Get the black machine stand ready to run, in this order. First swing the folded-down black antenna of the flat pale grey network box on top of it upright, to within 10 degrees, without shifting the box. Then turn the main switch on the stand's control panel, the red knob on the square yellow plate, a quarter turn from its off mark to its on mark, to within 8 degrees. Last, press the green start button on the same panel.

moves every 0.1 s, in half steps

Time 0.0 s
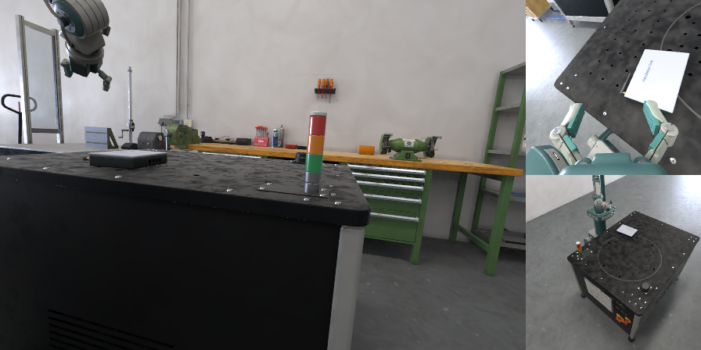C509 R389477422455551573589530534070

R499498497500500500470
R497498501499502497500
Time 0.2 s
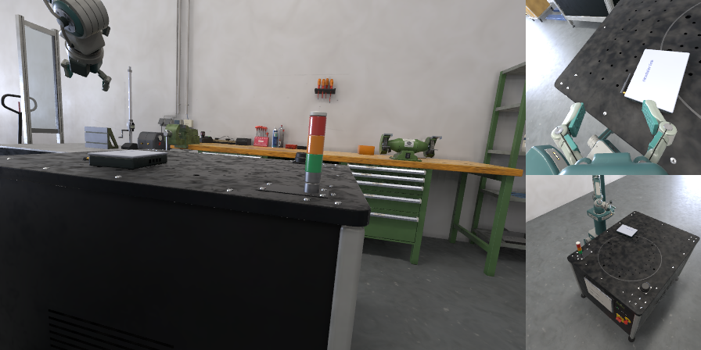C509 R389477422455551573589530534063

R494498508497504492500
R487502516494506486500
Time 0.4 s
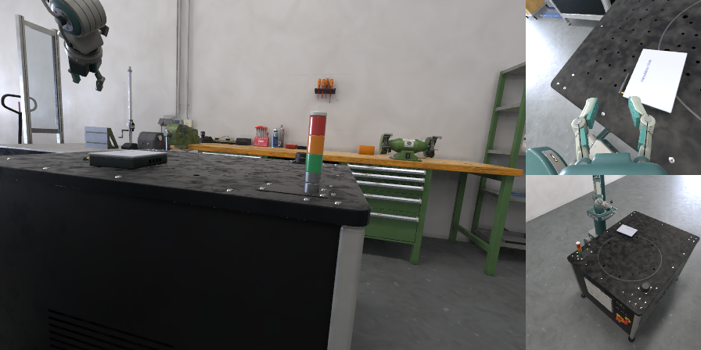C509 R388477423458554573591527532039

R480506521490510479500
R475512528490512475500
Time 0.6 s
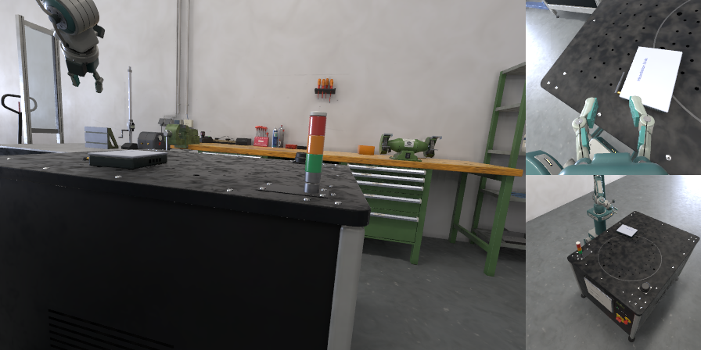C509 R386479426466560572594520528040

R473514531488512471500
R473520531486514470500
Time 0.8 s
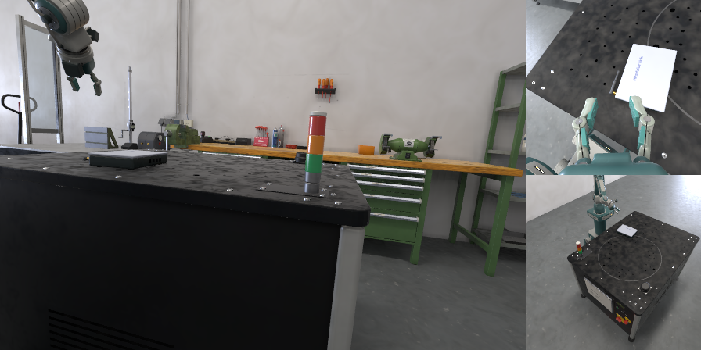C509 R383481430476567570597510522040

R473524531487516469500
R473526531489516469500
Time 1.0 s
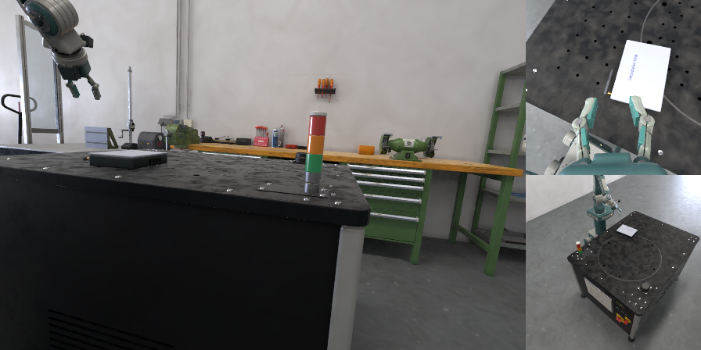C509 R380484434489573568599500516040

R472528528489514469500
R472530528490514468500
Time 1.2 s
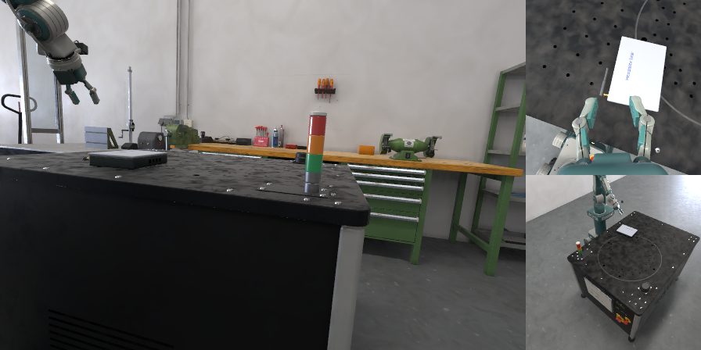C509 R377488437501576565599489512040

R472532528490516468500
R473534527490516468500
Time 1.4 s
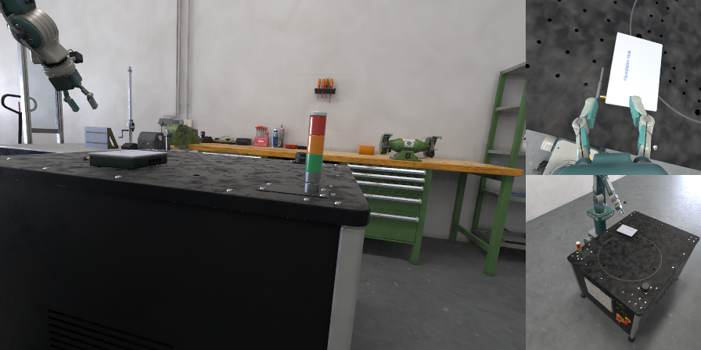C509 R373492441515578561597477506040

R473536527492514467500
R473538527494514468500
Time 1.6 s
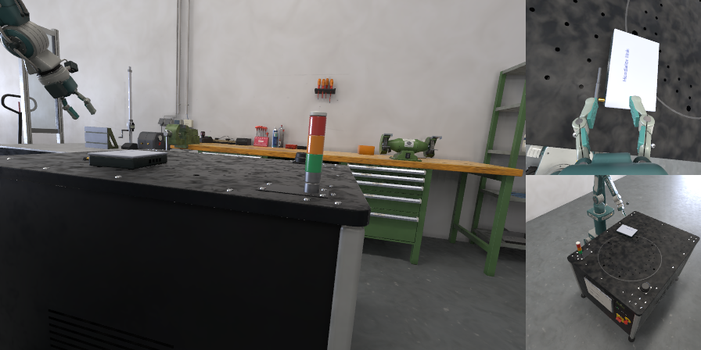C509 R370497444527577557594465502040

R472540528497514467500
R471546526499512466500
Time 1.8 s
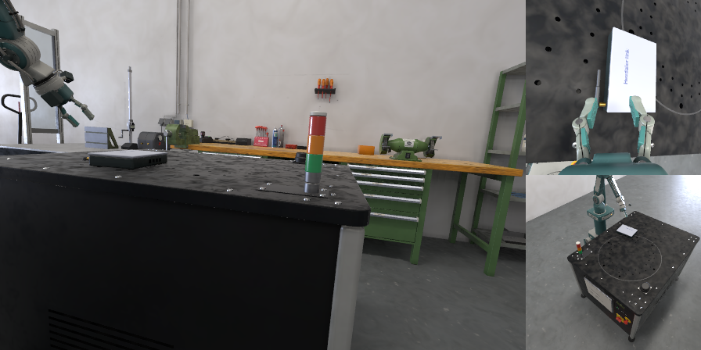C509 R367502447540573555588453498040

R470550523499512466500
R475552519501510467500
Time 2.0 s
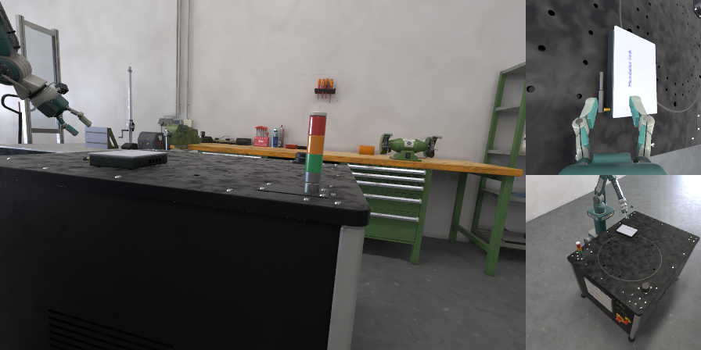C509 R364508449552568553581442495040

R478554513502508470500
R484546510503508477500
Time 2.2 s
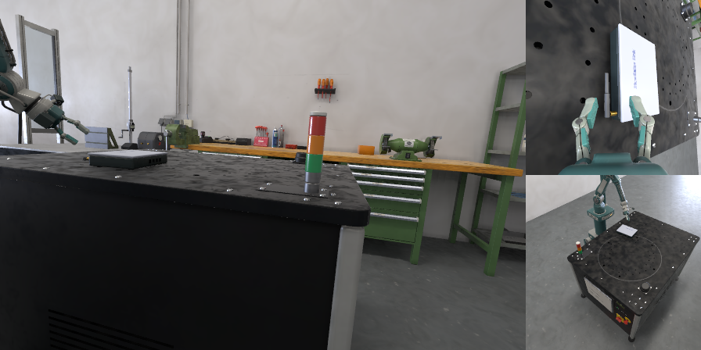C509 R361514451560561551574434492040

R490534506501506485500
R495518502502502492500
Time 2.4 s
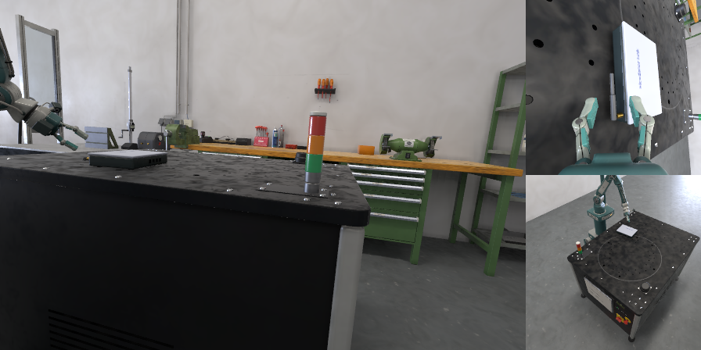C509 R361517452564558550571430491040

hold
R502498496500500500500
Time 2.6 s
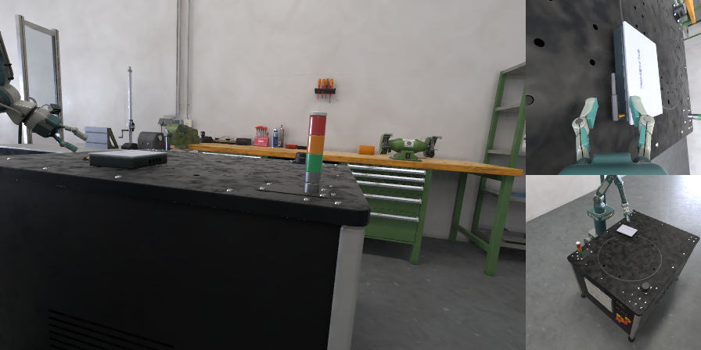C509 R360518452564557551570430490040

hold
hold
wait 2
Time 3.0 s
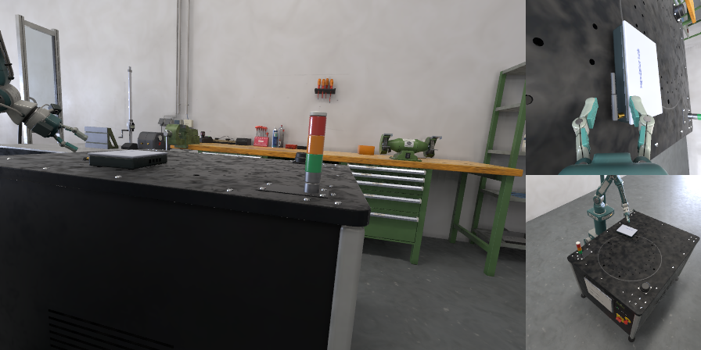C509 R361518452564557551570430490040

R502494496
hold
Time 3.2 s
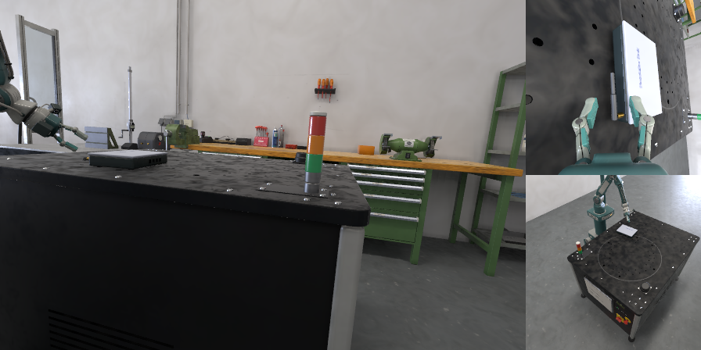C509 R361517451564557551570430490040

hold
R503500499500500500475
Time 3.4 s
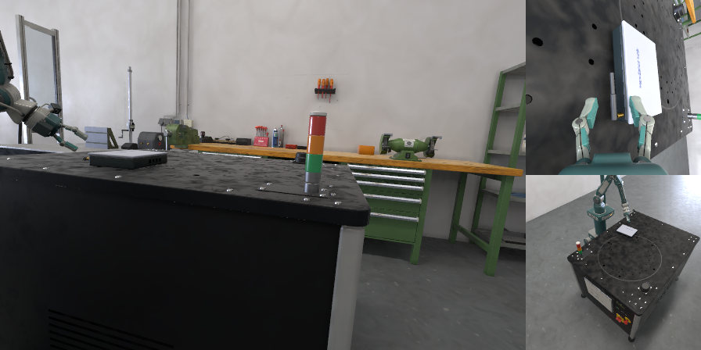C509 R361517451564557551570430490040

R512508504
R523518512
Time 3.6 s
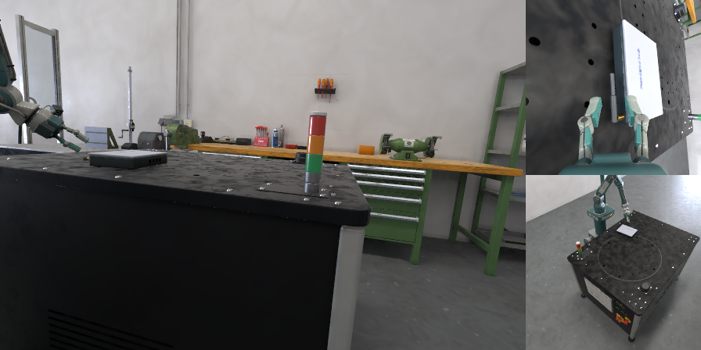C509 R362519452564557551570430490022

R531528518
R535532520
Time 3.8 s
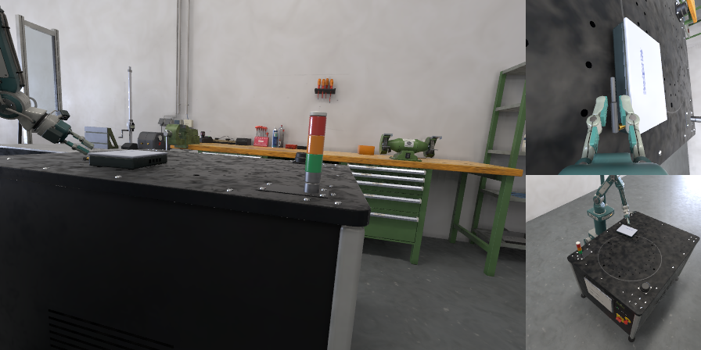C509 R366523455564558550570430491015

R531526518
R526518515
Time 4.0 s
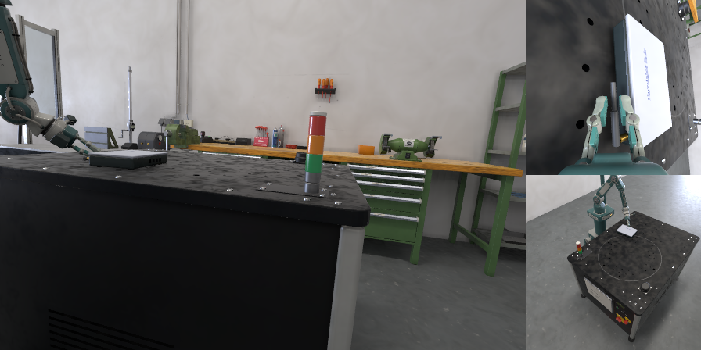C509 R369526457564558550570430491015

R520514513
R517512511
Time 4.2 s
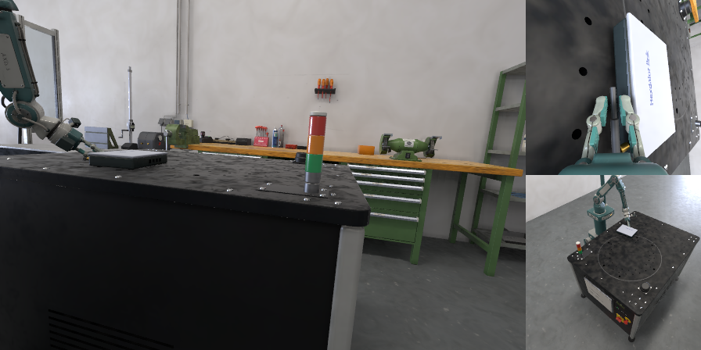C509 R371528459564558550570430490015

R511506505
hold
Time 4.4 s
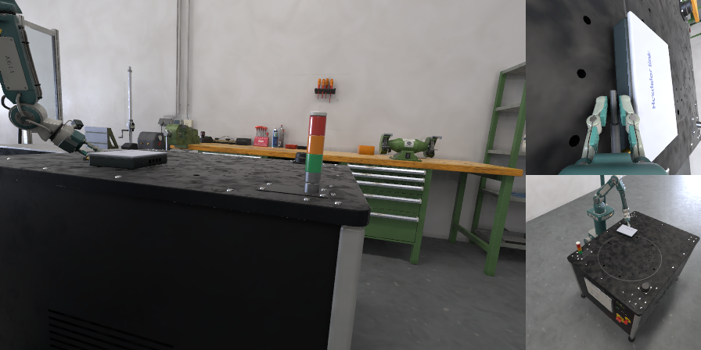C509 R372529459564558550570430490015

hold
R501496498500500500492
hold
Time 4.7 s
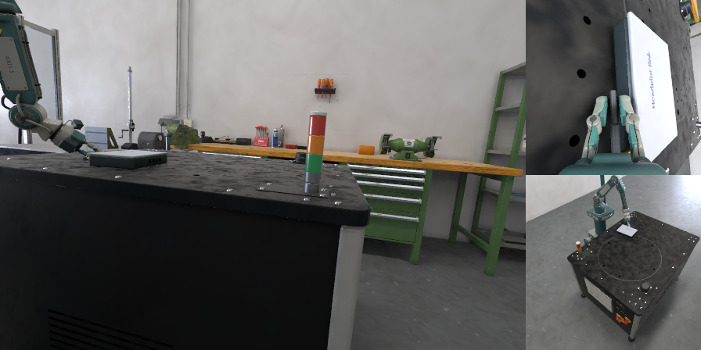C509 R372528459564558550570430491014

hold
hold
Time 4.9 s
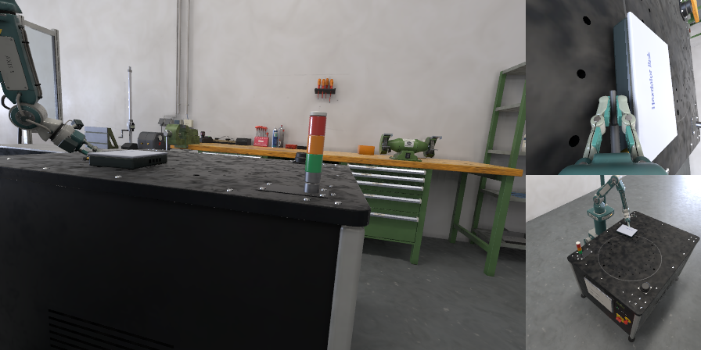C509 R372528459564558550570430491007

hold
R501494498505502503500
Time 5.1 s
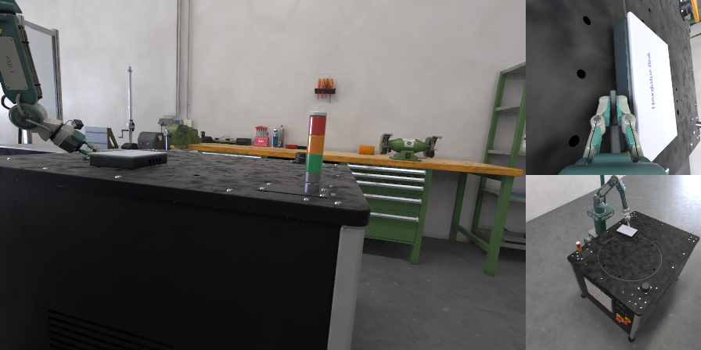C509 R372528459564558551571430490007

R499488497508506506500
R500482496513512509500
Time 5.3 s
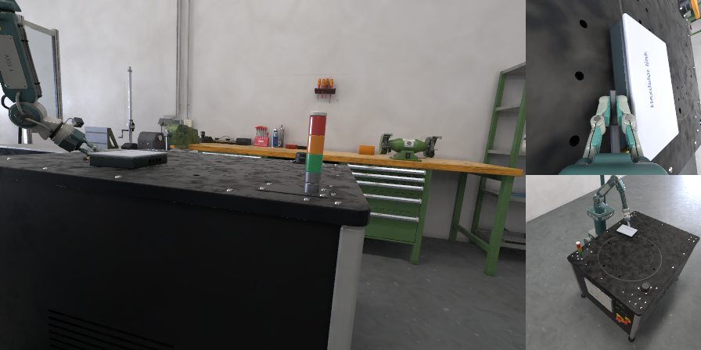C509 R372527459564557551572432485007

R501478494518516514500
R500472491520518517500
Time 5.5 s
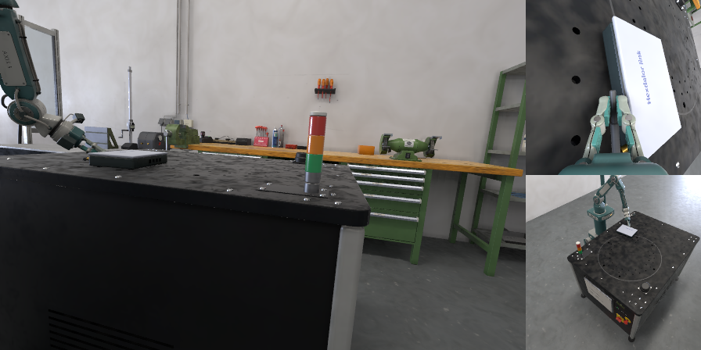C509 R372525459564557551575438476007

R500470487522520518500
R499470484524522519500
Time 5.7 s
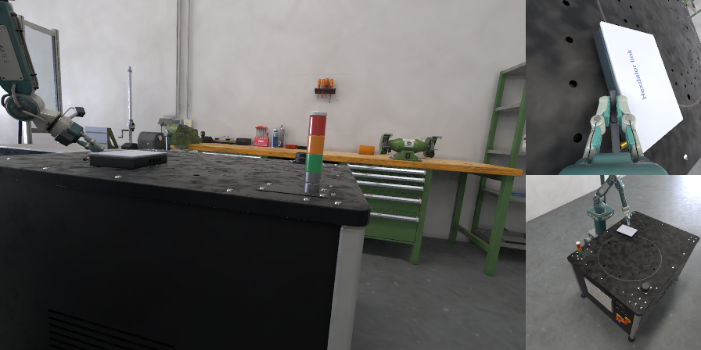C509 R372522458564557551576446465007

R499470479524522519500
R499470475522520518500
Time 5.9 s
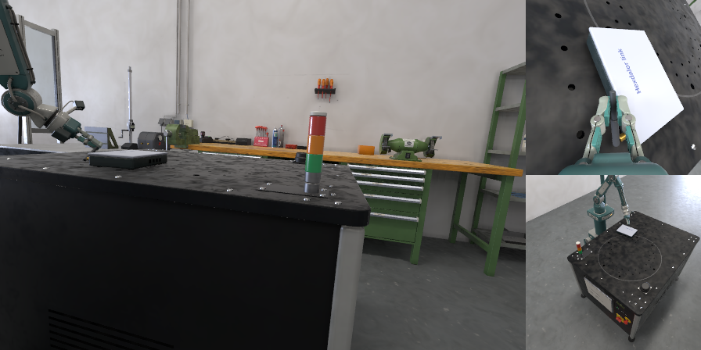C509 R371518456564557551577455454007

R498472472522520518500
R499476470524522519500
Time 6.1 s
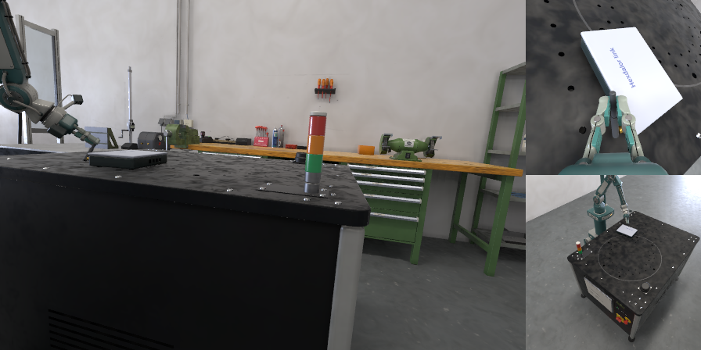C509 R371516453564557551576465445007

R498480470524522519500
R498484468522522518500
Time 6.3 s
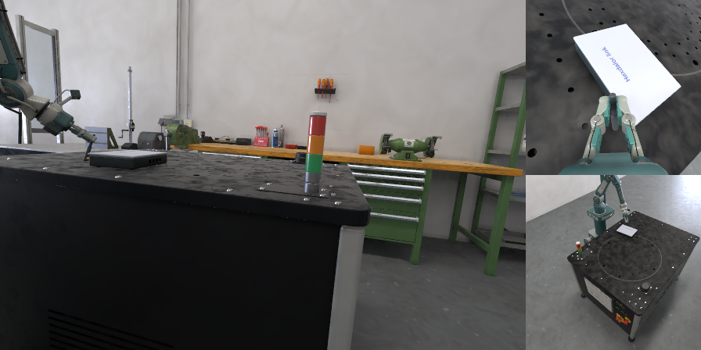C509 R371514450564557551573475436007

R498488470522520518500
R497490471520518517500
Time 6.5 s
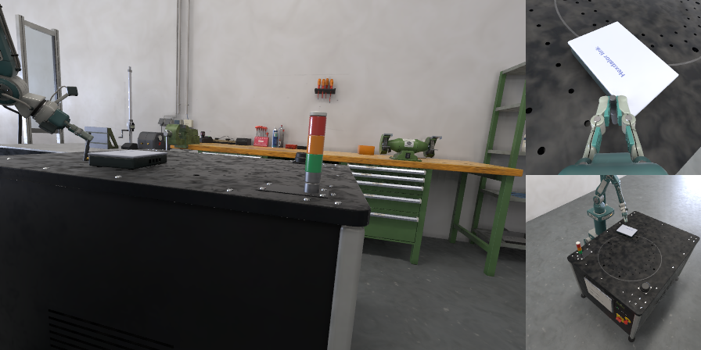C509 R370513447564557551569486429007

R497494476517516515500
R498496481512512511500
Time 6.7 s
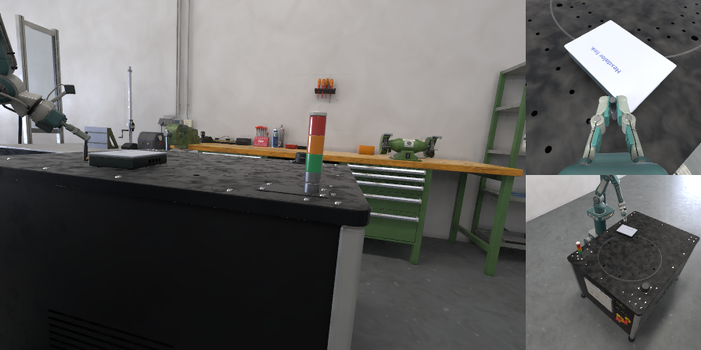C509 R370512444564557551565494424007

R497496487508508506500
R499496493504504505500
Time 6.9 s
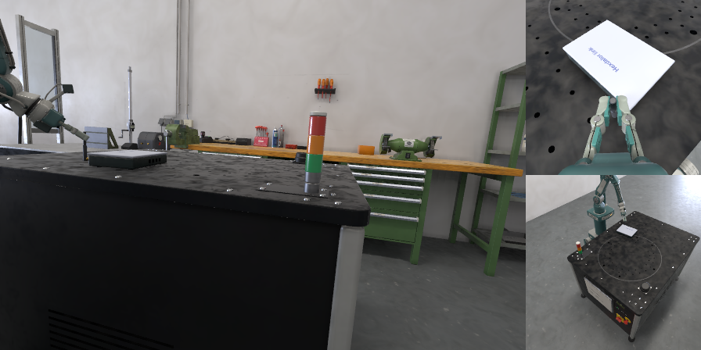C509 R370512444565557551563498423007

R500496496
hold
hold
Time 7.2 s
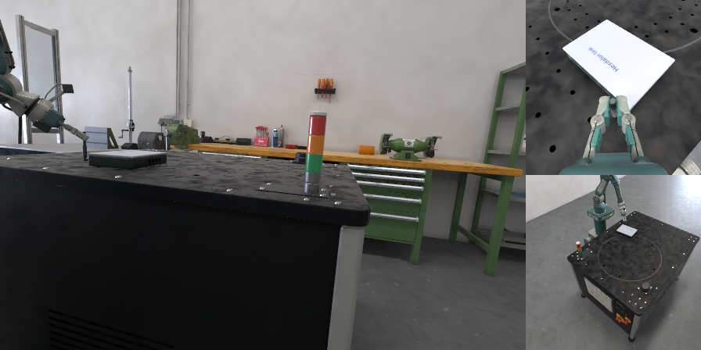C509 R370512443564557551563498422007

R499496497498500499523
hold
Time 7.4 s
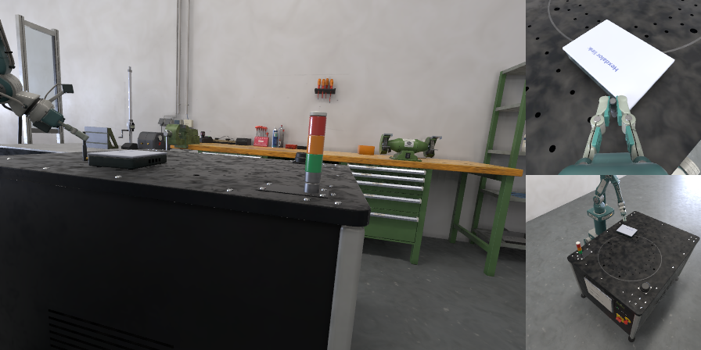C509 R370512443564557551563498422010

hold
hold
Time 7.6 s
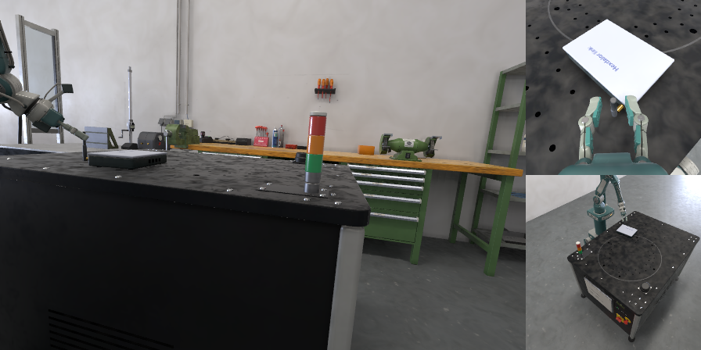C509 R370512443564557551563497422030

hold
hold
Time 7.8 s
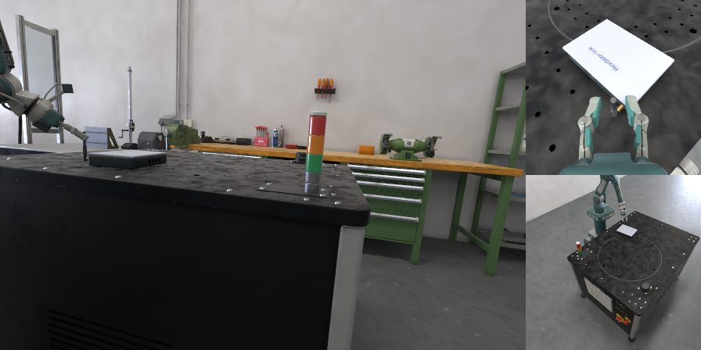C509 R370512443564557551563497422030

R502490496
R498478495502500501500
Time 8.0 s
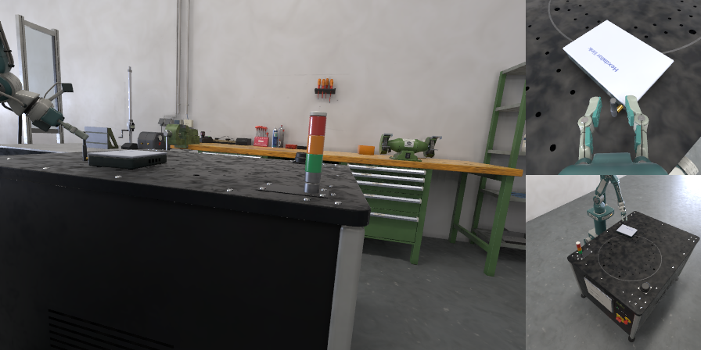C509 R370511443564557551563497422030

R489462490502502501500
R475446483502502501500
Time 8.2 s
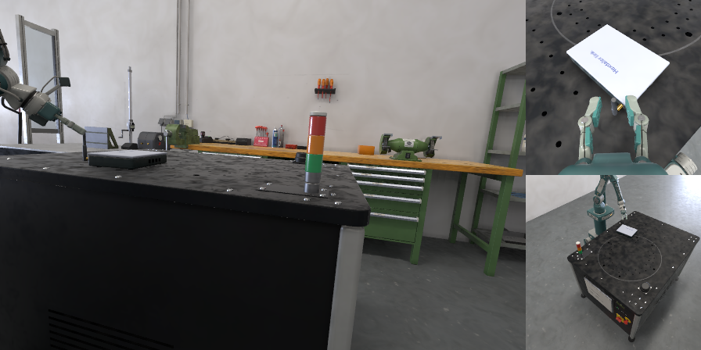C509 R368507442565557551562498422030

R456446475501504503500
R439458471501506503500
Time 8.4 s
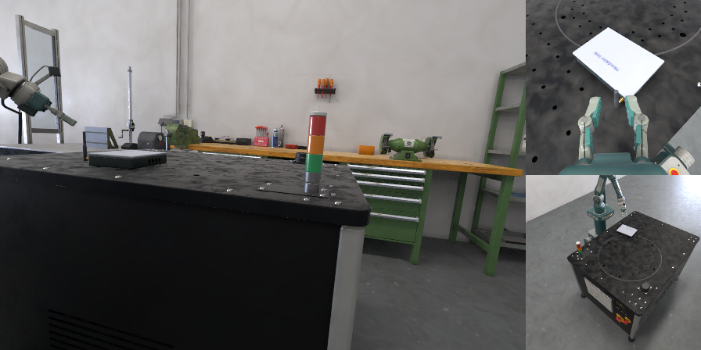C509 R362501440565558550561499421030

R438472473502506501500
R454482481
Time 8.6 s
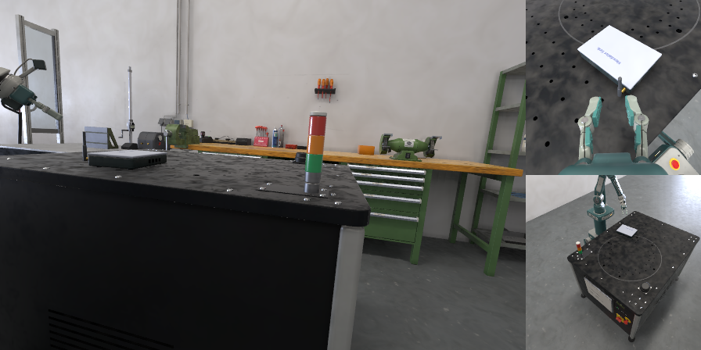C509 R355499437566557549560500420030

R474490489500502500500
R492494494
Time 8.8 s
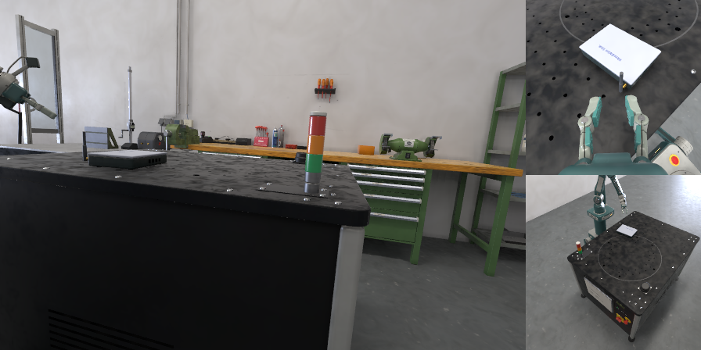C509 R353498436566557549559500420030

hold
hold
R501498498
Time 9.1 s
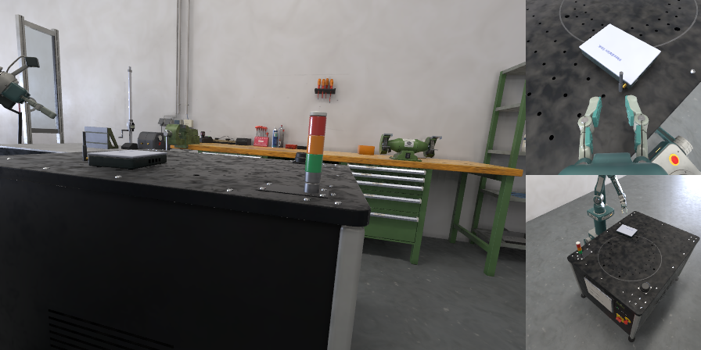C509 R353498436566557548559500419030

B500499500
B499495502
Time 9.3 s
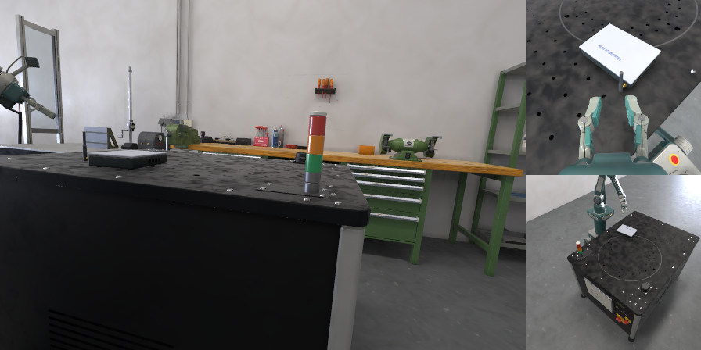C509 R353498436566557548559500419030

B498490504
B496484505
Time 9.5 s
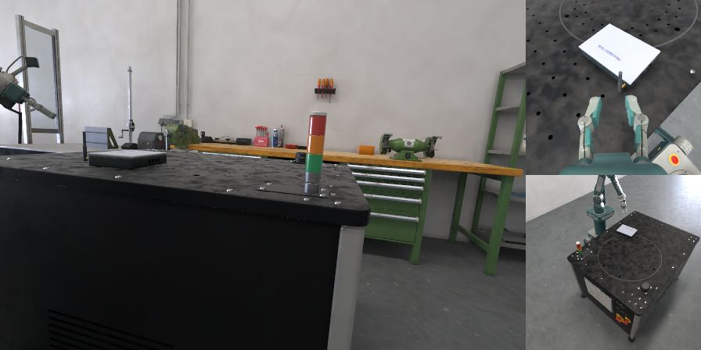C509 R354498435566557549560499420030

B495479507
B494474509
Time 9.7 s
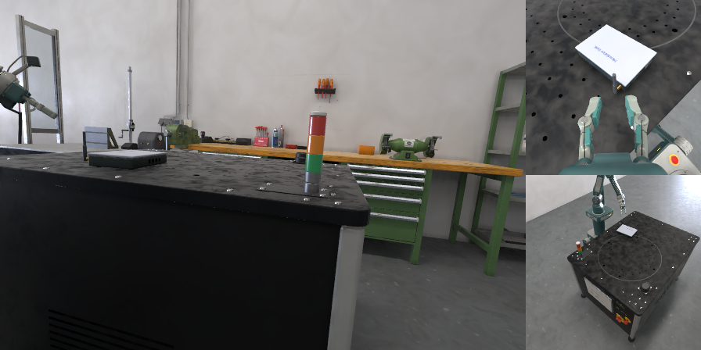C509 R357498433565557549561500420030

B493469511
B492465513
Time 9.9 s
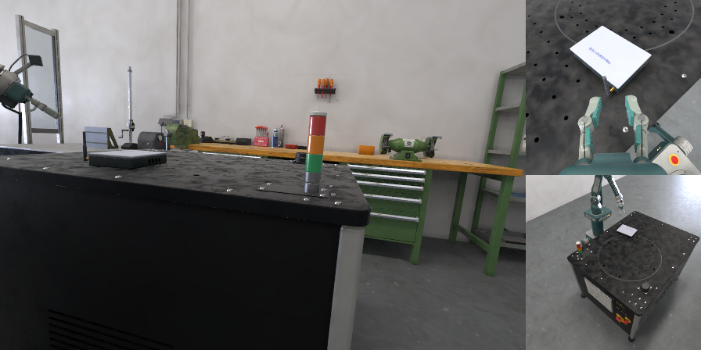C509 R361498430565557551562500421030

B491460514
B490456516
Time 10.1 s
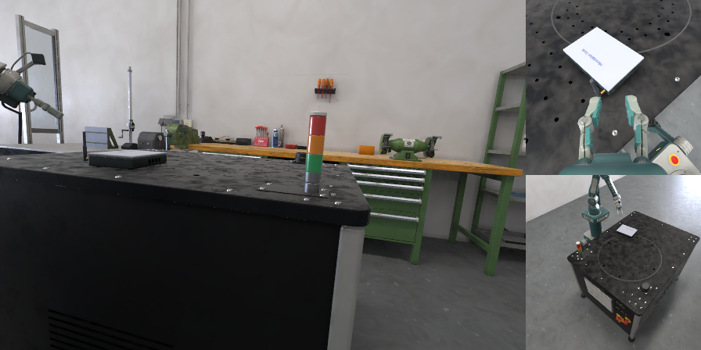C509 R366498426564557552564500423030

B489452517
B488448518
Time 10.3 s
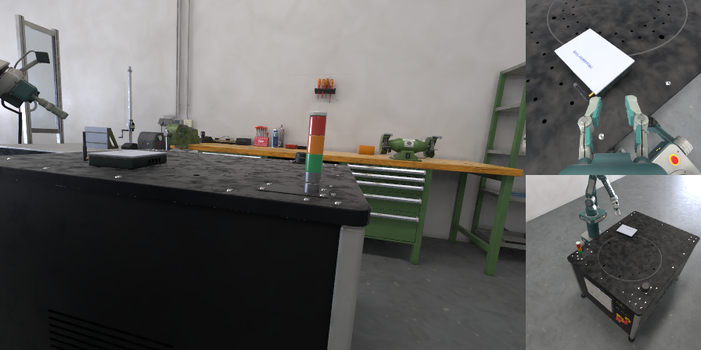C509 R373498421562557554566500424030

B488444520
B487441521
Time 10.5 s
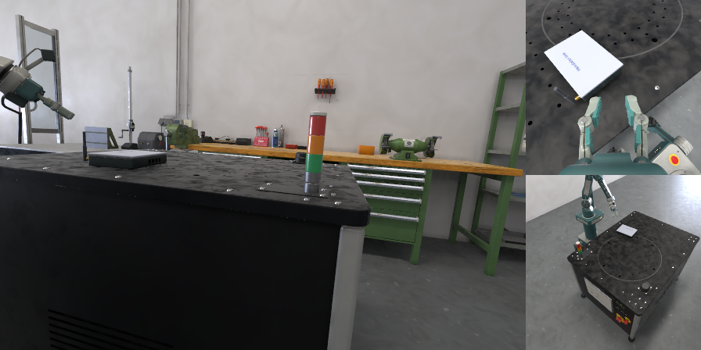C509 R381498415560557555568500426030

B487438522
B486436523
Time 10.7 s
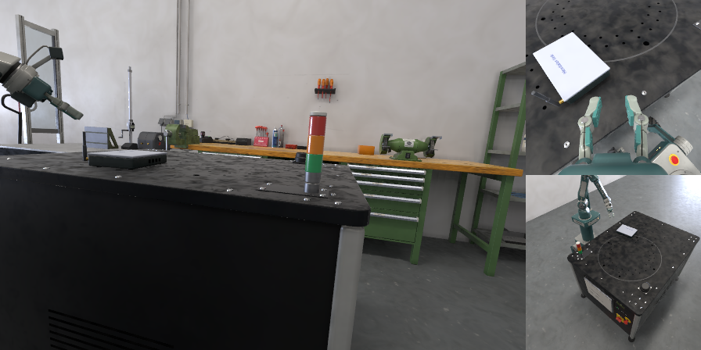C509 R390498409559557557570500429030

B486434524
B485432525
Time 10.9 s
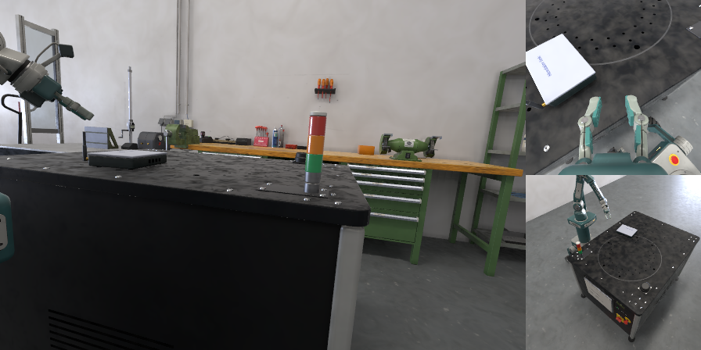C509 R400498404556557560573500431030

B485430525
B485429525
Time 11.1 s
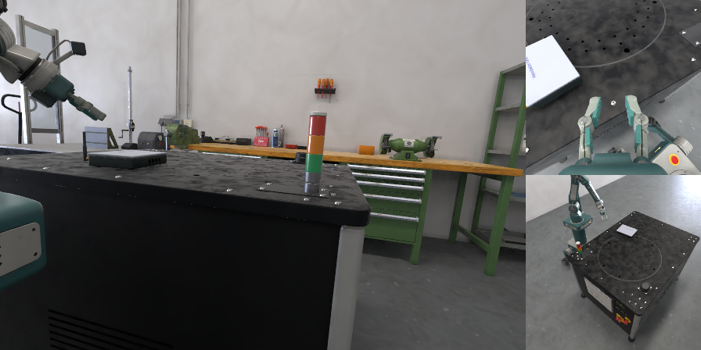C509 R411498398554557562575500434030

B485428525
B484428526
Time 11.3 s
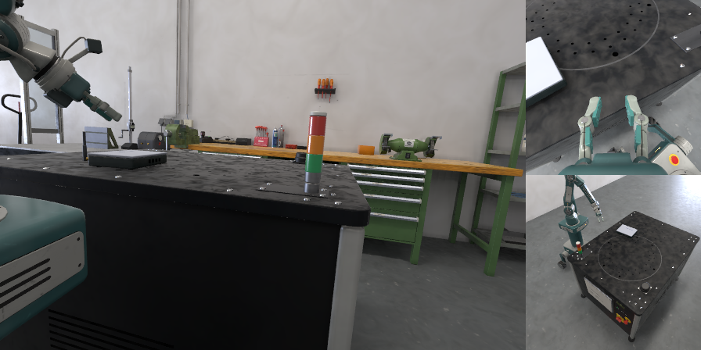C509 R422498392552557564578500437030

B484429526
B485429525
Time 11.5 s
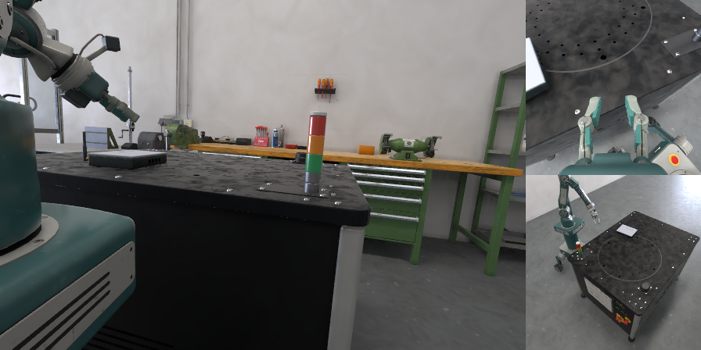C509 R434498387549557566580500440030

B485430525
B485431524
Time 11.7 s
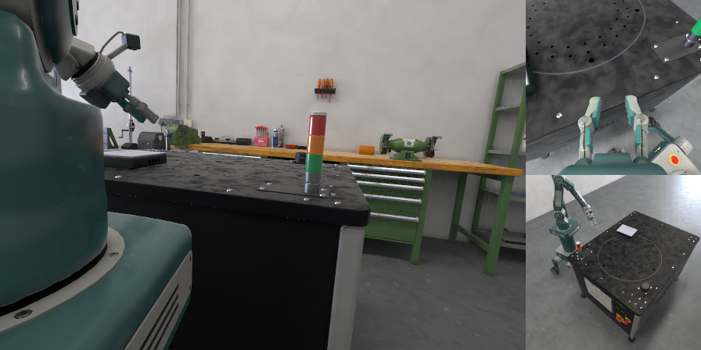C509 R445498383546557568583500444030

B485433524
B486435523
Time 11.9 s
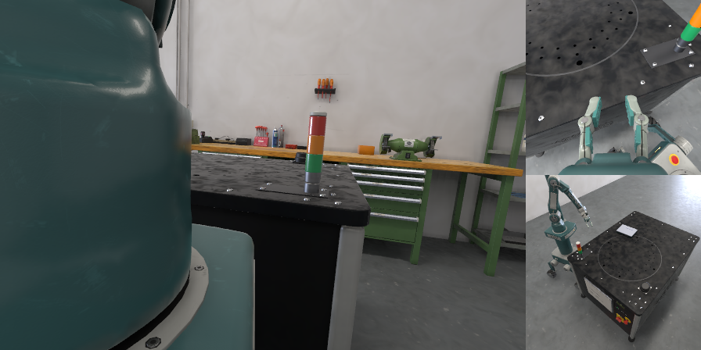C509 R456498379544557569585500447030

B487438522
B487441521
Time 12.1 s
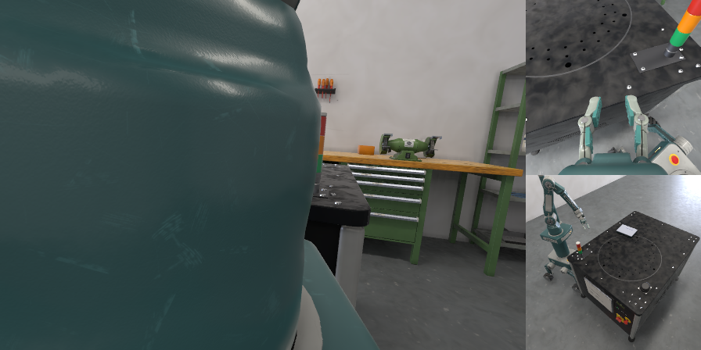C509 R467498376541557571586500450030

B487444520
B488447519
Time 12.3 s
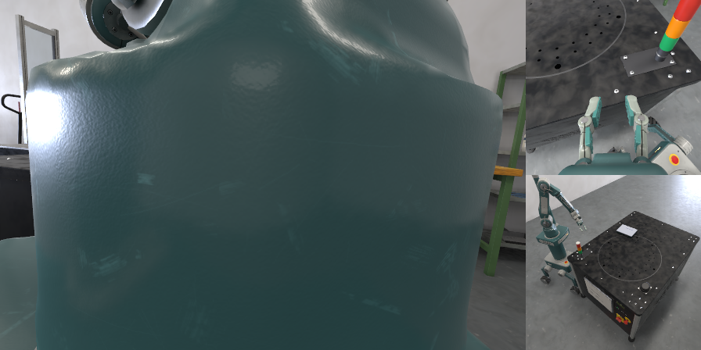C509 R477498373539557572588500452030

B489450518
B490454517
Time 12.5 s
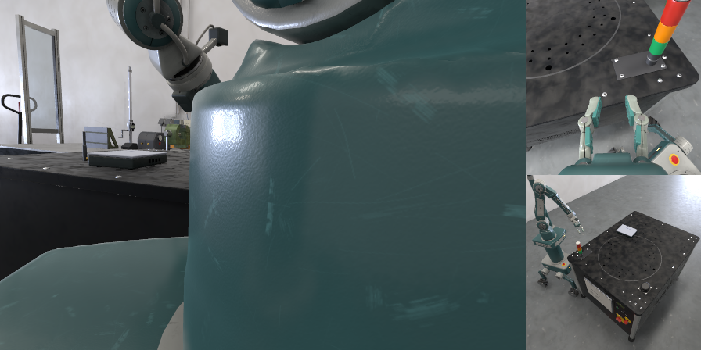C509 R485498371537557573589500455030

B491459515
B492464513
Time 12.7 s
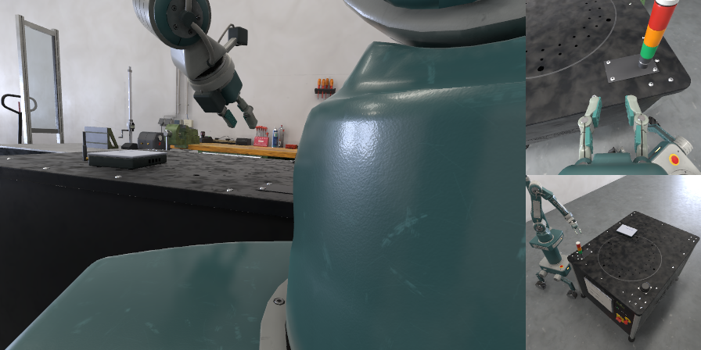C509 R493498369535557574590500457030

B493469511
B494473509
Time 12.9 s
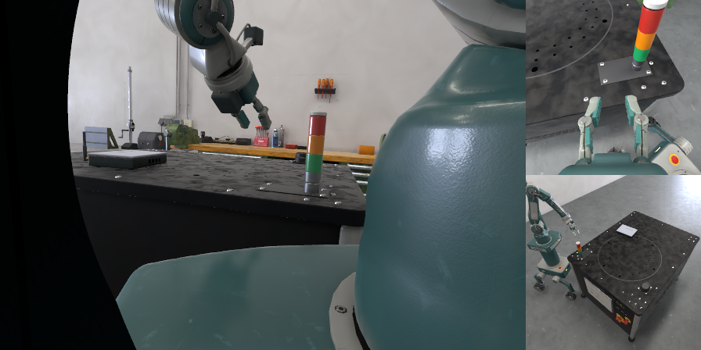C509 R498498368534557575591500459030

B495478508
B496483506
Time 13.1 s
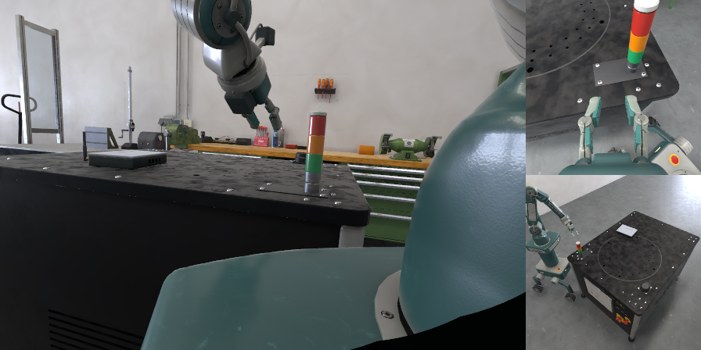C509 R502498368533557575592500460030

B497488504
B499494502
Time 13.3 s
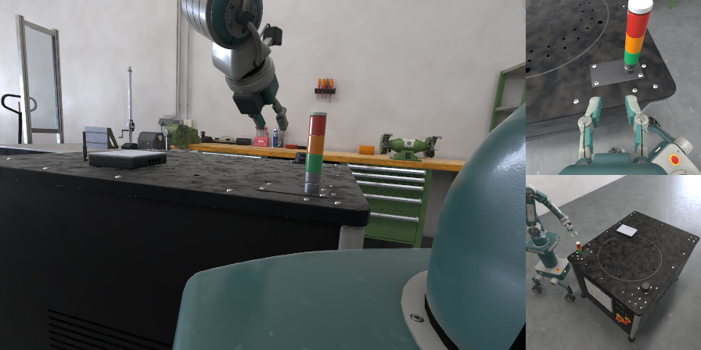C509 R505498367533557575592500460030

B500497502
B500495505
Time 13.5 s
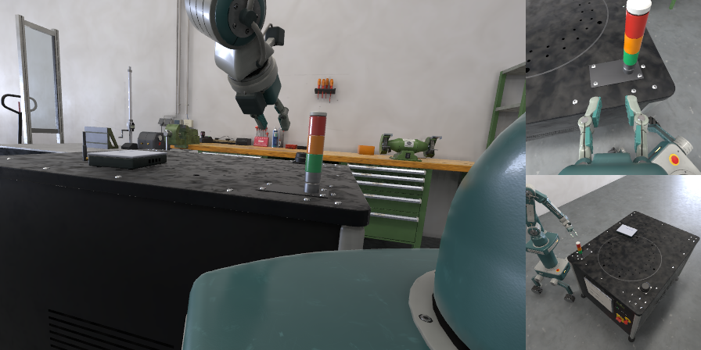C509 R505498367532557575592500461030

B499488510
B498480516
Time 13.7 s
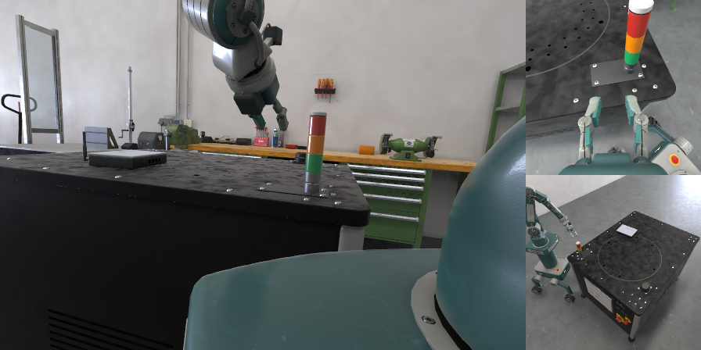C509 R504498367532557576592499462030

B498473522
B499467527
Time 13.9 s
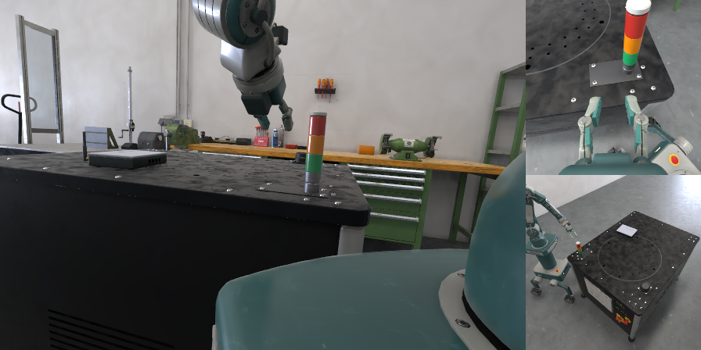C509 R507498366529557577594499465030

B499462532
B498457537
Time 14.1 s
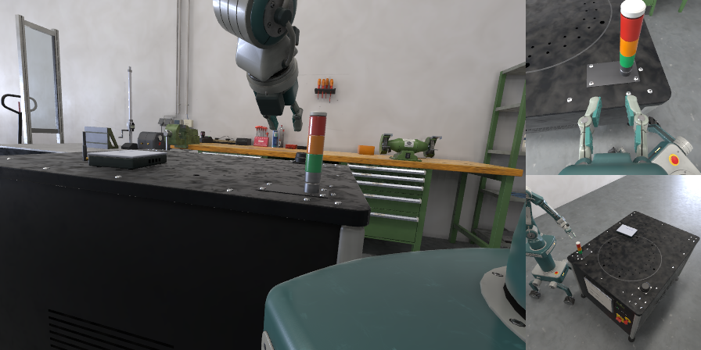C509 R511498366525557578595500469030

B498452542
B499447546
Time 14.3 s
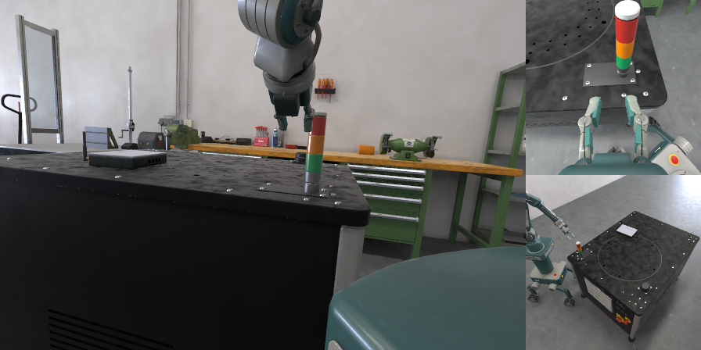C509 R515498365520557579597500475030

B499442550
B498438553
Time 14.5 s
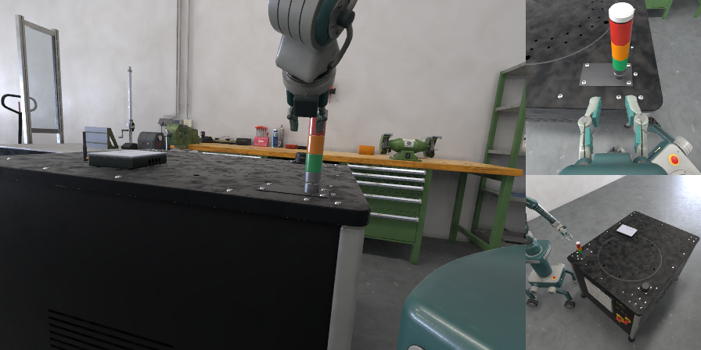C509 R521498365514557581599500483030

B498435555
B499432558
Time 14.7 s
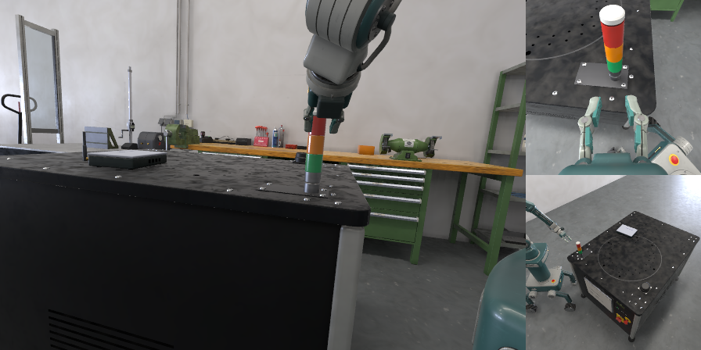C509 R527498365507557582600500491030

B499430560
B499429561
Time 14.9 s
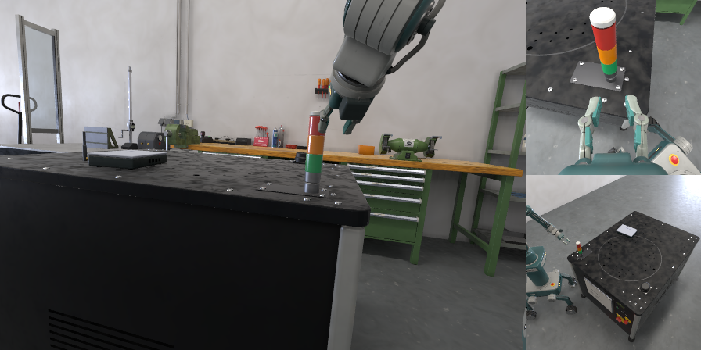C509 R533498367500557582600500501030

B499429561
B499429561
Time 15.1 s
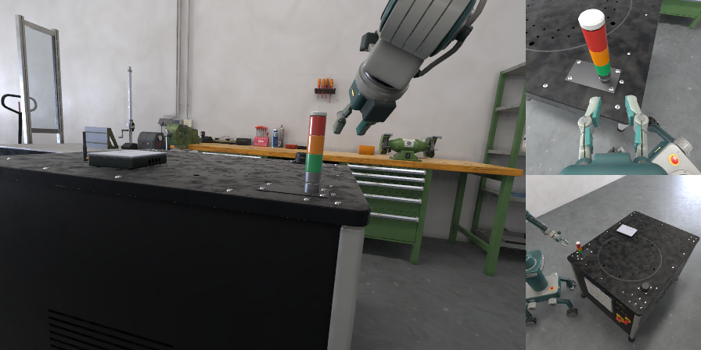C509 R540498368492557582599500510030

B499429561
B499430560
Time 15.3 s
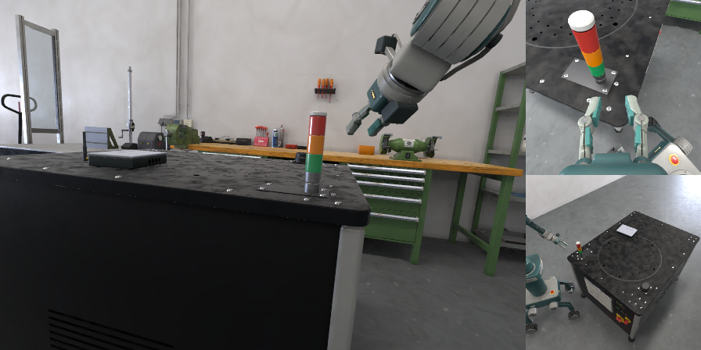C509 R546498370484557581598500519030

B499432558
B499434556
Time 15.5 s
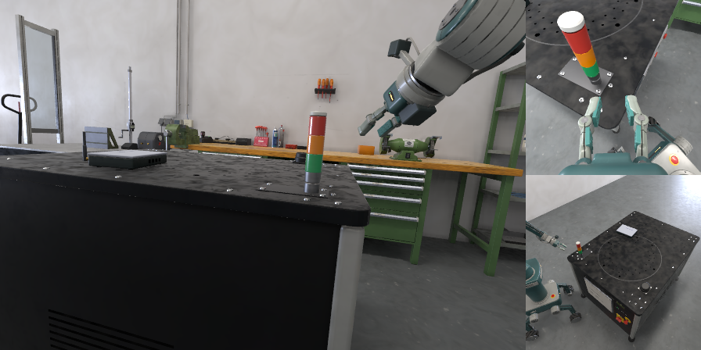C509 R552498373477557579596500528030

B499438553
B499442550
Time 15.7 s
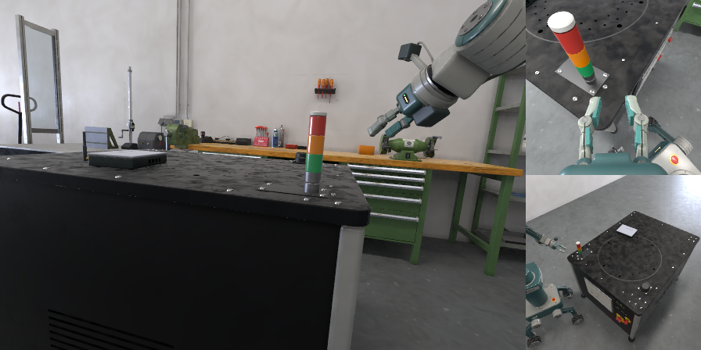C509 R557498376471557577593500536030

B498446546
B498450542
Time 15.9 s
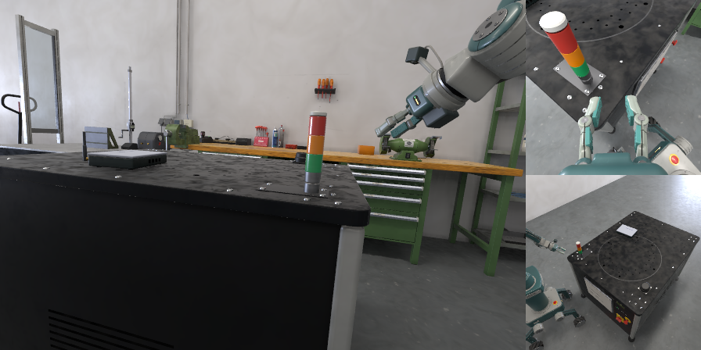C509 R561498379465557574590500543030

B498455538
B499461534
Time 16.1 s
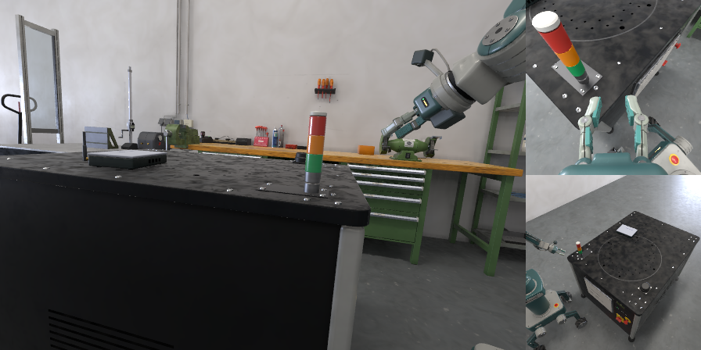C509 R565498382461557572588500548030

B499468528
B499474523
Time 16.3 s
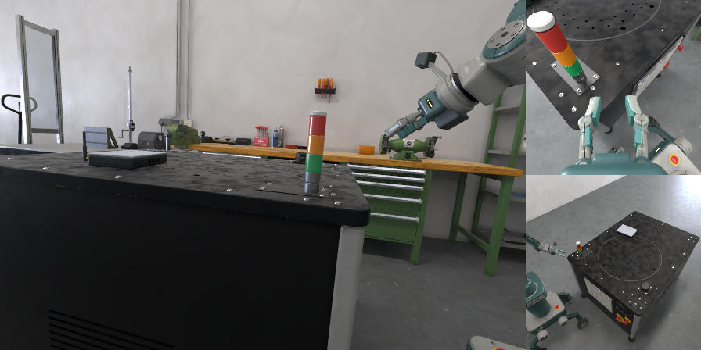C509 R567498384458557570585500552030

B499480517
B499486511
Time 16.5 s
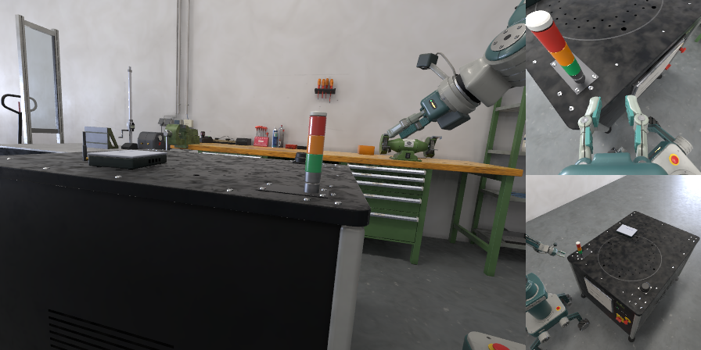C509 R569498385456557569584500554030

B499493506
B499496502
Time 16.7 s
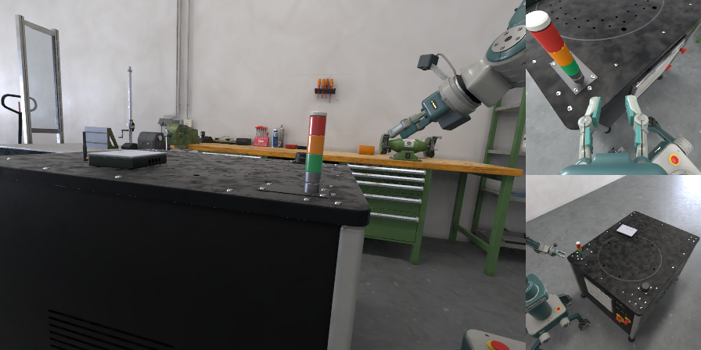C509 R569498386455557568583500555030

B499492501
B499483502
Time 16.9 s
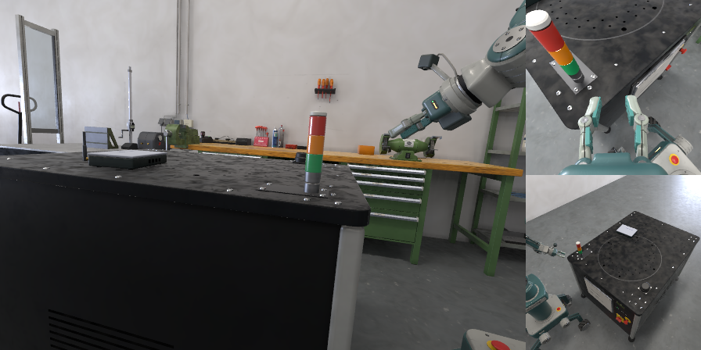C509 R569498386455557569583499555030

B498473503
B497465504
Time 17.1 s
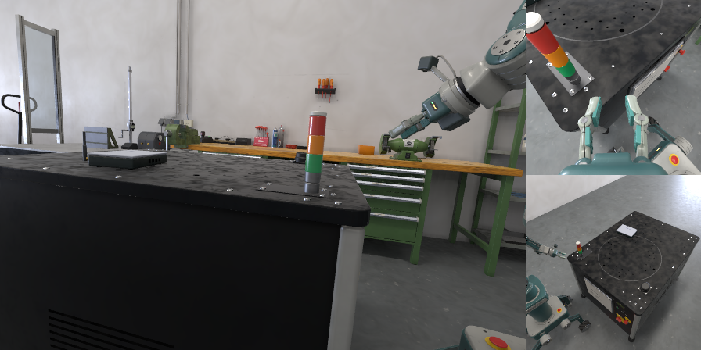C509 R572498390455557569583499556030

B496458506
B495452507
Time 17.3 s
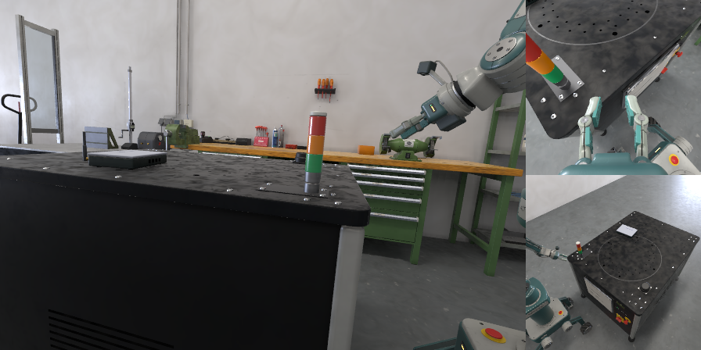C509 R576498398454557568583500556030

B495447507
B494442507
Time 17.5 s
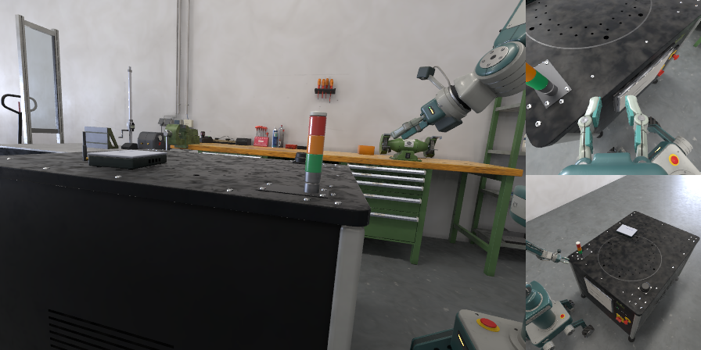C509 R581498407453557567582500557030

B494438508
B494435509
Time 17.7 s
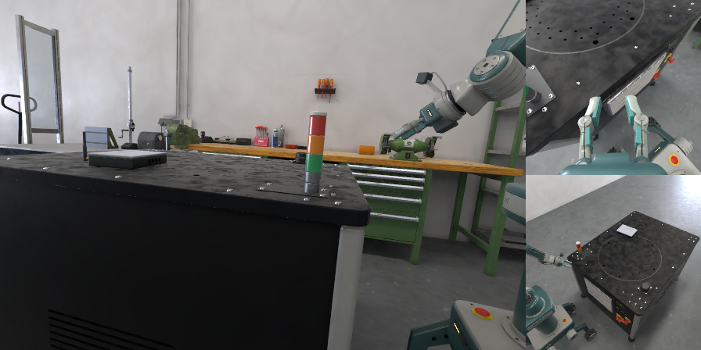C509 R587498418452557567581500558030

B494432509
B494431509
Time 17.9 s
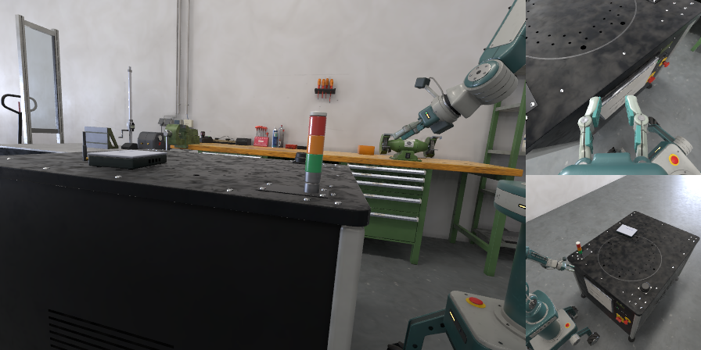C509 R593498431452557566580500559030

B494431509
B494433509
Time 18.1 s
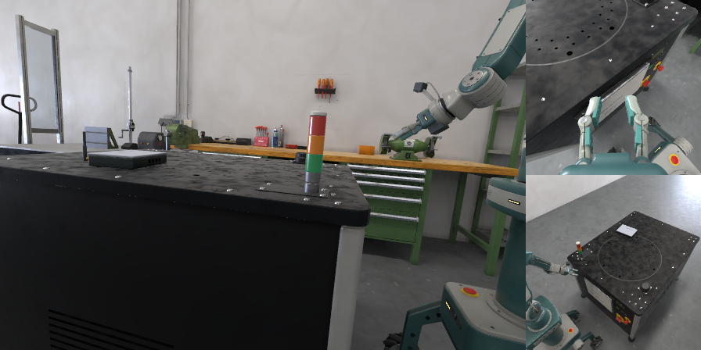C509 R599498443451557565580500560030

B494435509
B494438508
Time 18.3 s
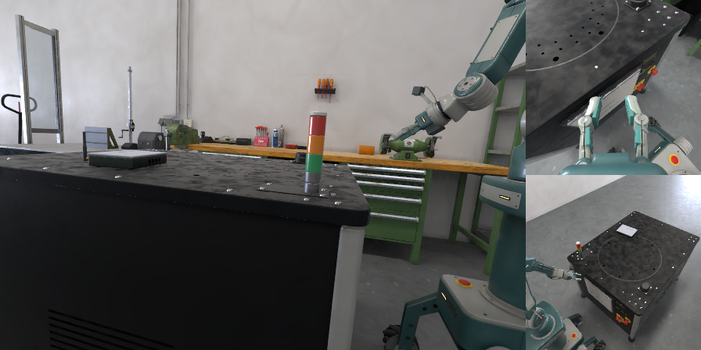C509 R604498455450557565579500562030

B495443508
B495448507
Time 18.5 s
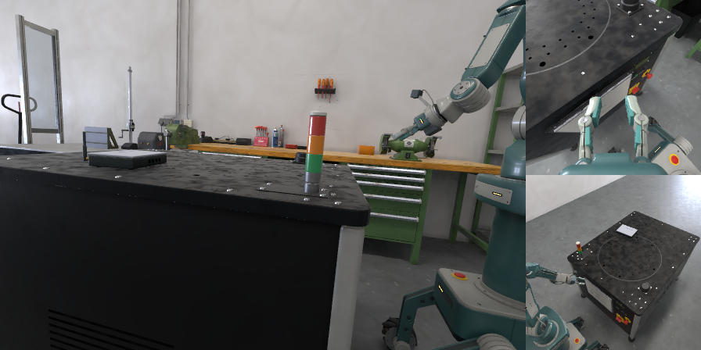C509 R609498466449557564578500563030

B496454506
B496461505
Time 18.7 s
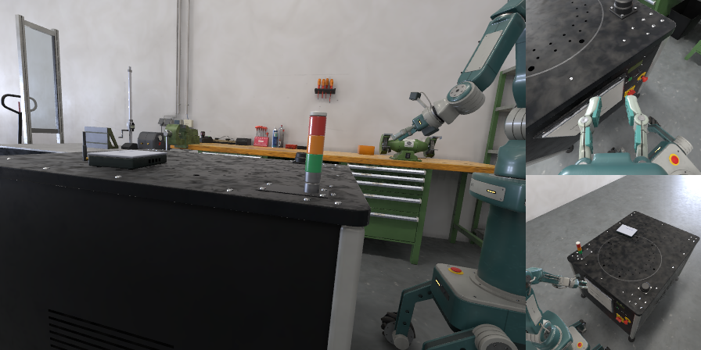C509 R613498475448557564577500563030

B497468504
B498476503
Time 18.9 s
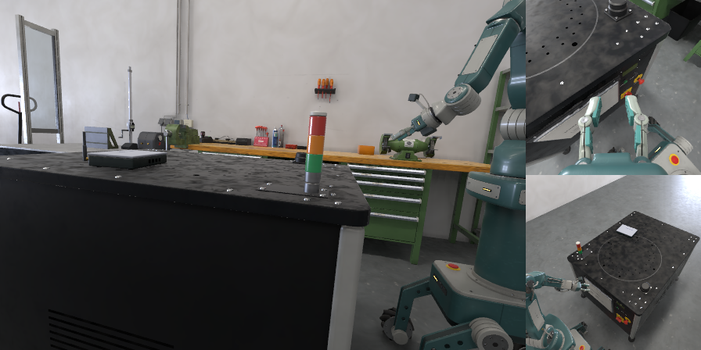C509 R616498481448557563577500564030

B499485502
B499494501
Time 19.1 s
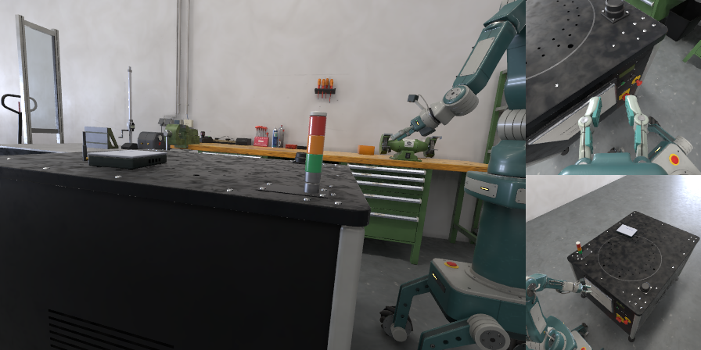C509 R617498485448557563577500564030

hold
hold
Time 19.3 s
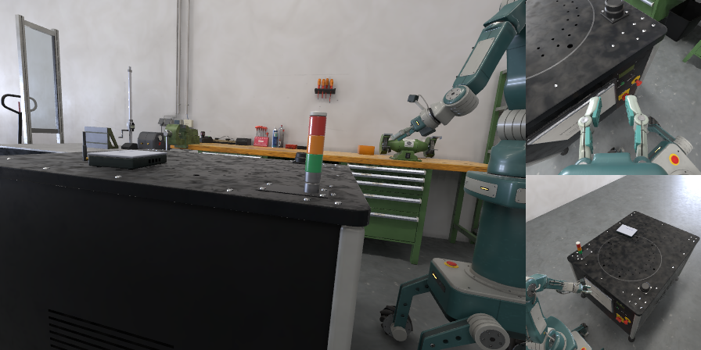C509 R617498484448557563577500564030

hold
hold
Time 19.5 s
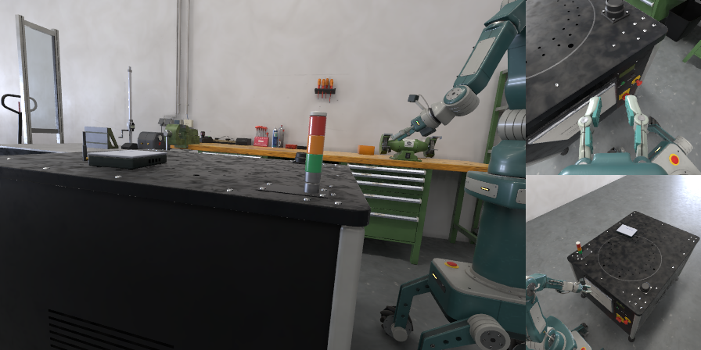C509 R617498484448557563577500564030

R500514504504496497506 B500500500
R499532511509492496500
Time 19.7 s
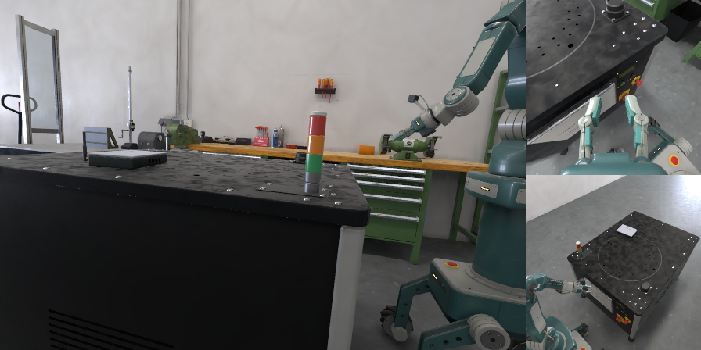C509 R617499484447557563576498565030

R497556519514488494500
R495574527521482490500
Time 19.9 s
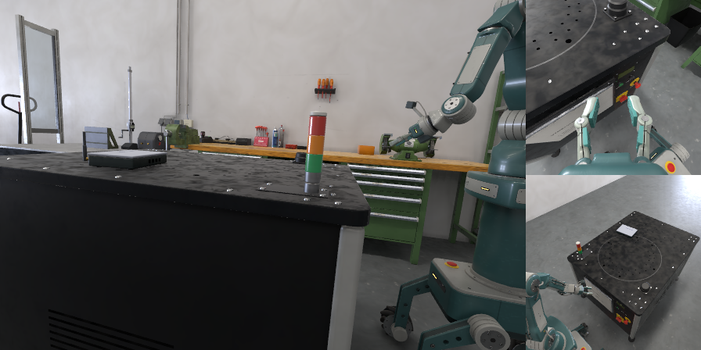C509 R616505486446555564573493568036

R494584529522478487500
R496588529523476485500
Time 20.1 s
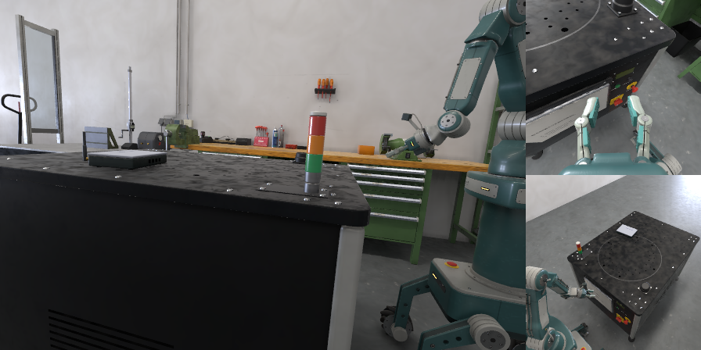C509 R615515489444552564567483573036

R498588530523474485500
R498584530522474484500
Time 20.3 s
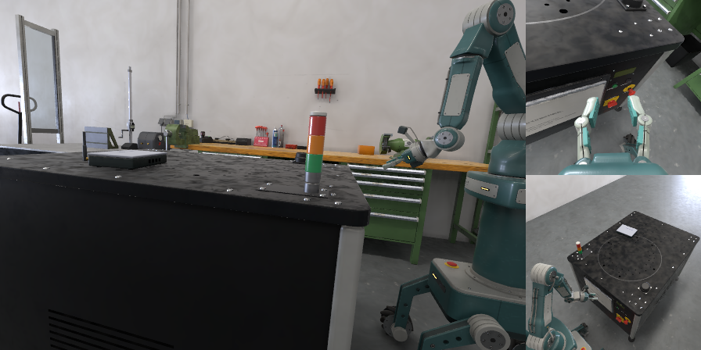C509 R615525492440550563558472577036

R499582529523474482500
R499584529523474482500
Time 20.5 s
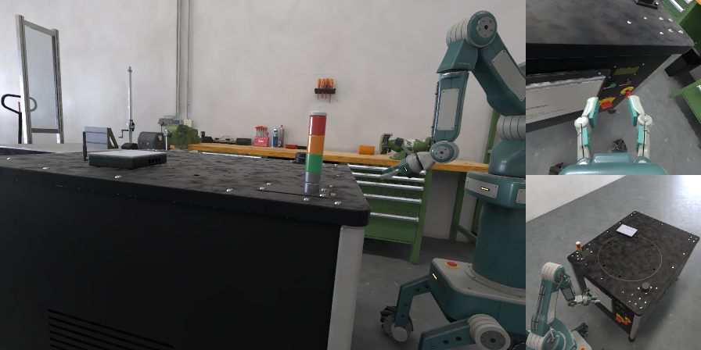C509 R615535496438549561548462579036

R501584530522472484500
R501584530522472484500
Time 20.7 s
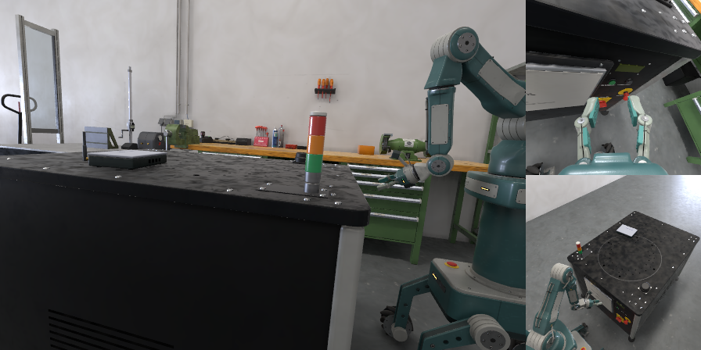C509 R614544499435548558537453580036

R501586530522474484500
R501588530521474486500
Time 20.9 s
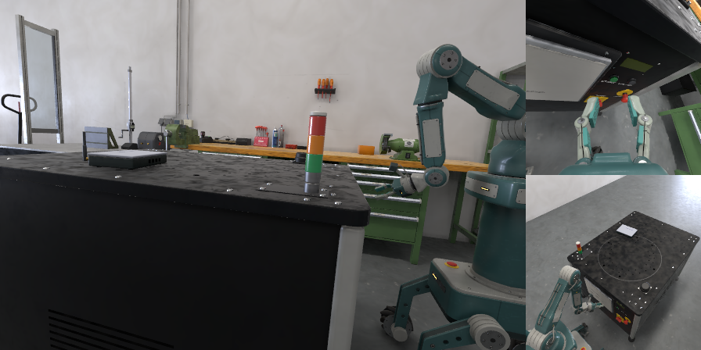C509 R614554502432548556526444579036

R502592530522472487500
R503594533524472488500
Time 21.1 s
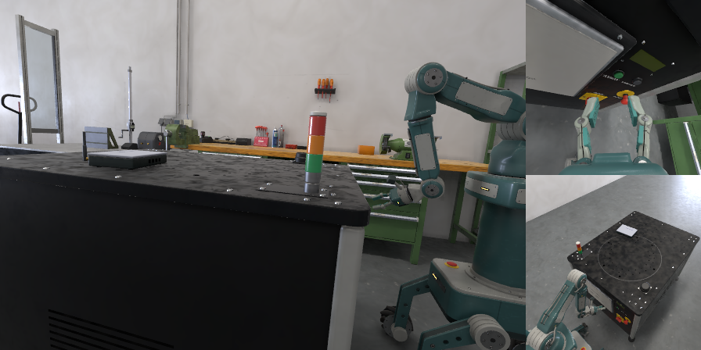C509 R614565505429547552514437576036

R505596534524474488500
R505596534525474490500
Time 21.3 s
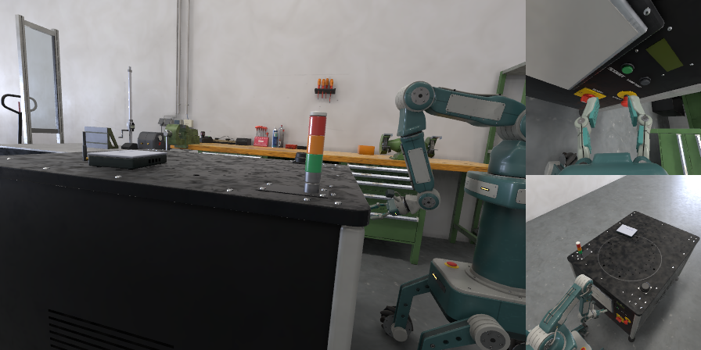C509 R615576509426545549504429571036

R505598534525474490500
R506600537527474491500
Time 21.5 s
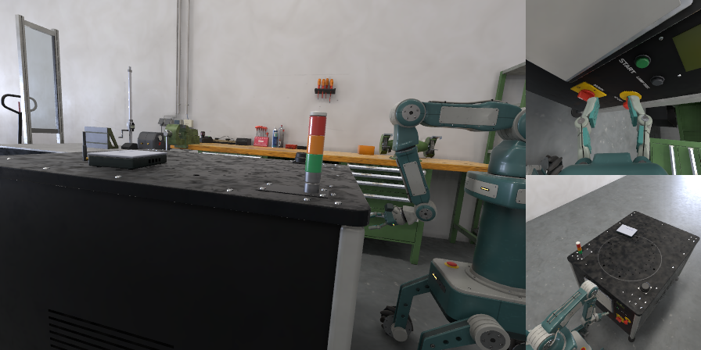C509 R615587512423544546494423563036

R504600536527474491500
R502600535527476491500
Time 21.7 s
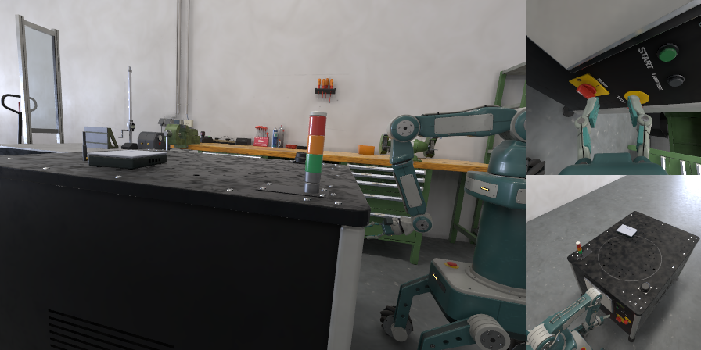C509 R616599516420541543486417554036

R500600536526476493500
R497598537526474493500
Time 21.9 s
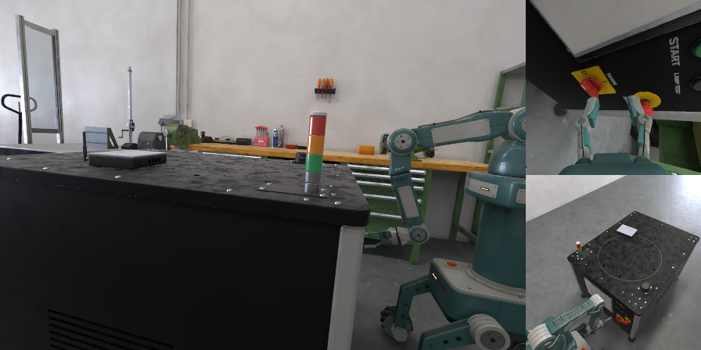C509 R616610520417539539479413544036

R494594538527472491500
R491588536527472491500
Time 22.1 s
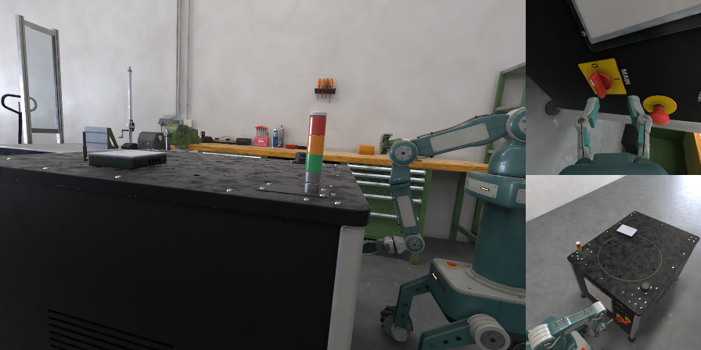C509 R615621523414538534473409532036

R491576531522474491500
R491562527520478492500
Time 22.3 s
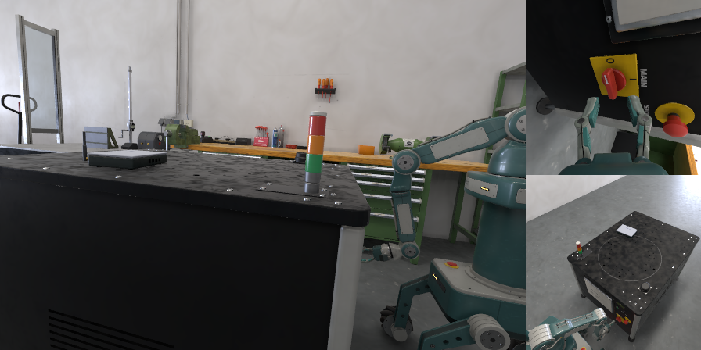C509 R614630527412538529467408521036

R491542522515484492500
R495524515510490494500
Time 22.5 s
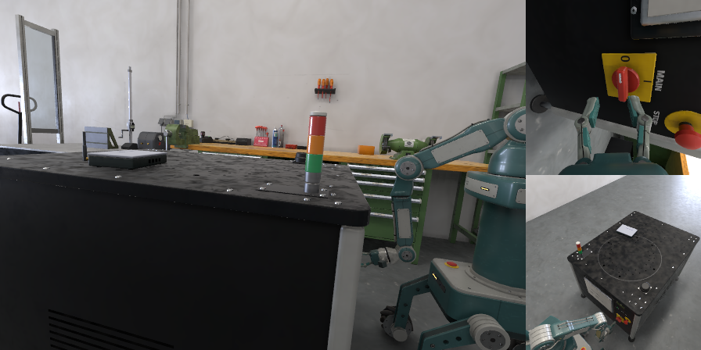C509 R613636529411538526464408513036

R495510509
R499502502501498498500
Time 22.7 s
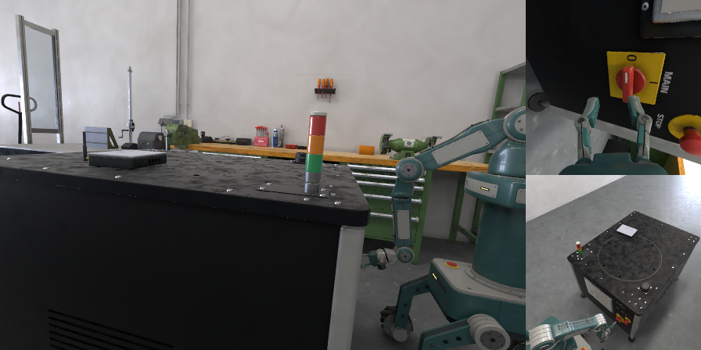C509 R613638530411539525463408510036

hold
hold
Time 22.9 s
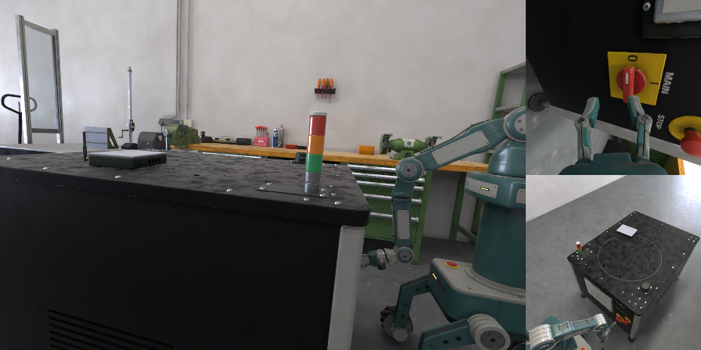C509 R613638530411539524462408510036

hold
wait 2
R498498499
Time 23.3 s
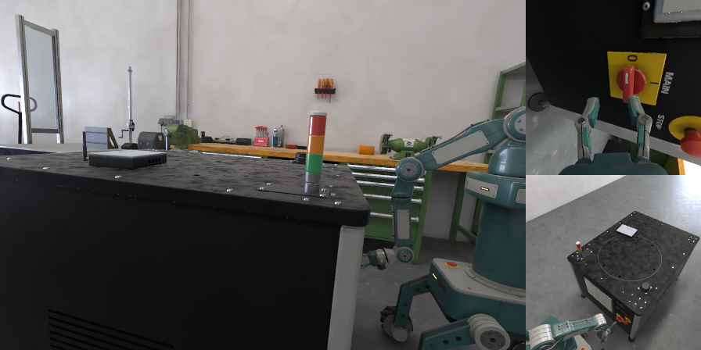C509 R613638530411539524462408510036

hold
hold
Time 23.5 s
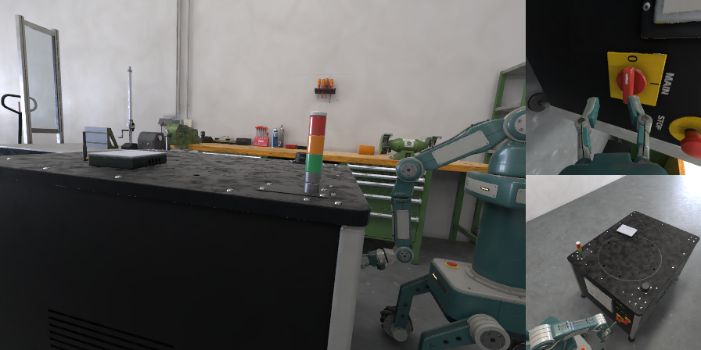C509 R612638530411539524462408510036

hold
R487494504
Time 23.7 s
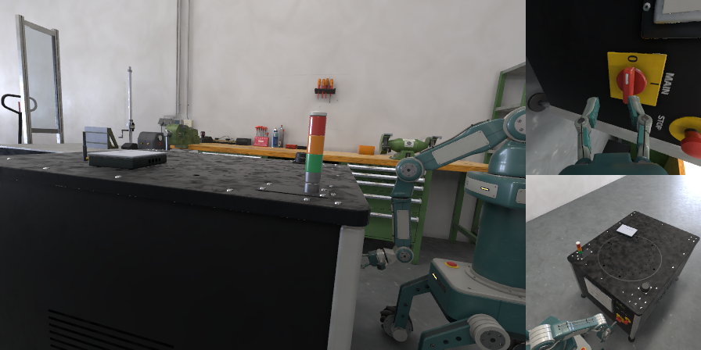C509 R612638530411539524462408510036

R473492509
R463492510
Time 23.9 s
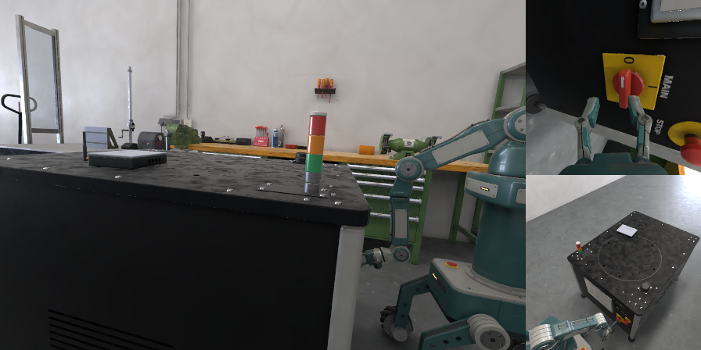C509 R608637531411539524462408510036

R461494510
R466492510
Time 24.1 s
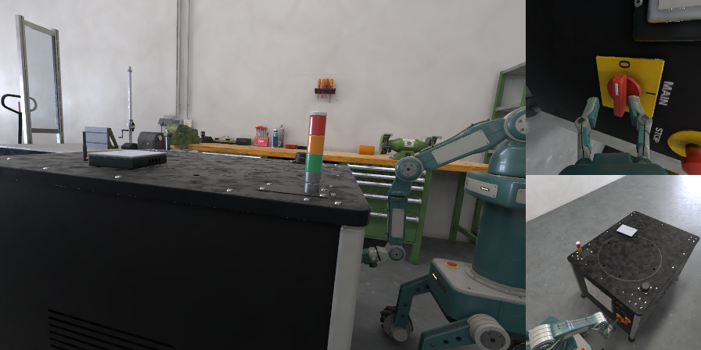C509 R604637532411539524462408510036

R473492509
R484494505
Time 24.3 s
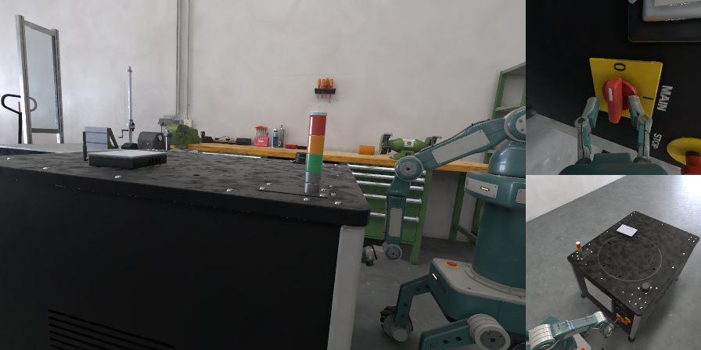C509 R601636533411539524462408510036

hold
hold
R497496501500500500464
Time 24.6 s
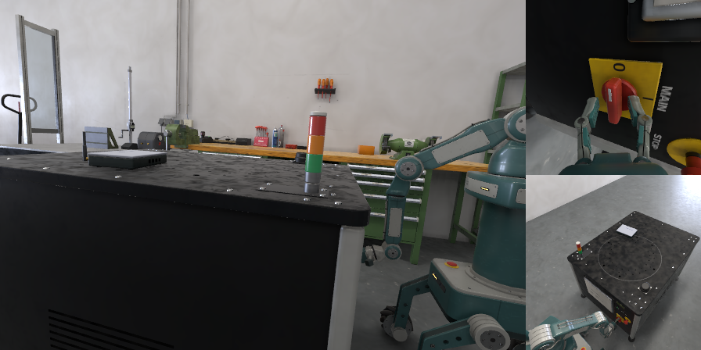C509 R601636533411539524462408510036

hold
hold
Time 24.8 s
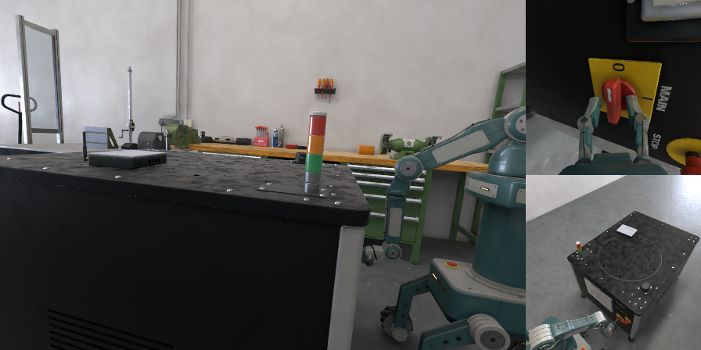C509 R601636533411539524462408510024

hold
hold
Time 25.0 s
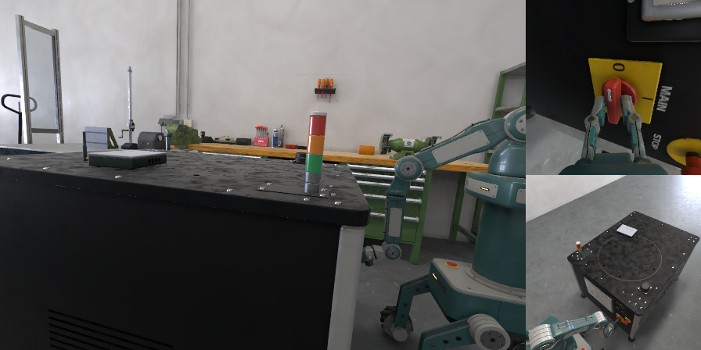C509 R601636533411539524462408510018

hold
R498498499492504503500
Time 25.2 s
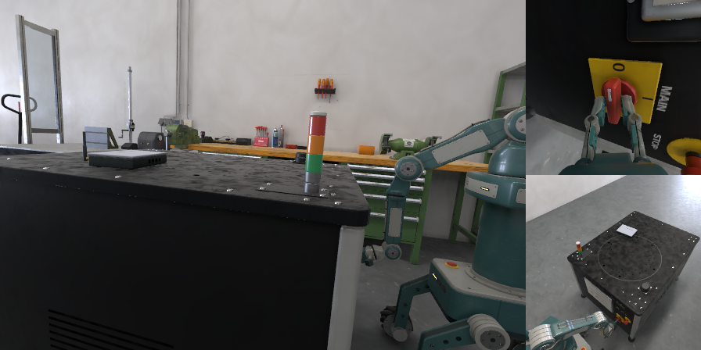C509 R601636533411539524463408511018

R498498499477510506500
R497498501459518510500
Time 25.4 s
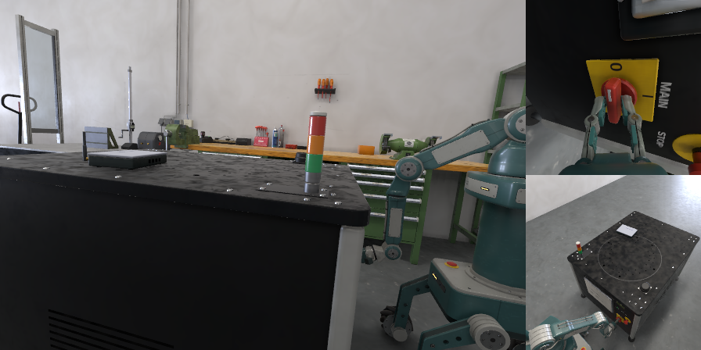C509 R601636533411538524467408522018

R497498501441524515500
R497498501431530516500
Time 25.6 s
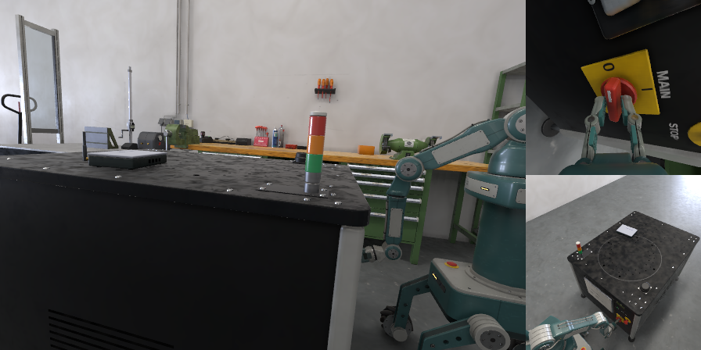C509 R602636533411538524476414546018

R497498501427532516500
R496498500426532518500
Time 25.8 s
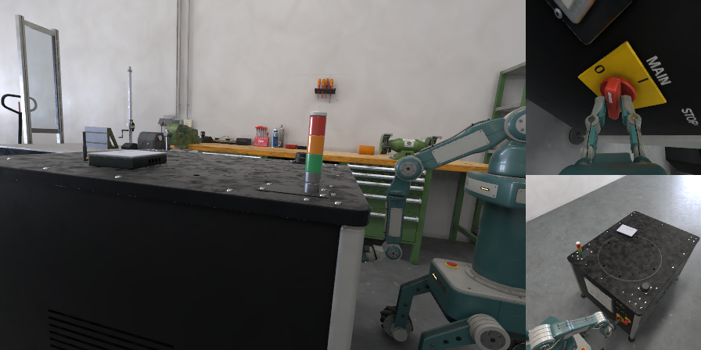C509 R602636533411539524488429570017

R495498502425532520500
R495498502427530519500
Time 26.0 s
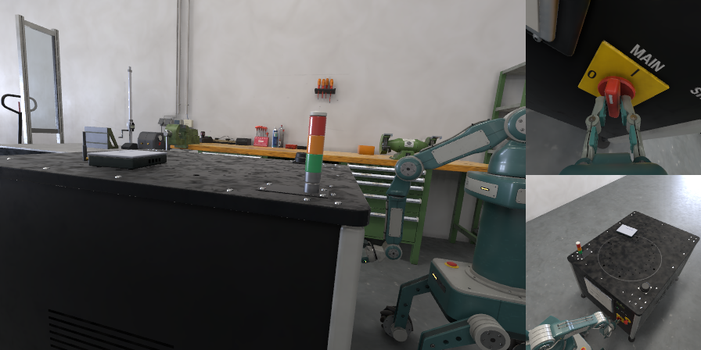C509 R602636533411538524502451587016

R495498502435528516500
R495498502446522513500
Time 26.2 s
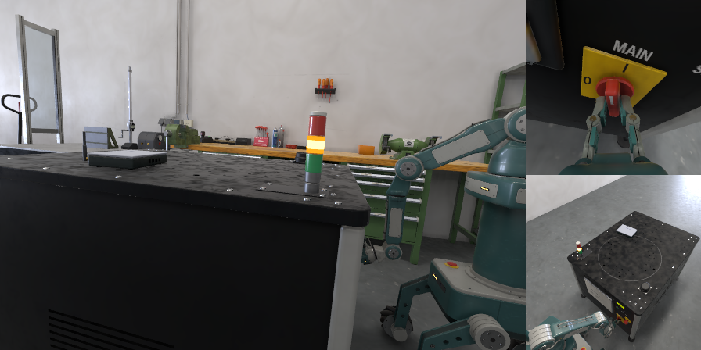C509 R602636533411539525514472595015

R495498502461516510500
R495498502477508506500
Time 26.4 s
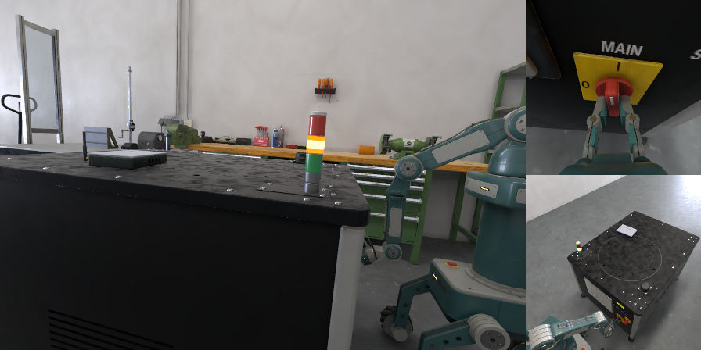C509 R602636533411539525520485597014

hold
hold
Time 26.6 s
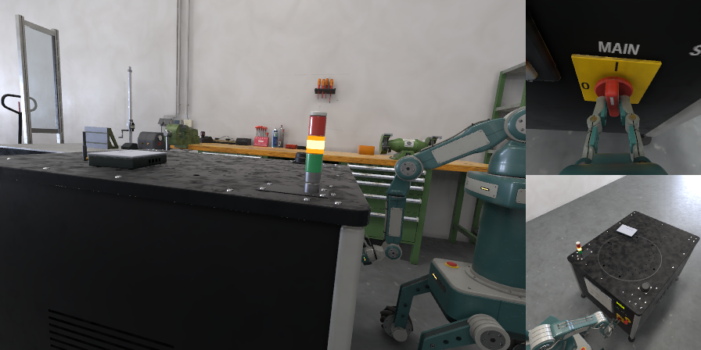C509 R602636533411539524521488597014

hold
R495498502502500501516
hold
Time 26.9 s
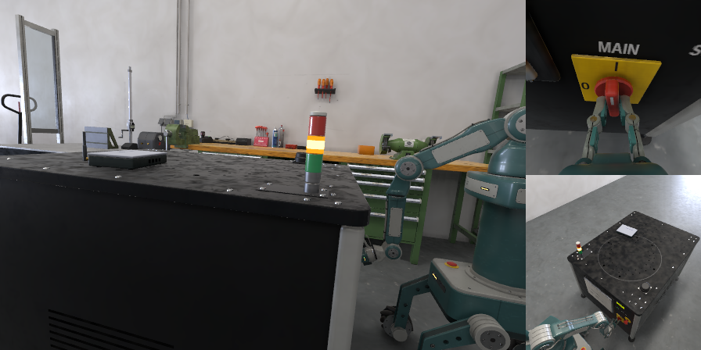C509 R602636533411539524521488597015

hold
hold
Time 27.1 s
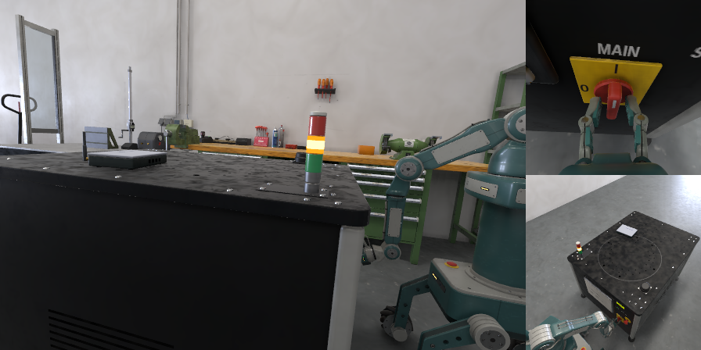C509 R601636533411539524521487597030

hold
hold
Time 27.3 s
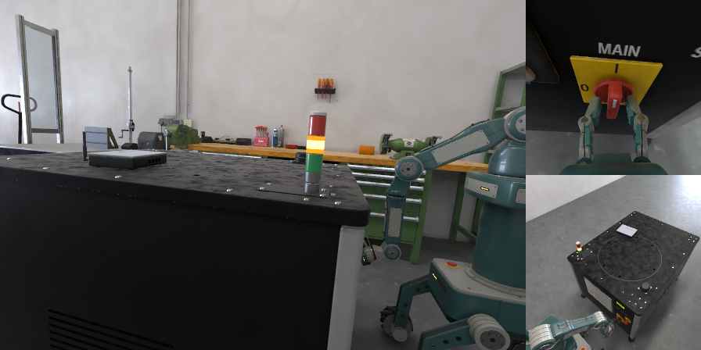C509 R601636533411539524521487597030

R511494497
R523486494
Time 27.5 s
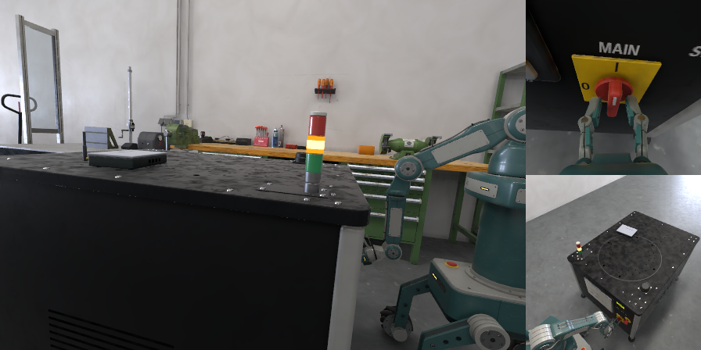C509 R602636533411539524521487597030

R537474490
R546460485500500500500
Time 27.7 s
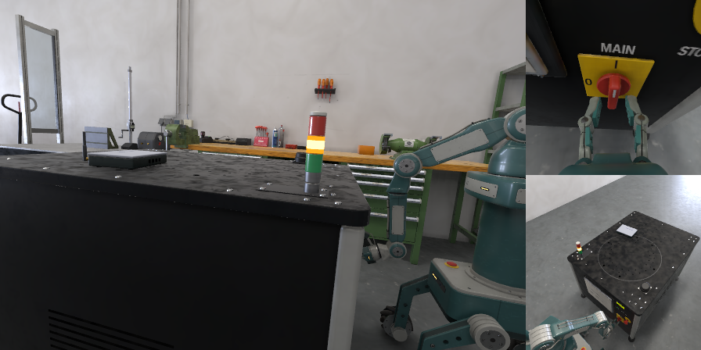C509 R607633531411539524521487597030

R540440482499500497500
R522414484500498496500
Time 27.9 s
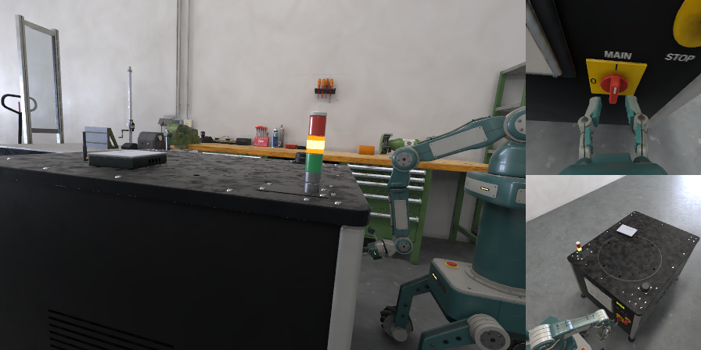C509 R611625530412540524521487597030

R505398485500498496500
R499392484500500496500
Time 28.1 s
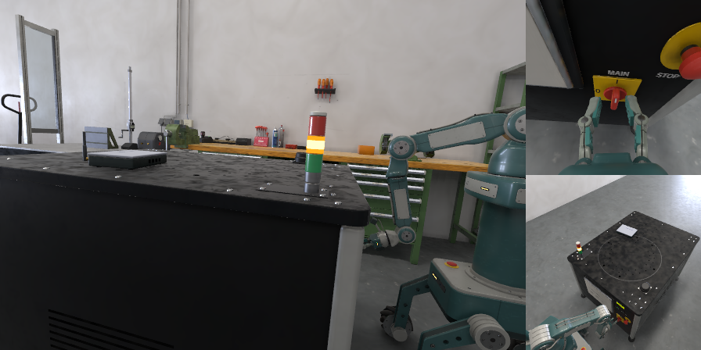C509 R611614528412542524520487597030

R499390484500500496500
R499388484500498496500
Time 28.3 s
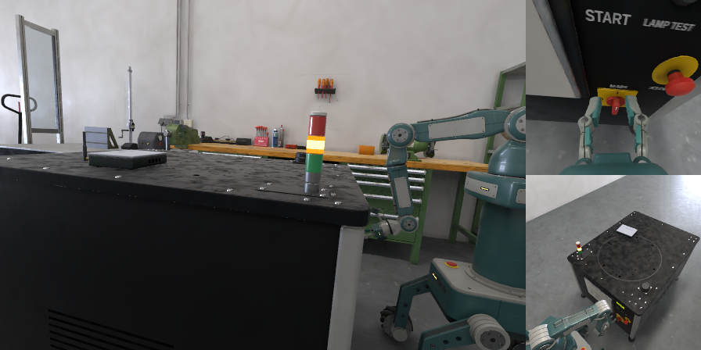C509 R611602526413544524519486597030

R499394484500498496500
R498404486502498496500
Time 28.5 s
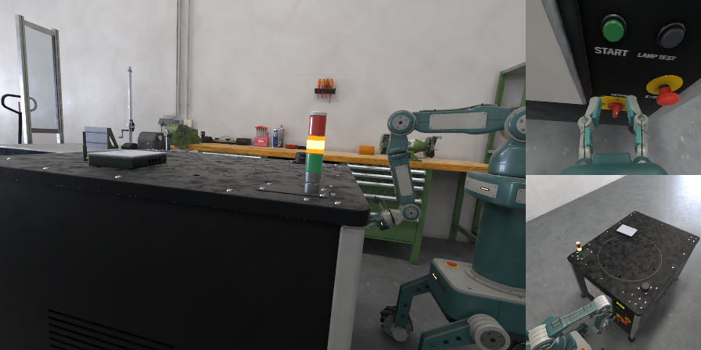C509 R611591525414546523519486597030

R499422488502500496500
R500444491
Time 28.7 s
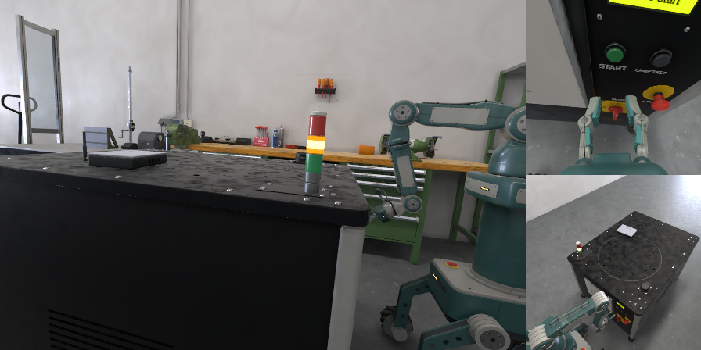C509 R611584524415547524518485597030

R500468496
R499486497500498500500
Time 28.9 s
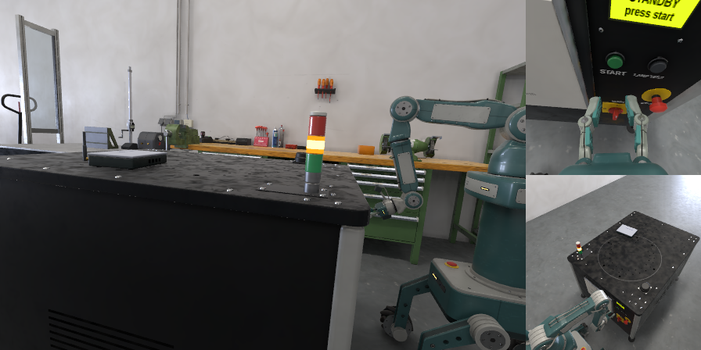C509 R611581523415547524518485597030

hold
hold
hold
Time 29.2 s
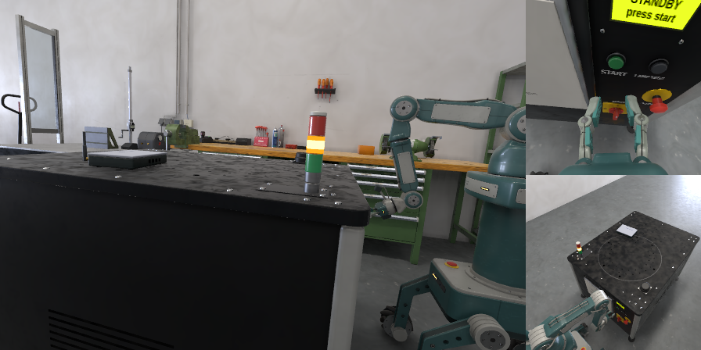C509 R611581523415547523518485597030

R488498505500500500470
R476500508
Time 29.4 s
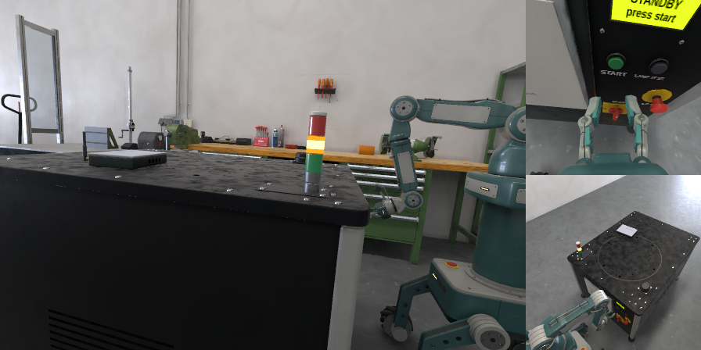C509 R610581524415547523518485597030

R465500511
R461500511
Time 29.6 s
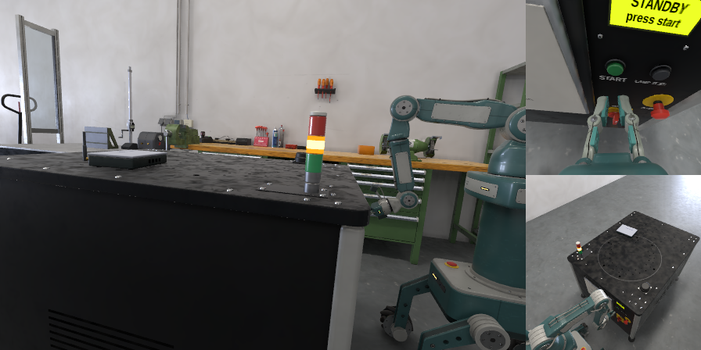C509 R606582525415547523518485597004

R461498511
R466498510499502502500
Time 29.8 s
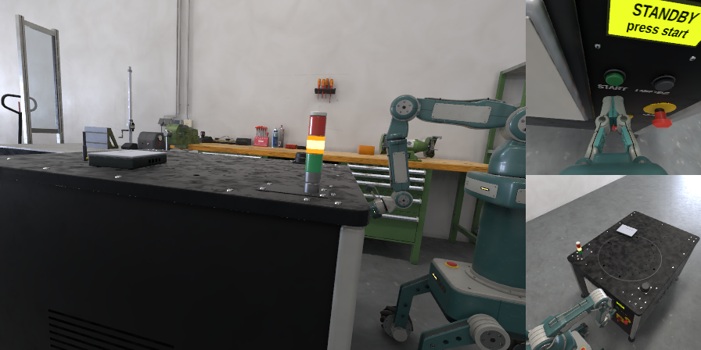C509 R601582526415547523518485597000

R476496508
R482496504500500500500
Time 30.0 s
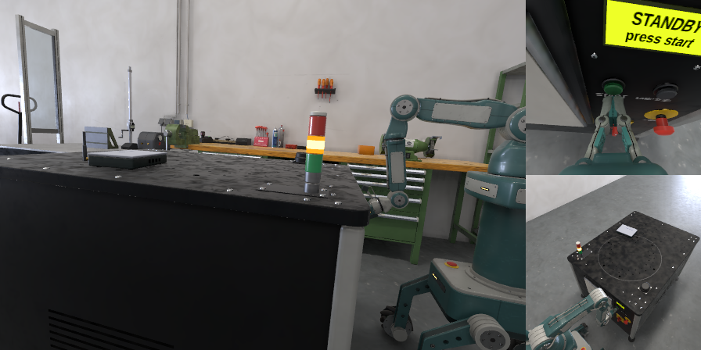C509 R598582527415547523519485597000

R485496503
R487496504
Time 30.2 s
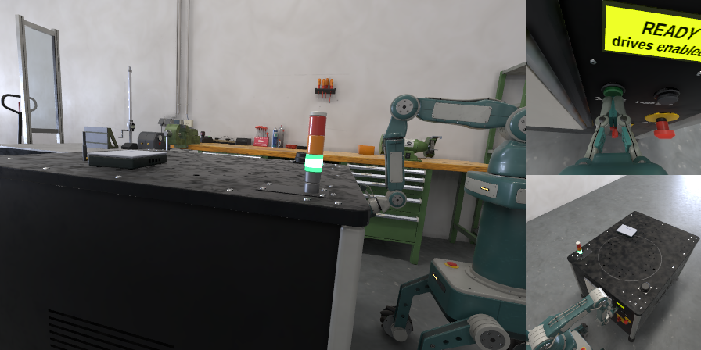C509 R596582527415547523518485597000

hold
R496496503
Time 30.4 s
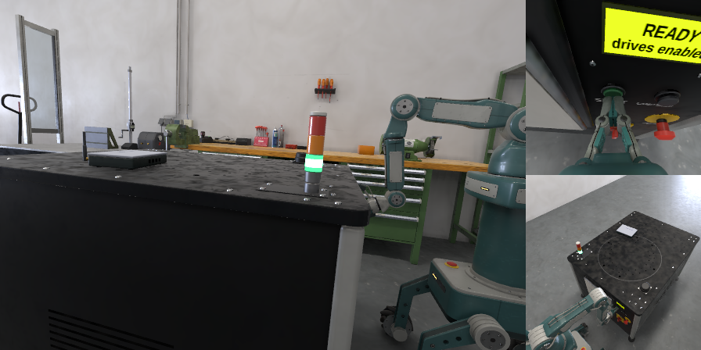C509 R596582527415547523518485597000

R510498498
R526498493
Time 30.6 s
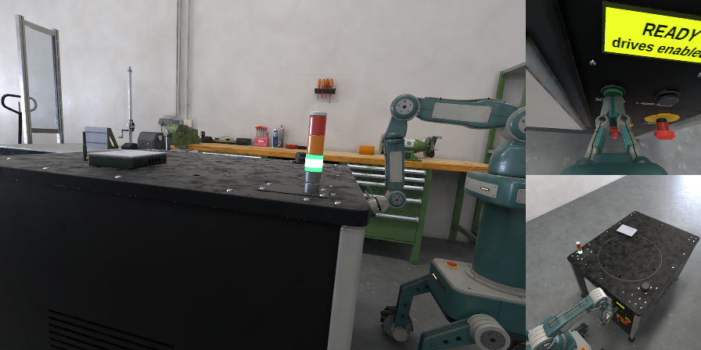C509 R597582527415547523518485597000

R547498488
R562498484
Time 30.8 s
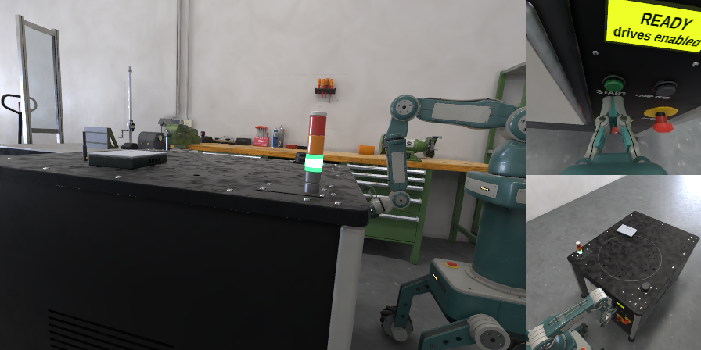C509 R601582526415547523518485597000

R554498487
R537498490
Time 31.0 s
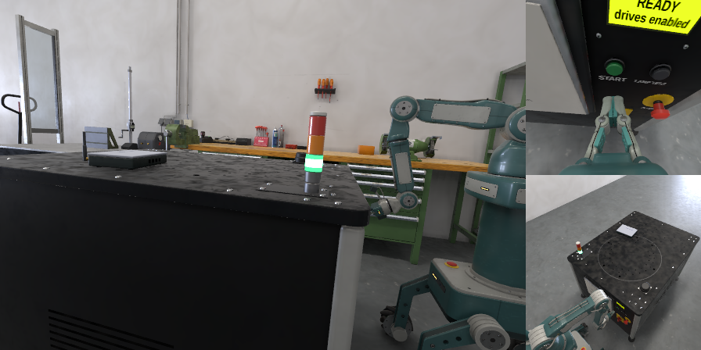C509 R608582524415547523518485597000

R519498494
hold
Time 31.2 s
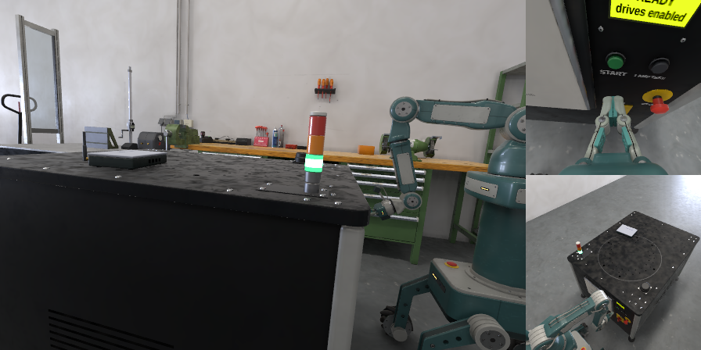C509 R610582524415547523518485597000

R502496501
hold
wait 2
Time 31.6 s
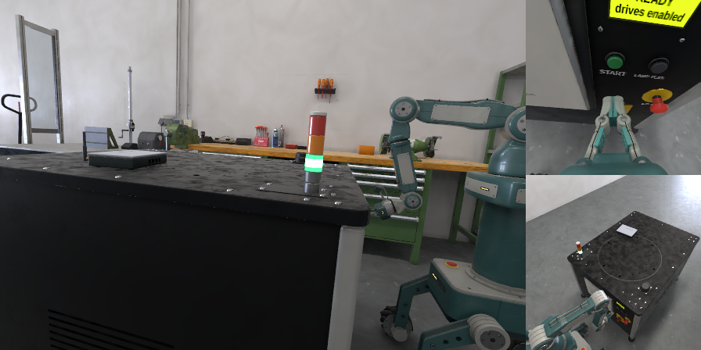C509 R610582524415547523518485597000

R515490497499500497540
R533482492499500493540
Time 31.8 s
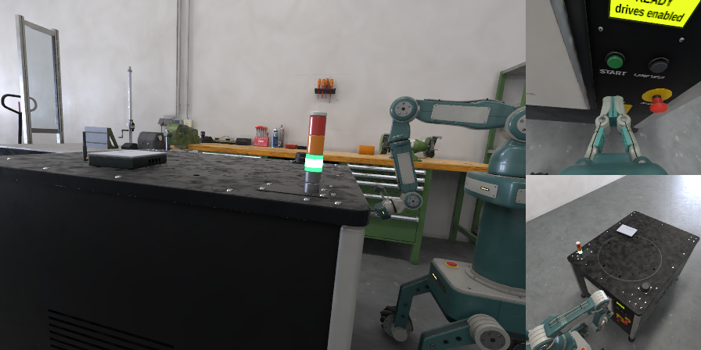C509 R611581523415548523518485597000

R549472487498500490540
R559466485497500489540
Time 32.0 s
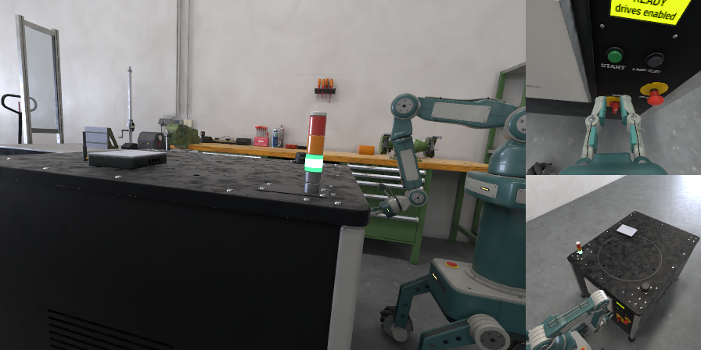C509 R616579522417551523518485597026

R552470486497500489540
R537480490497500492525
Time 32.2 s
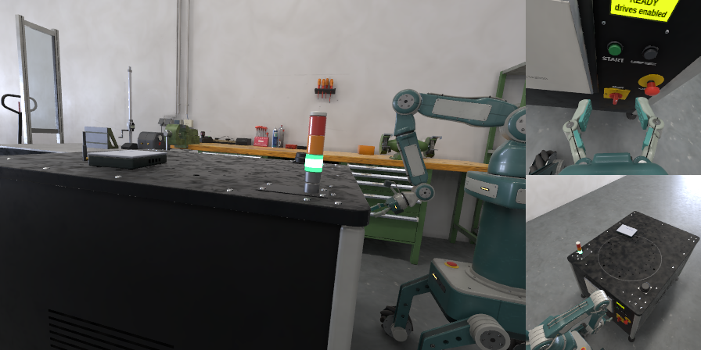C509 R622575520419555522517486598062

R518488496
hold
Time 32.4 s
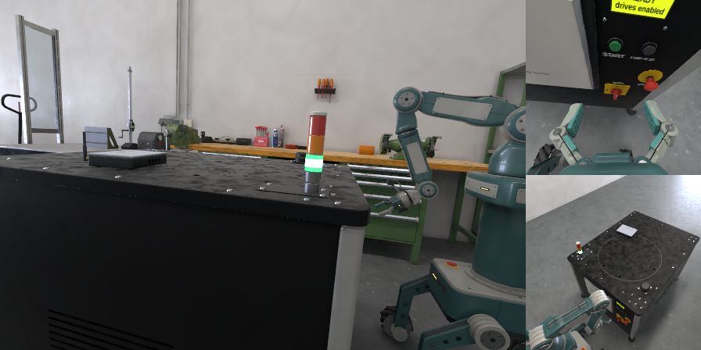C509 R625574520420556522517486598070

hold
R501498498
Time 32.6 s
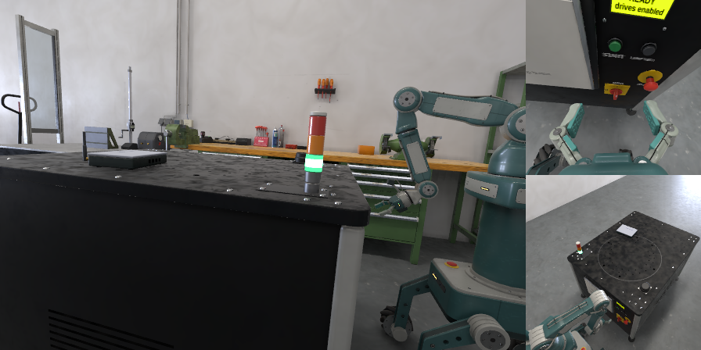C509 R625574520420556522517486598070

hold
hold
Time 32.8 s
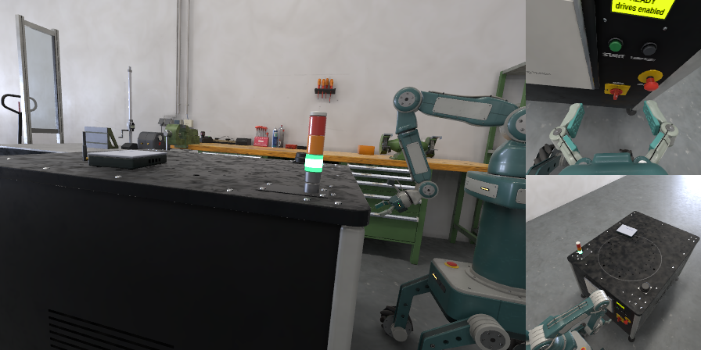C509 R625574520420556522517486598070

hold
hold
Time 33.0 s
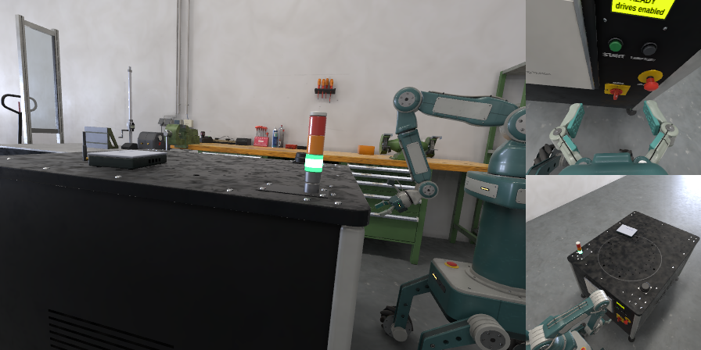C509 R625574520420556522517486598070

hold
hold
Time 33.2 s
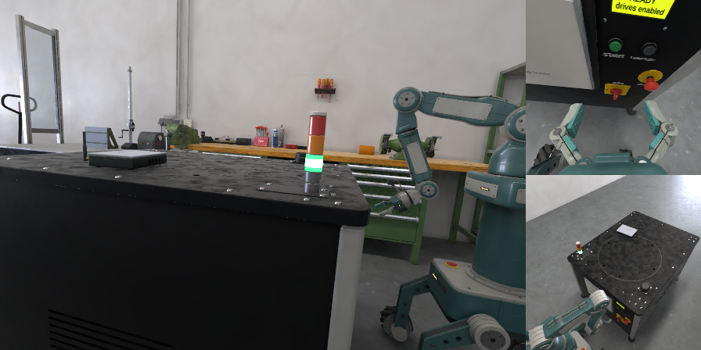C509 R625574520420556522517486598070

done
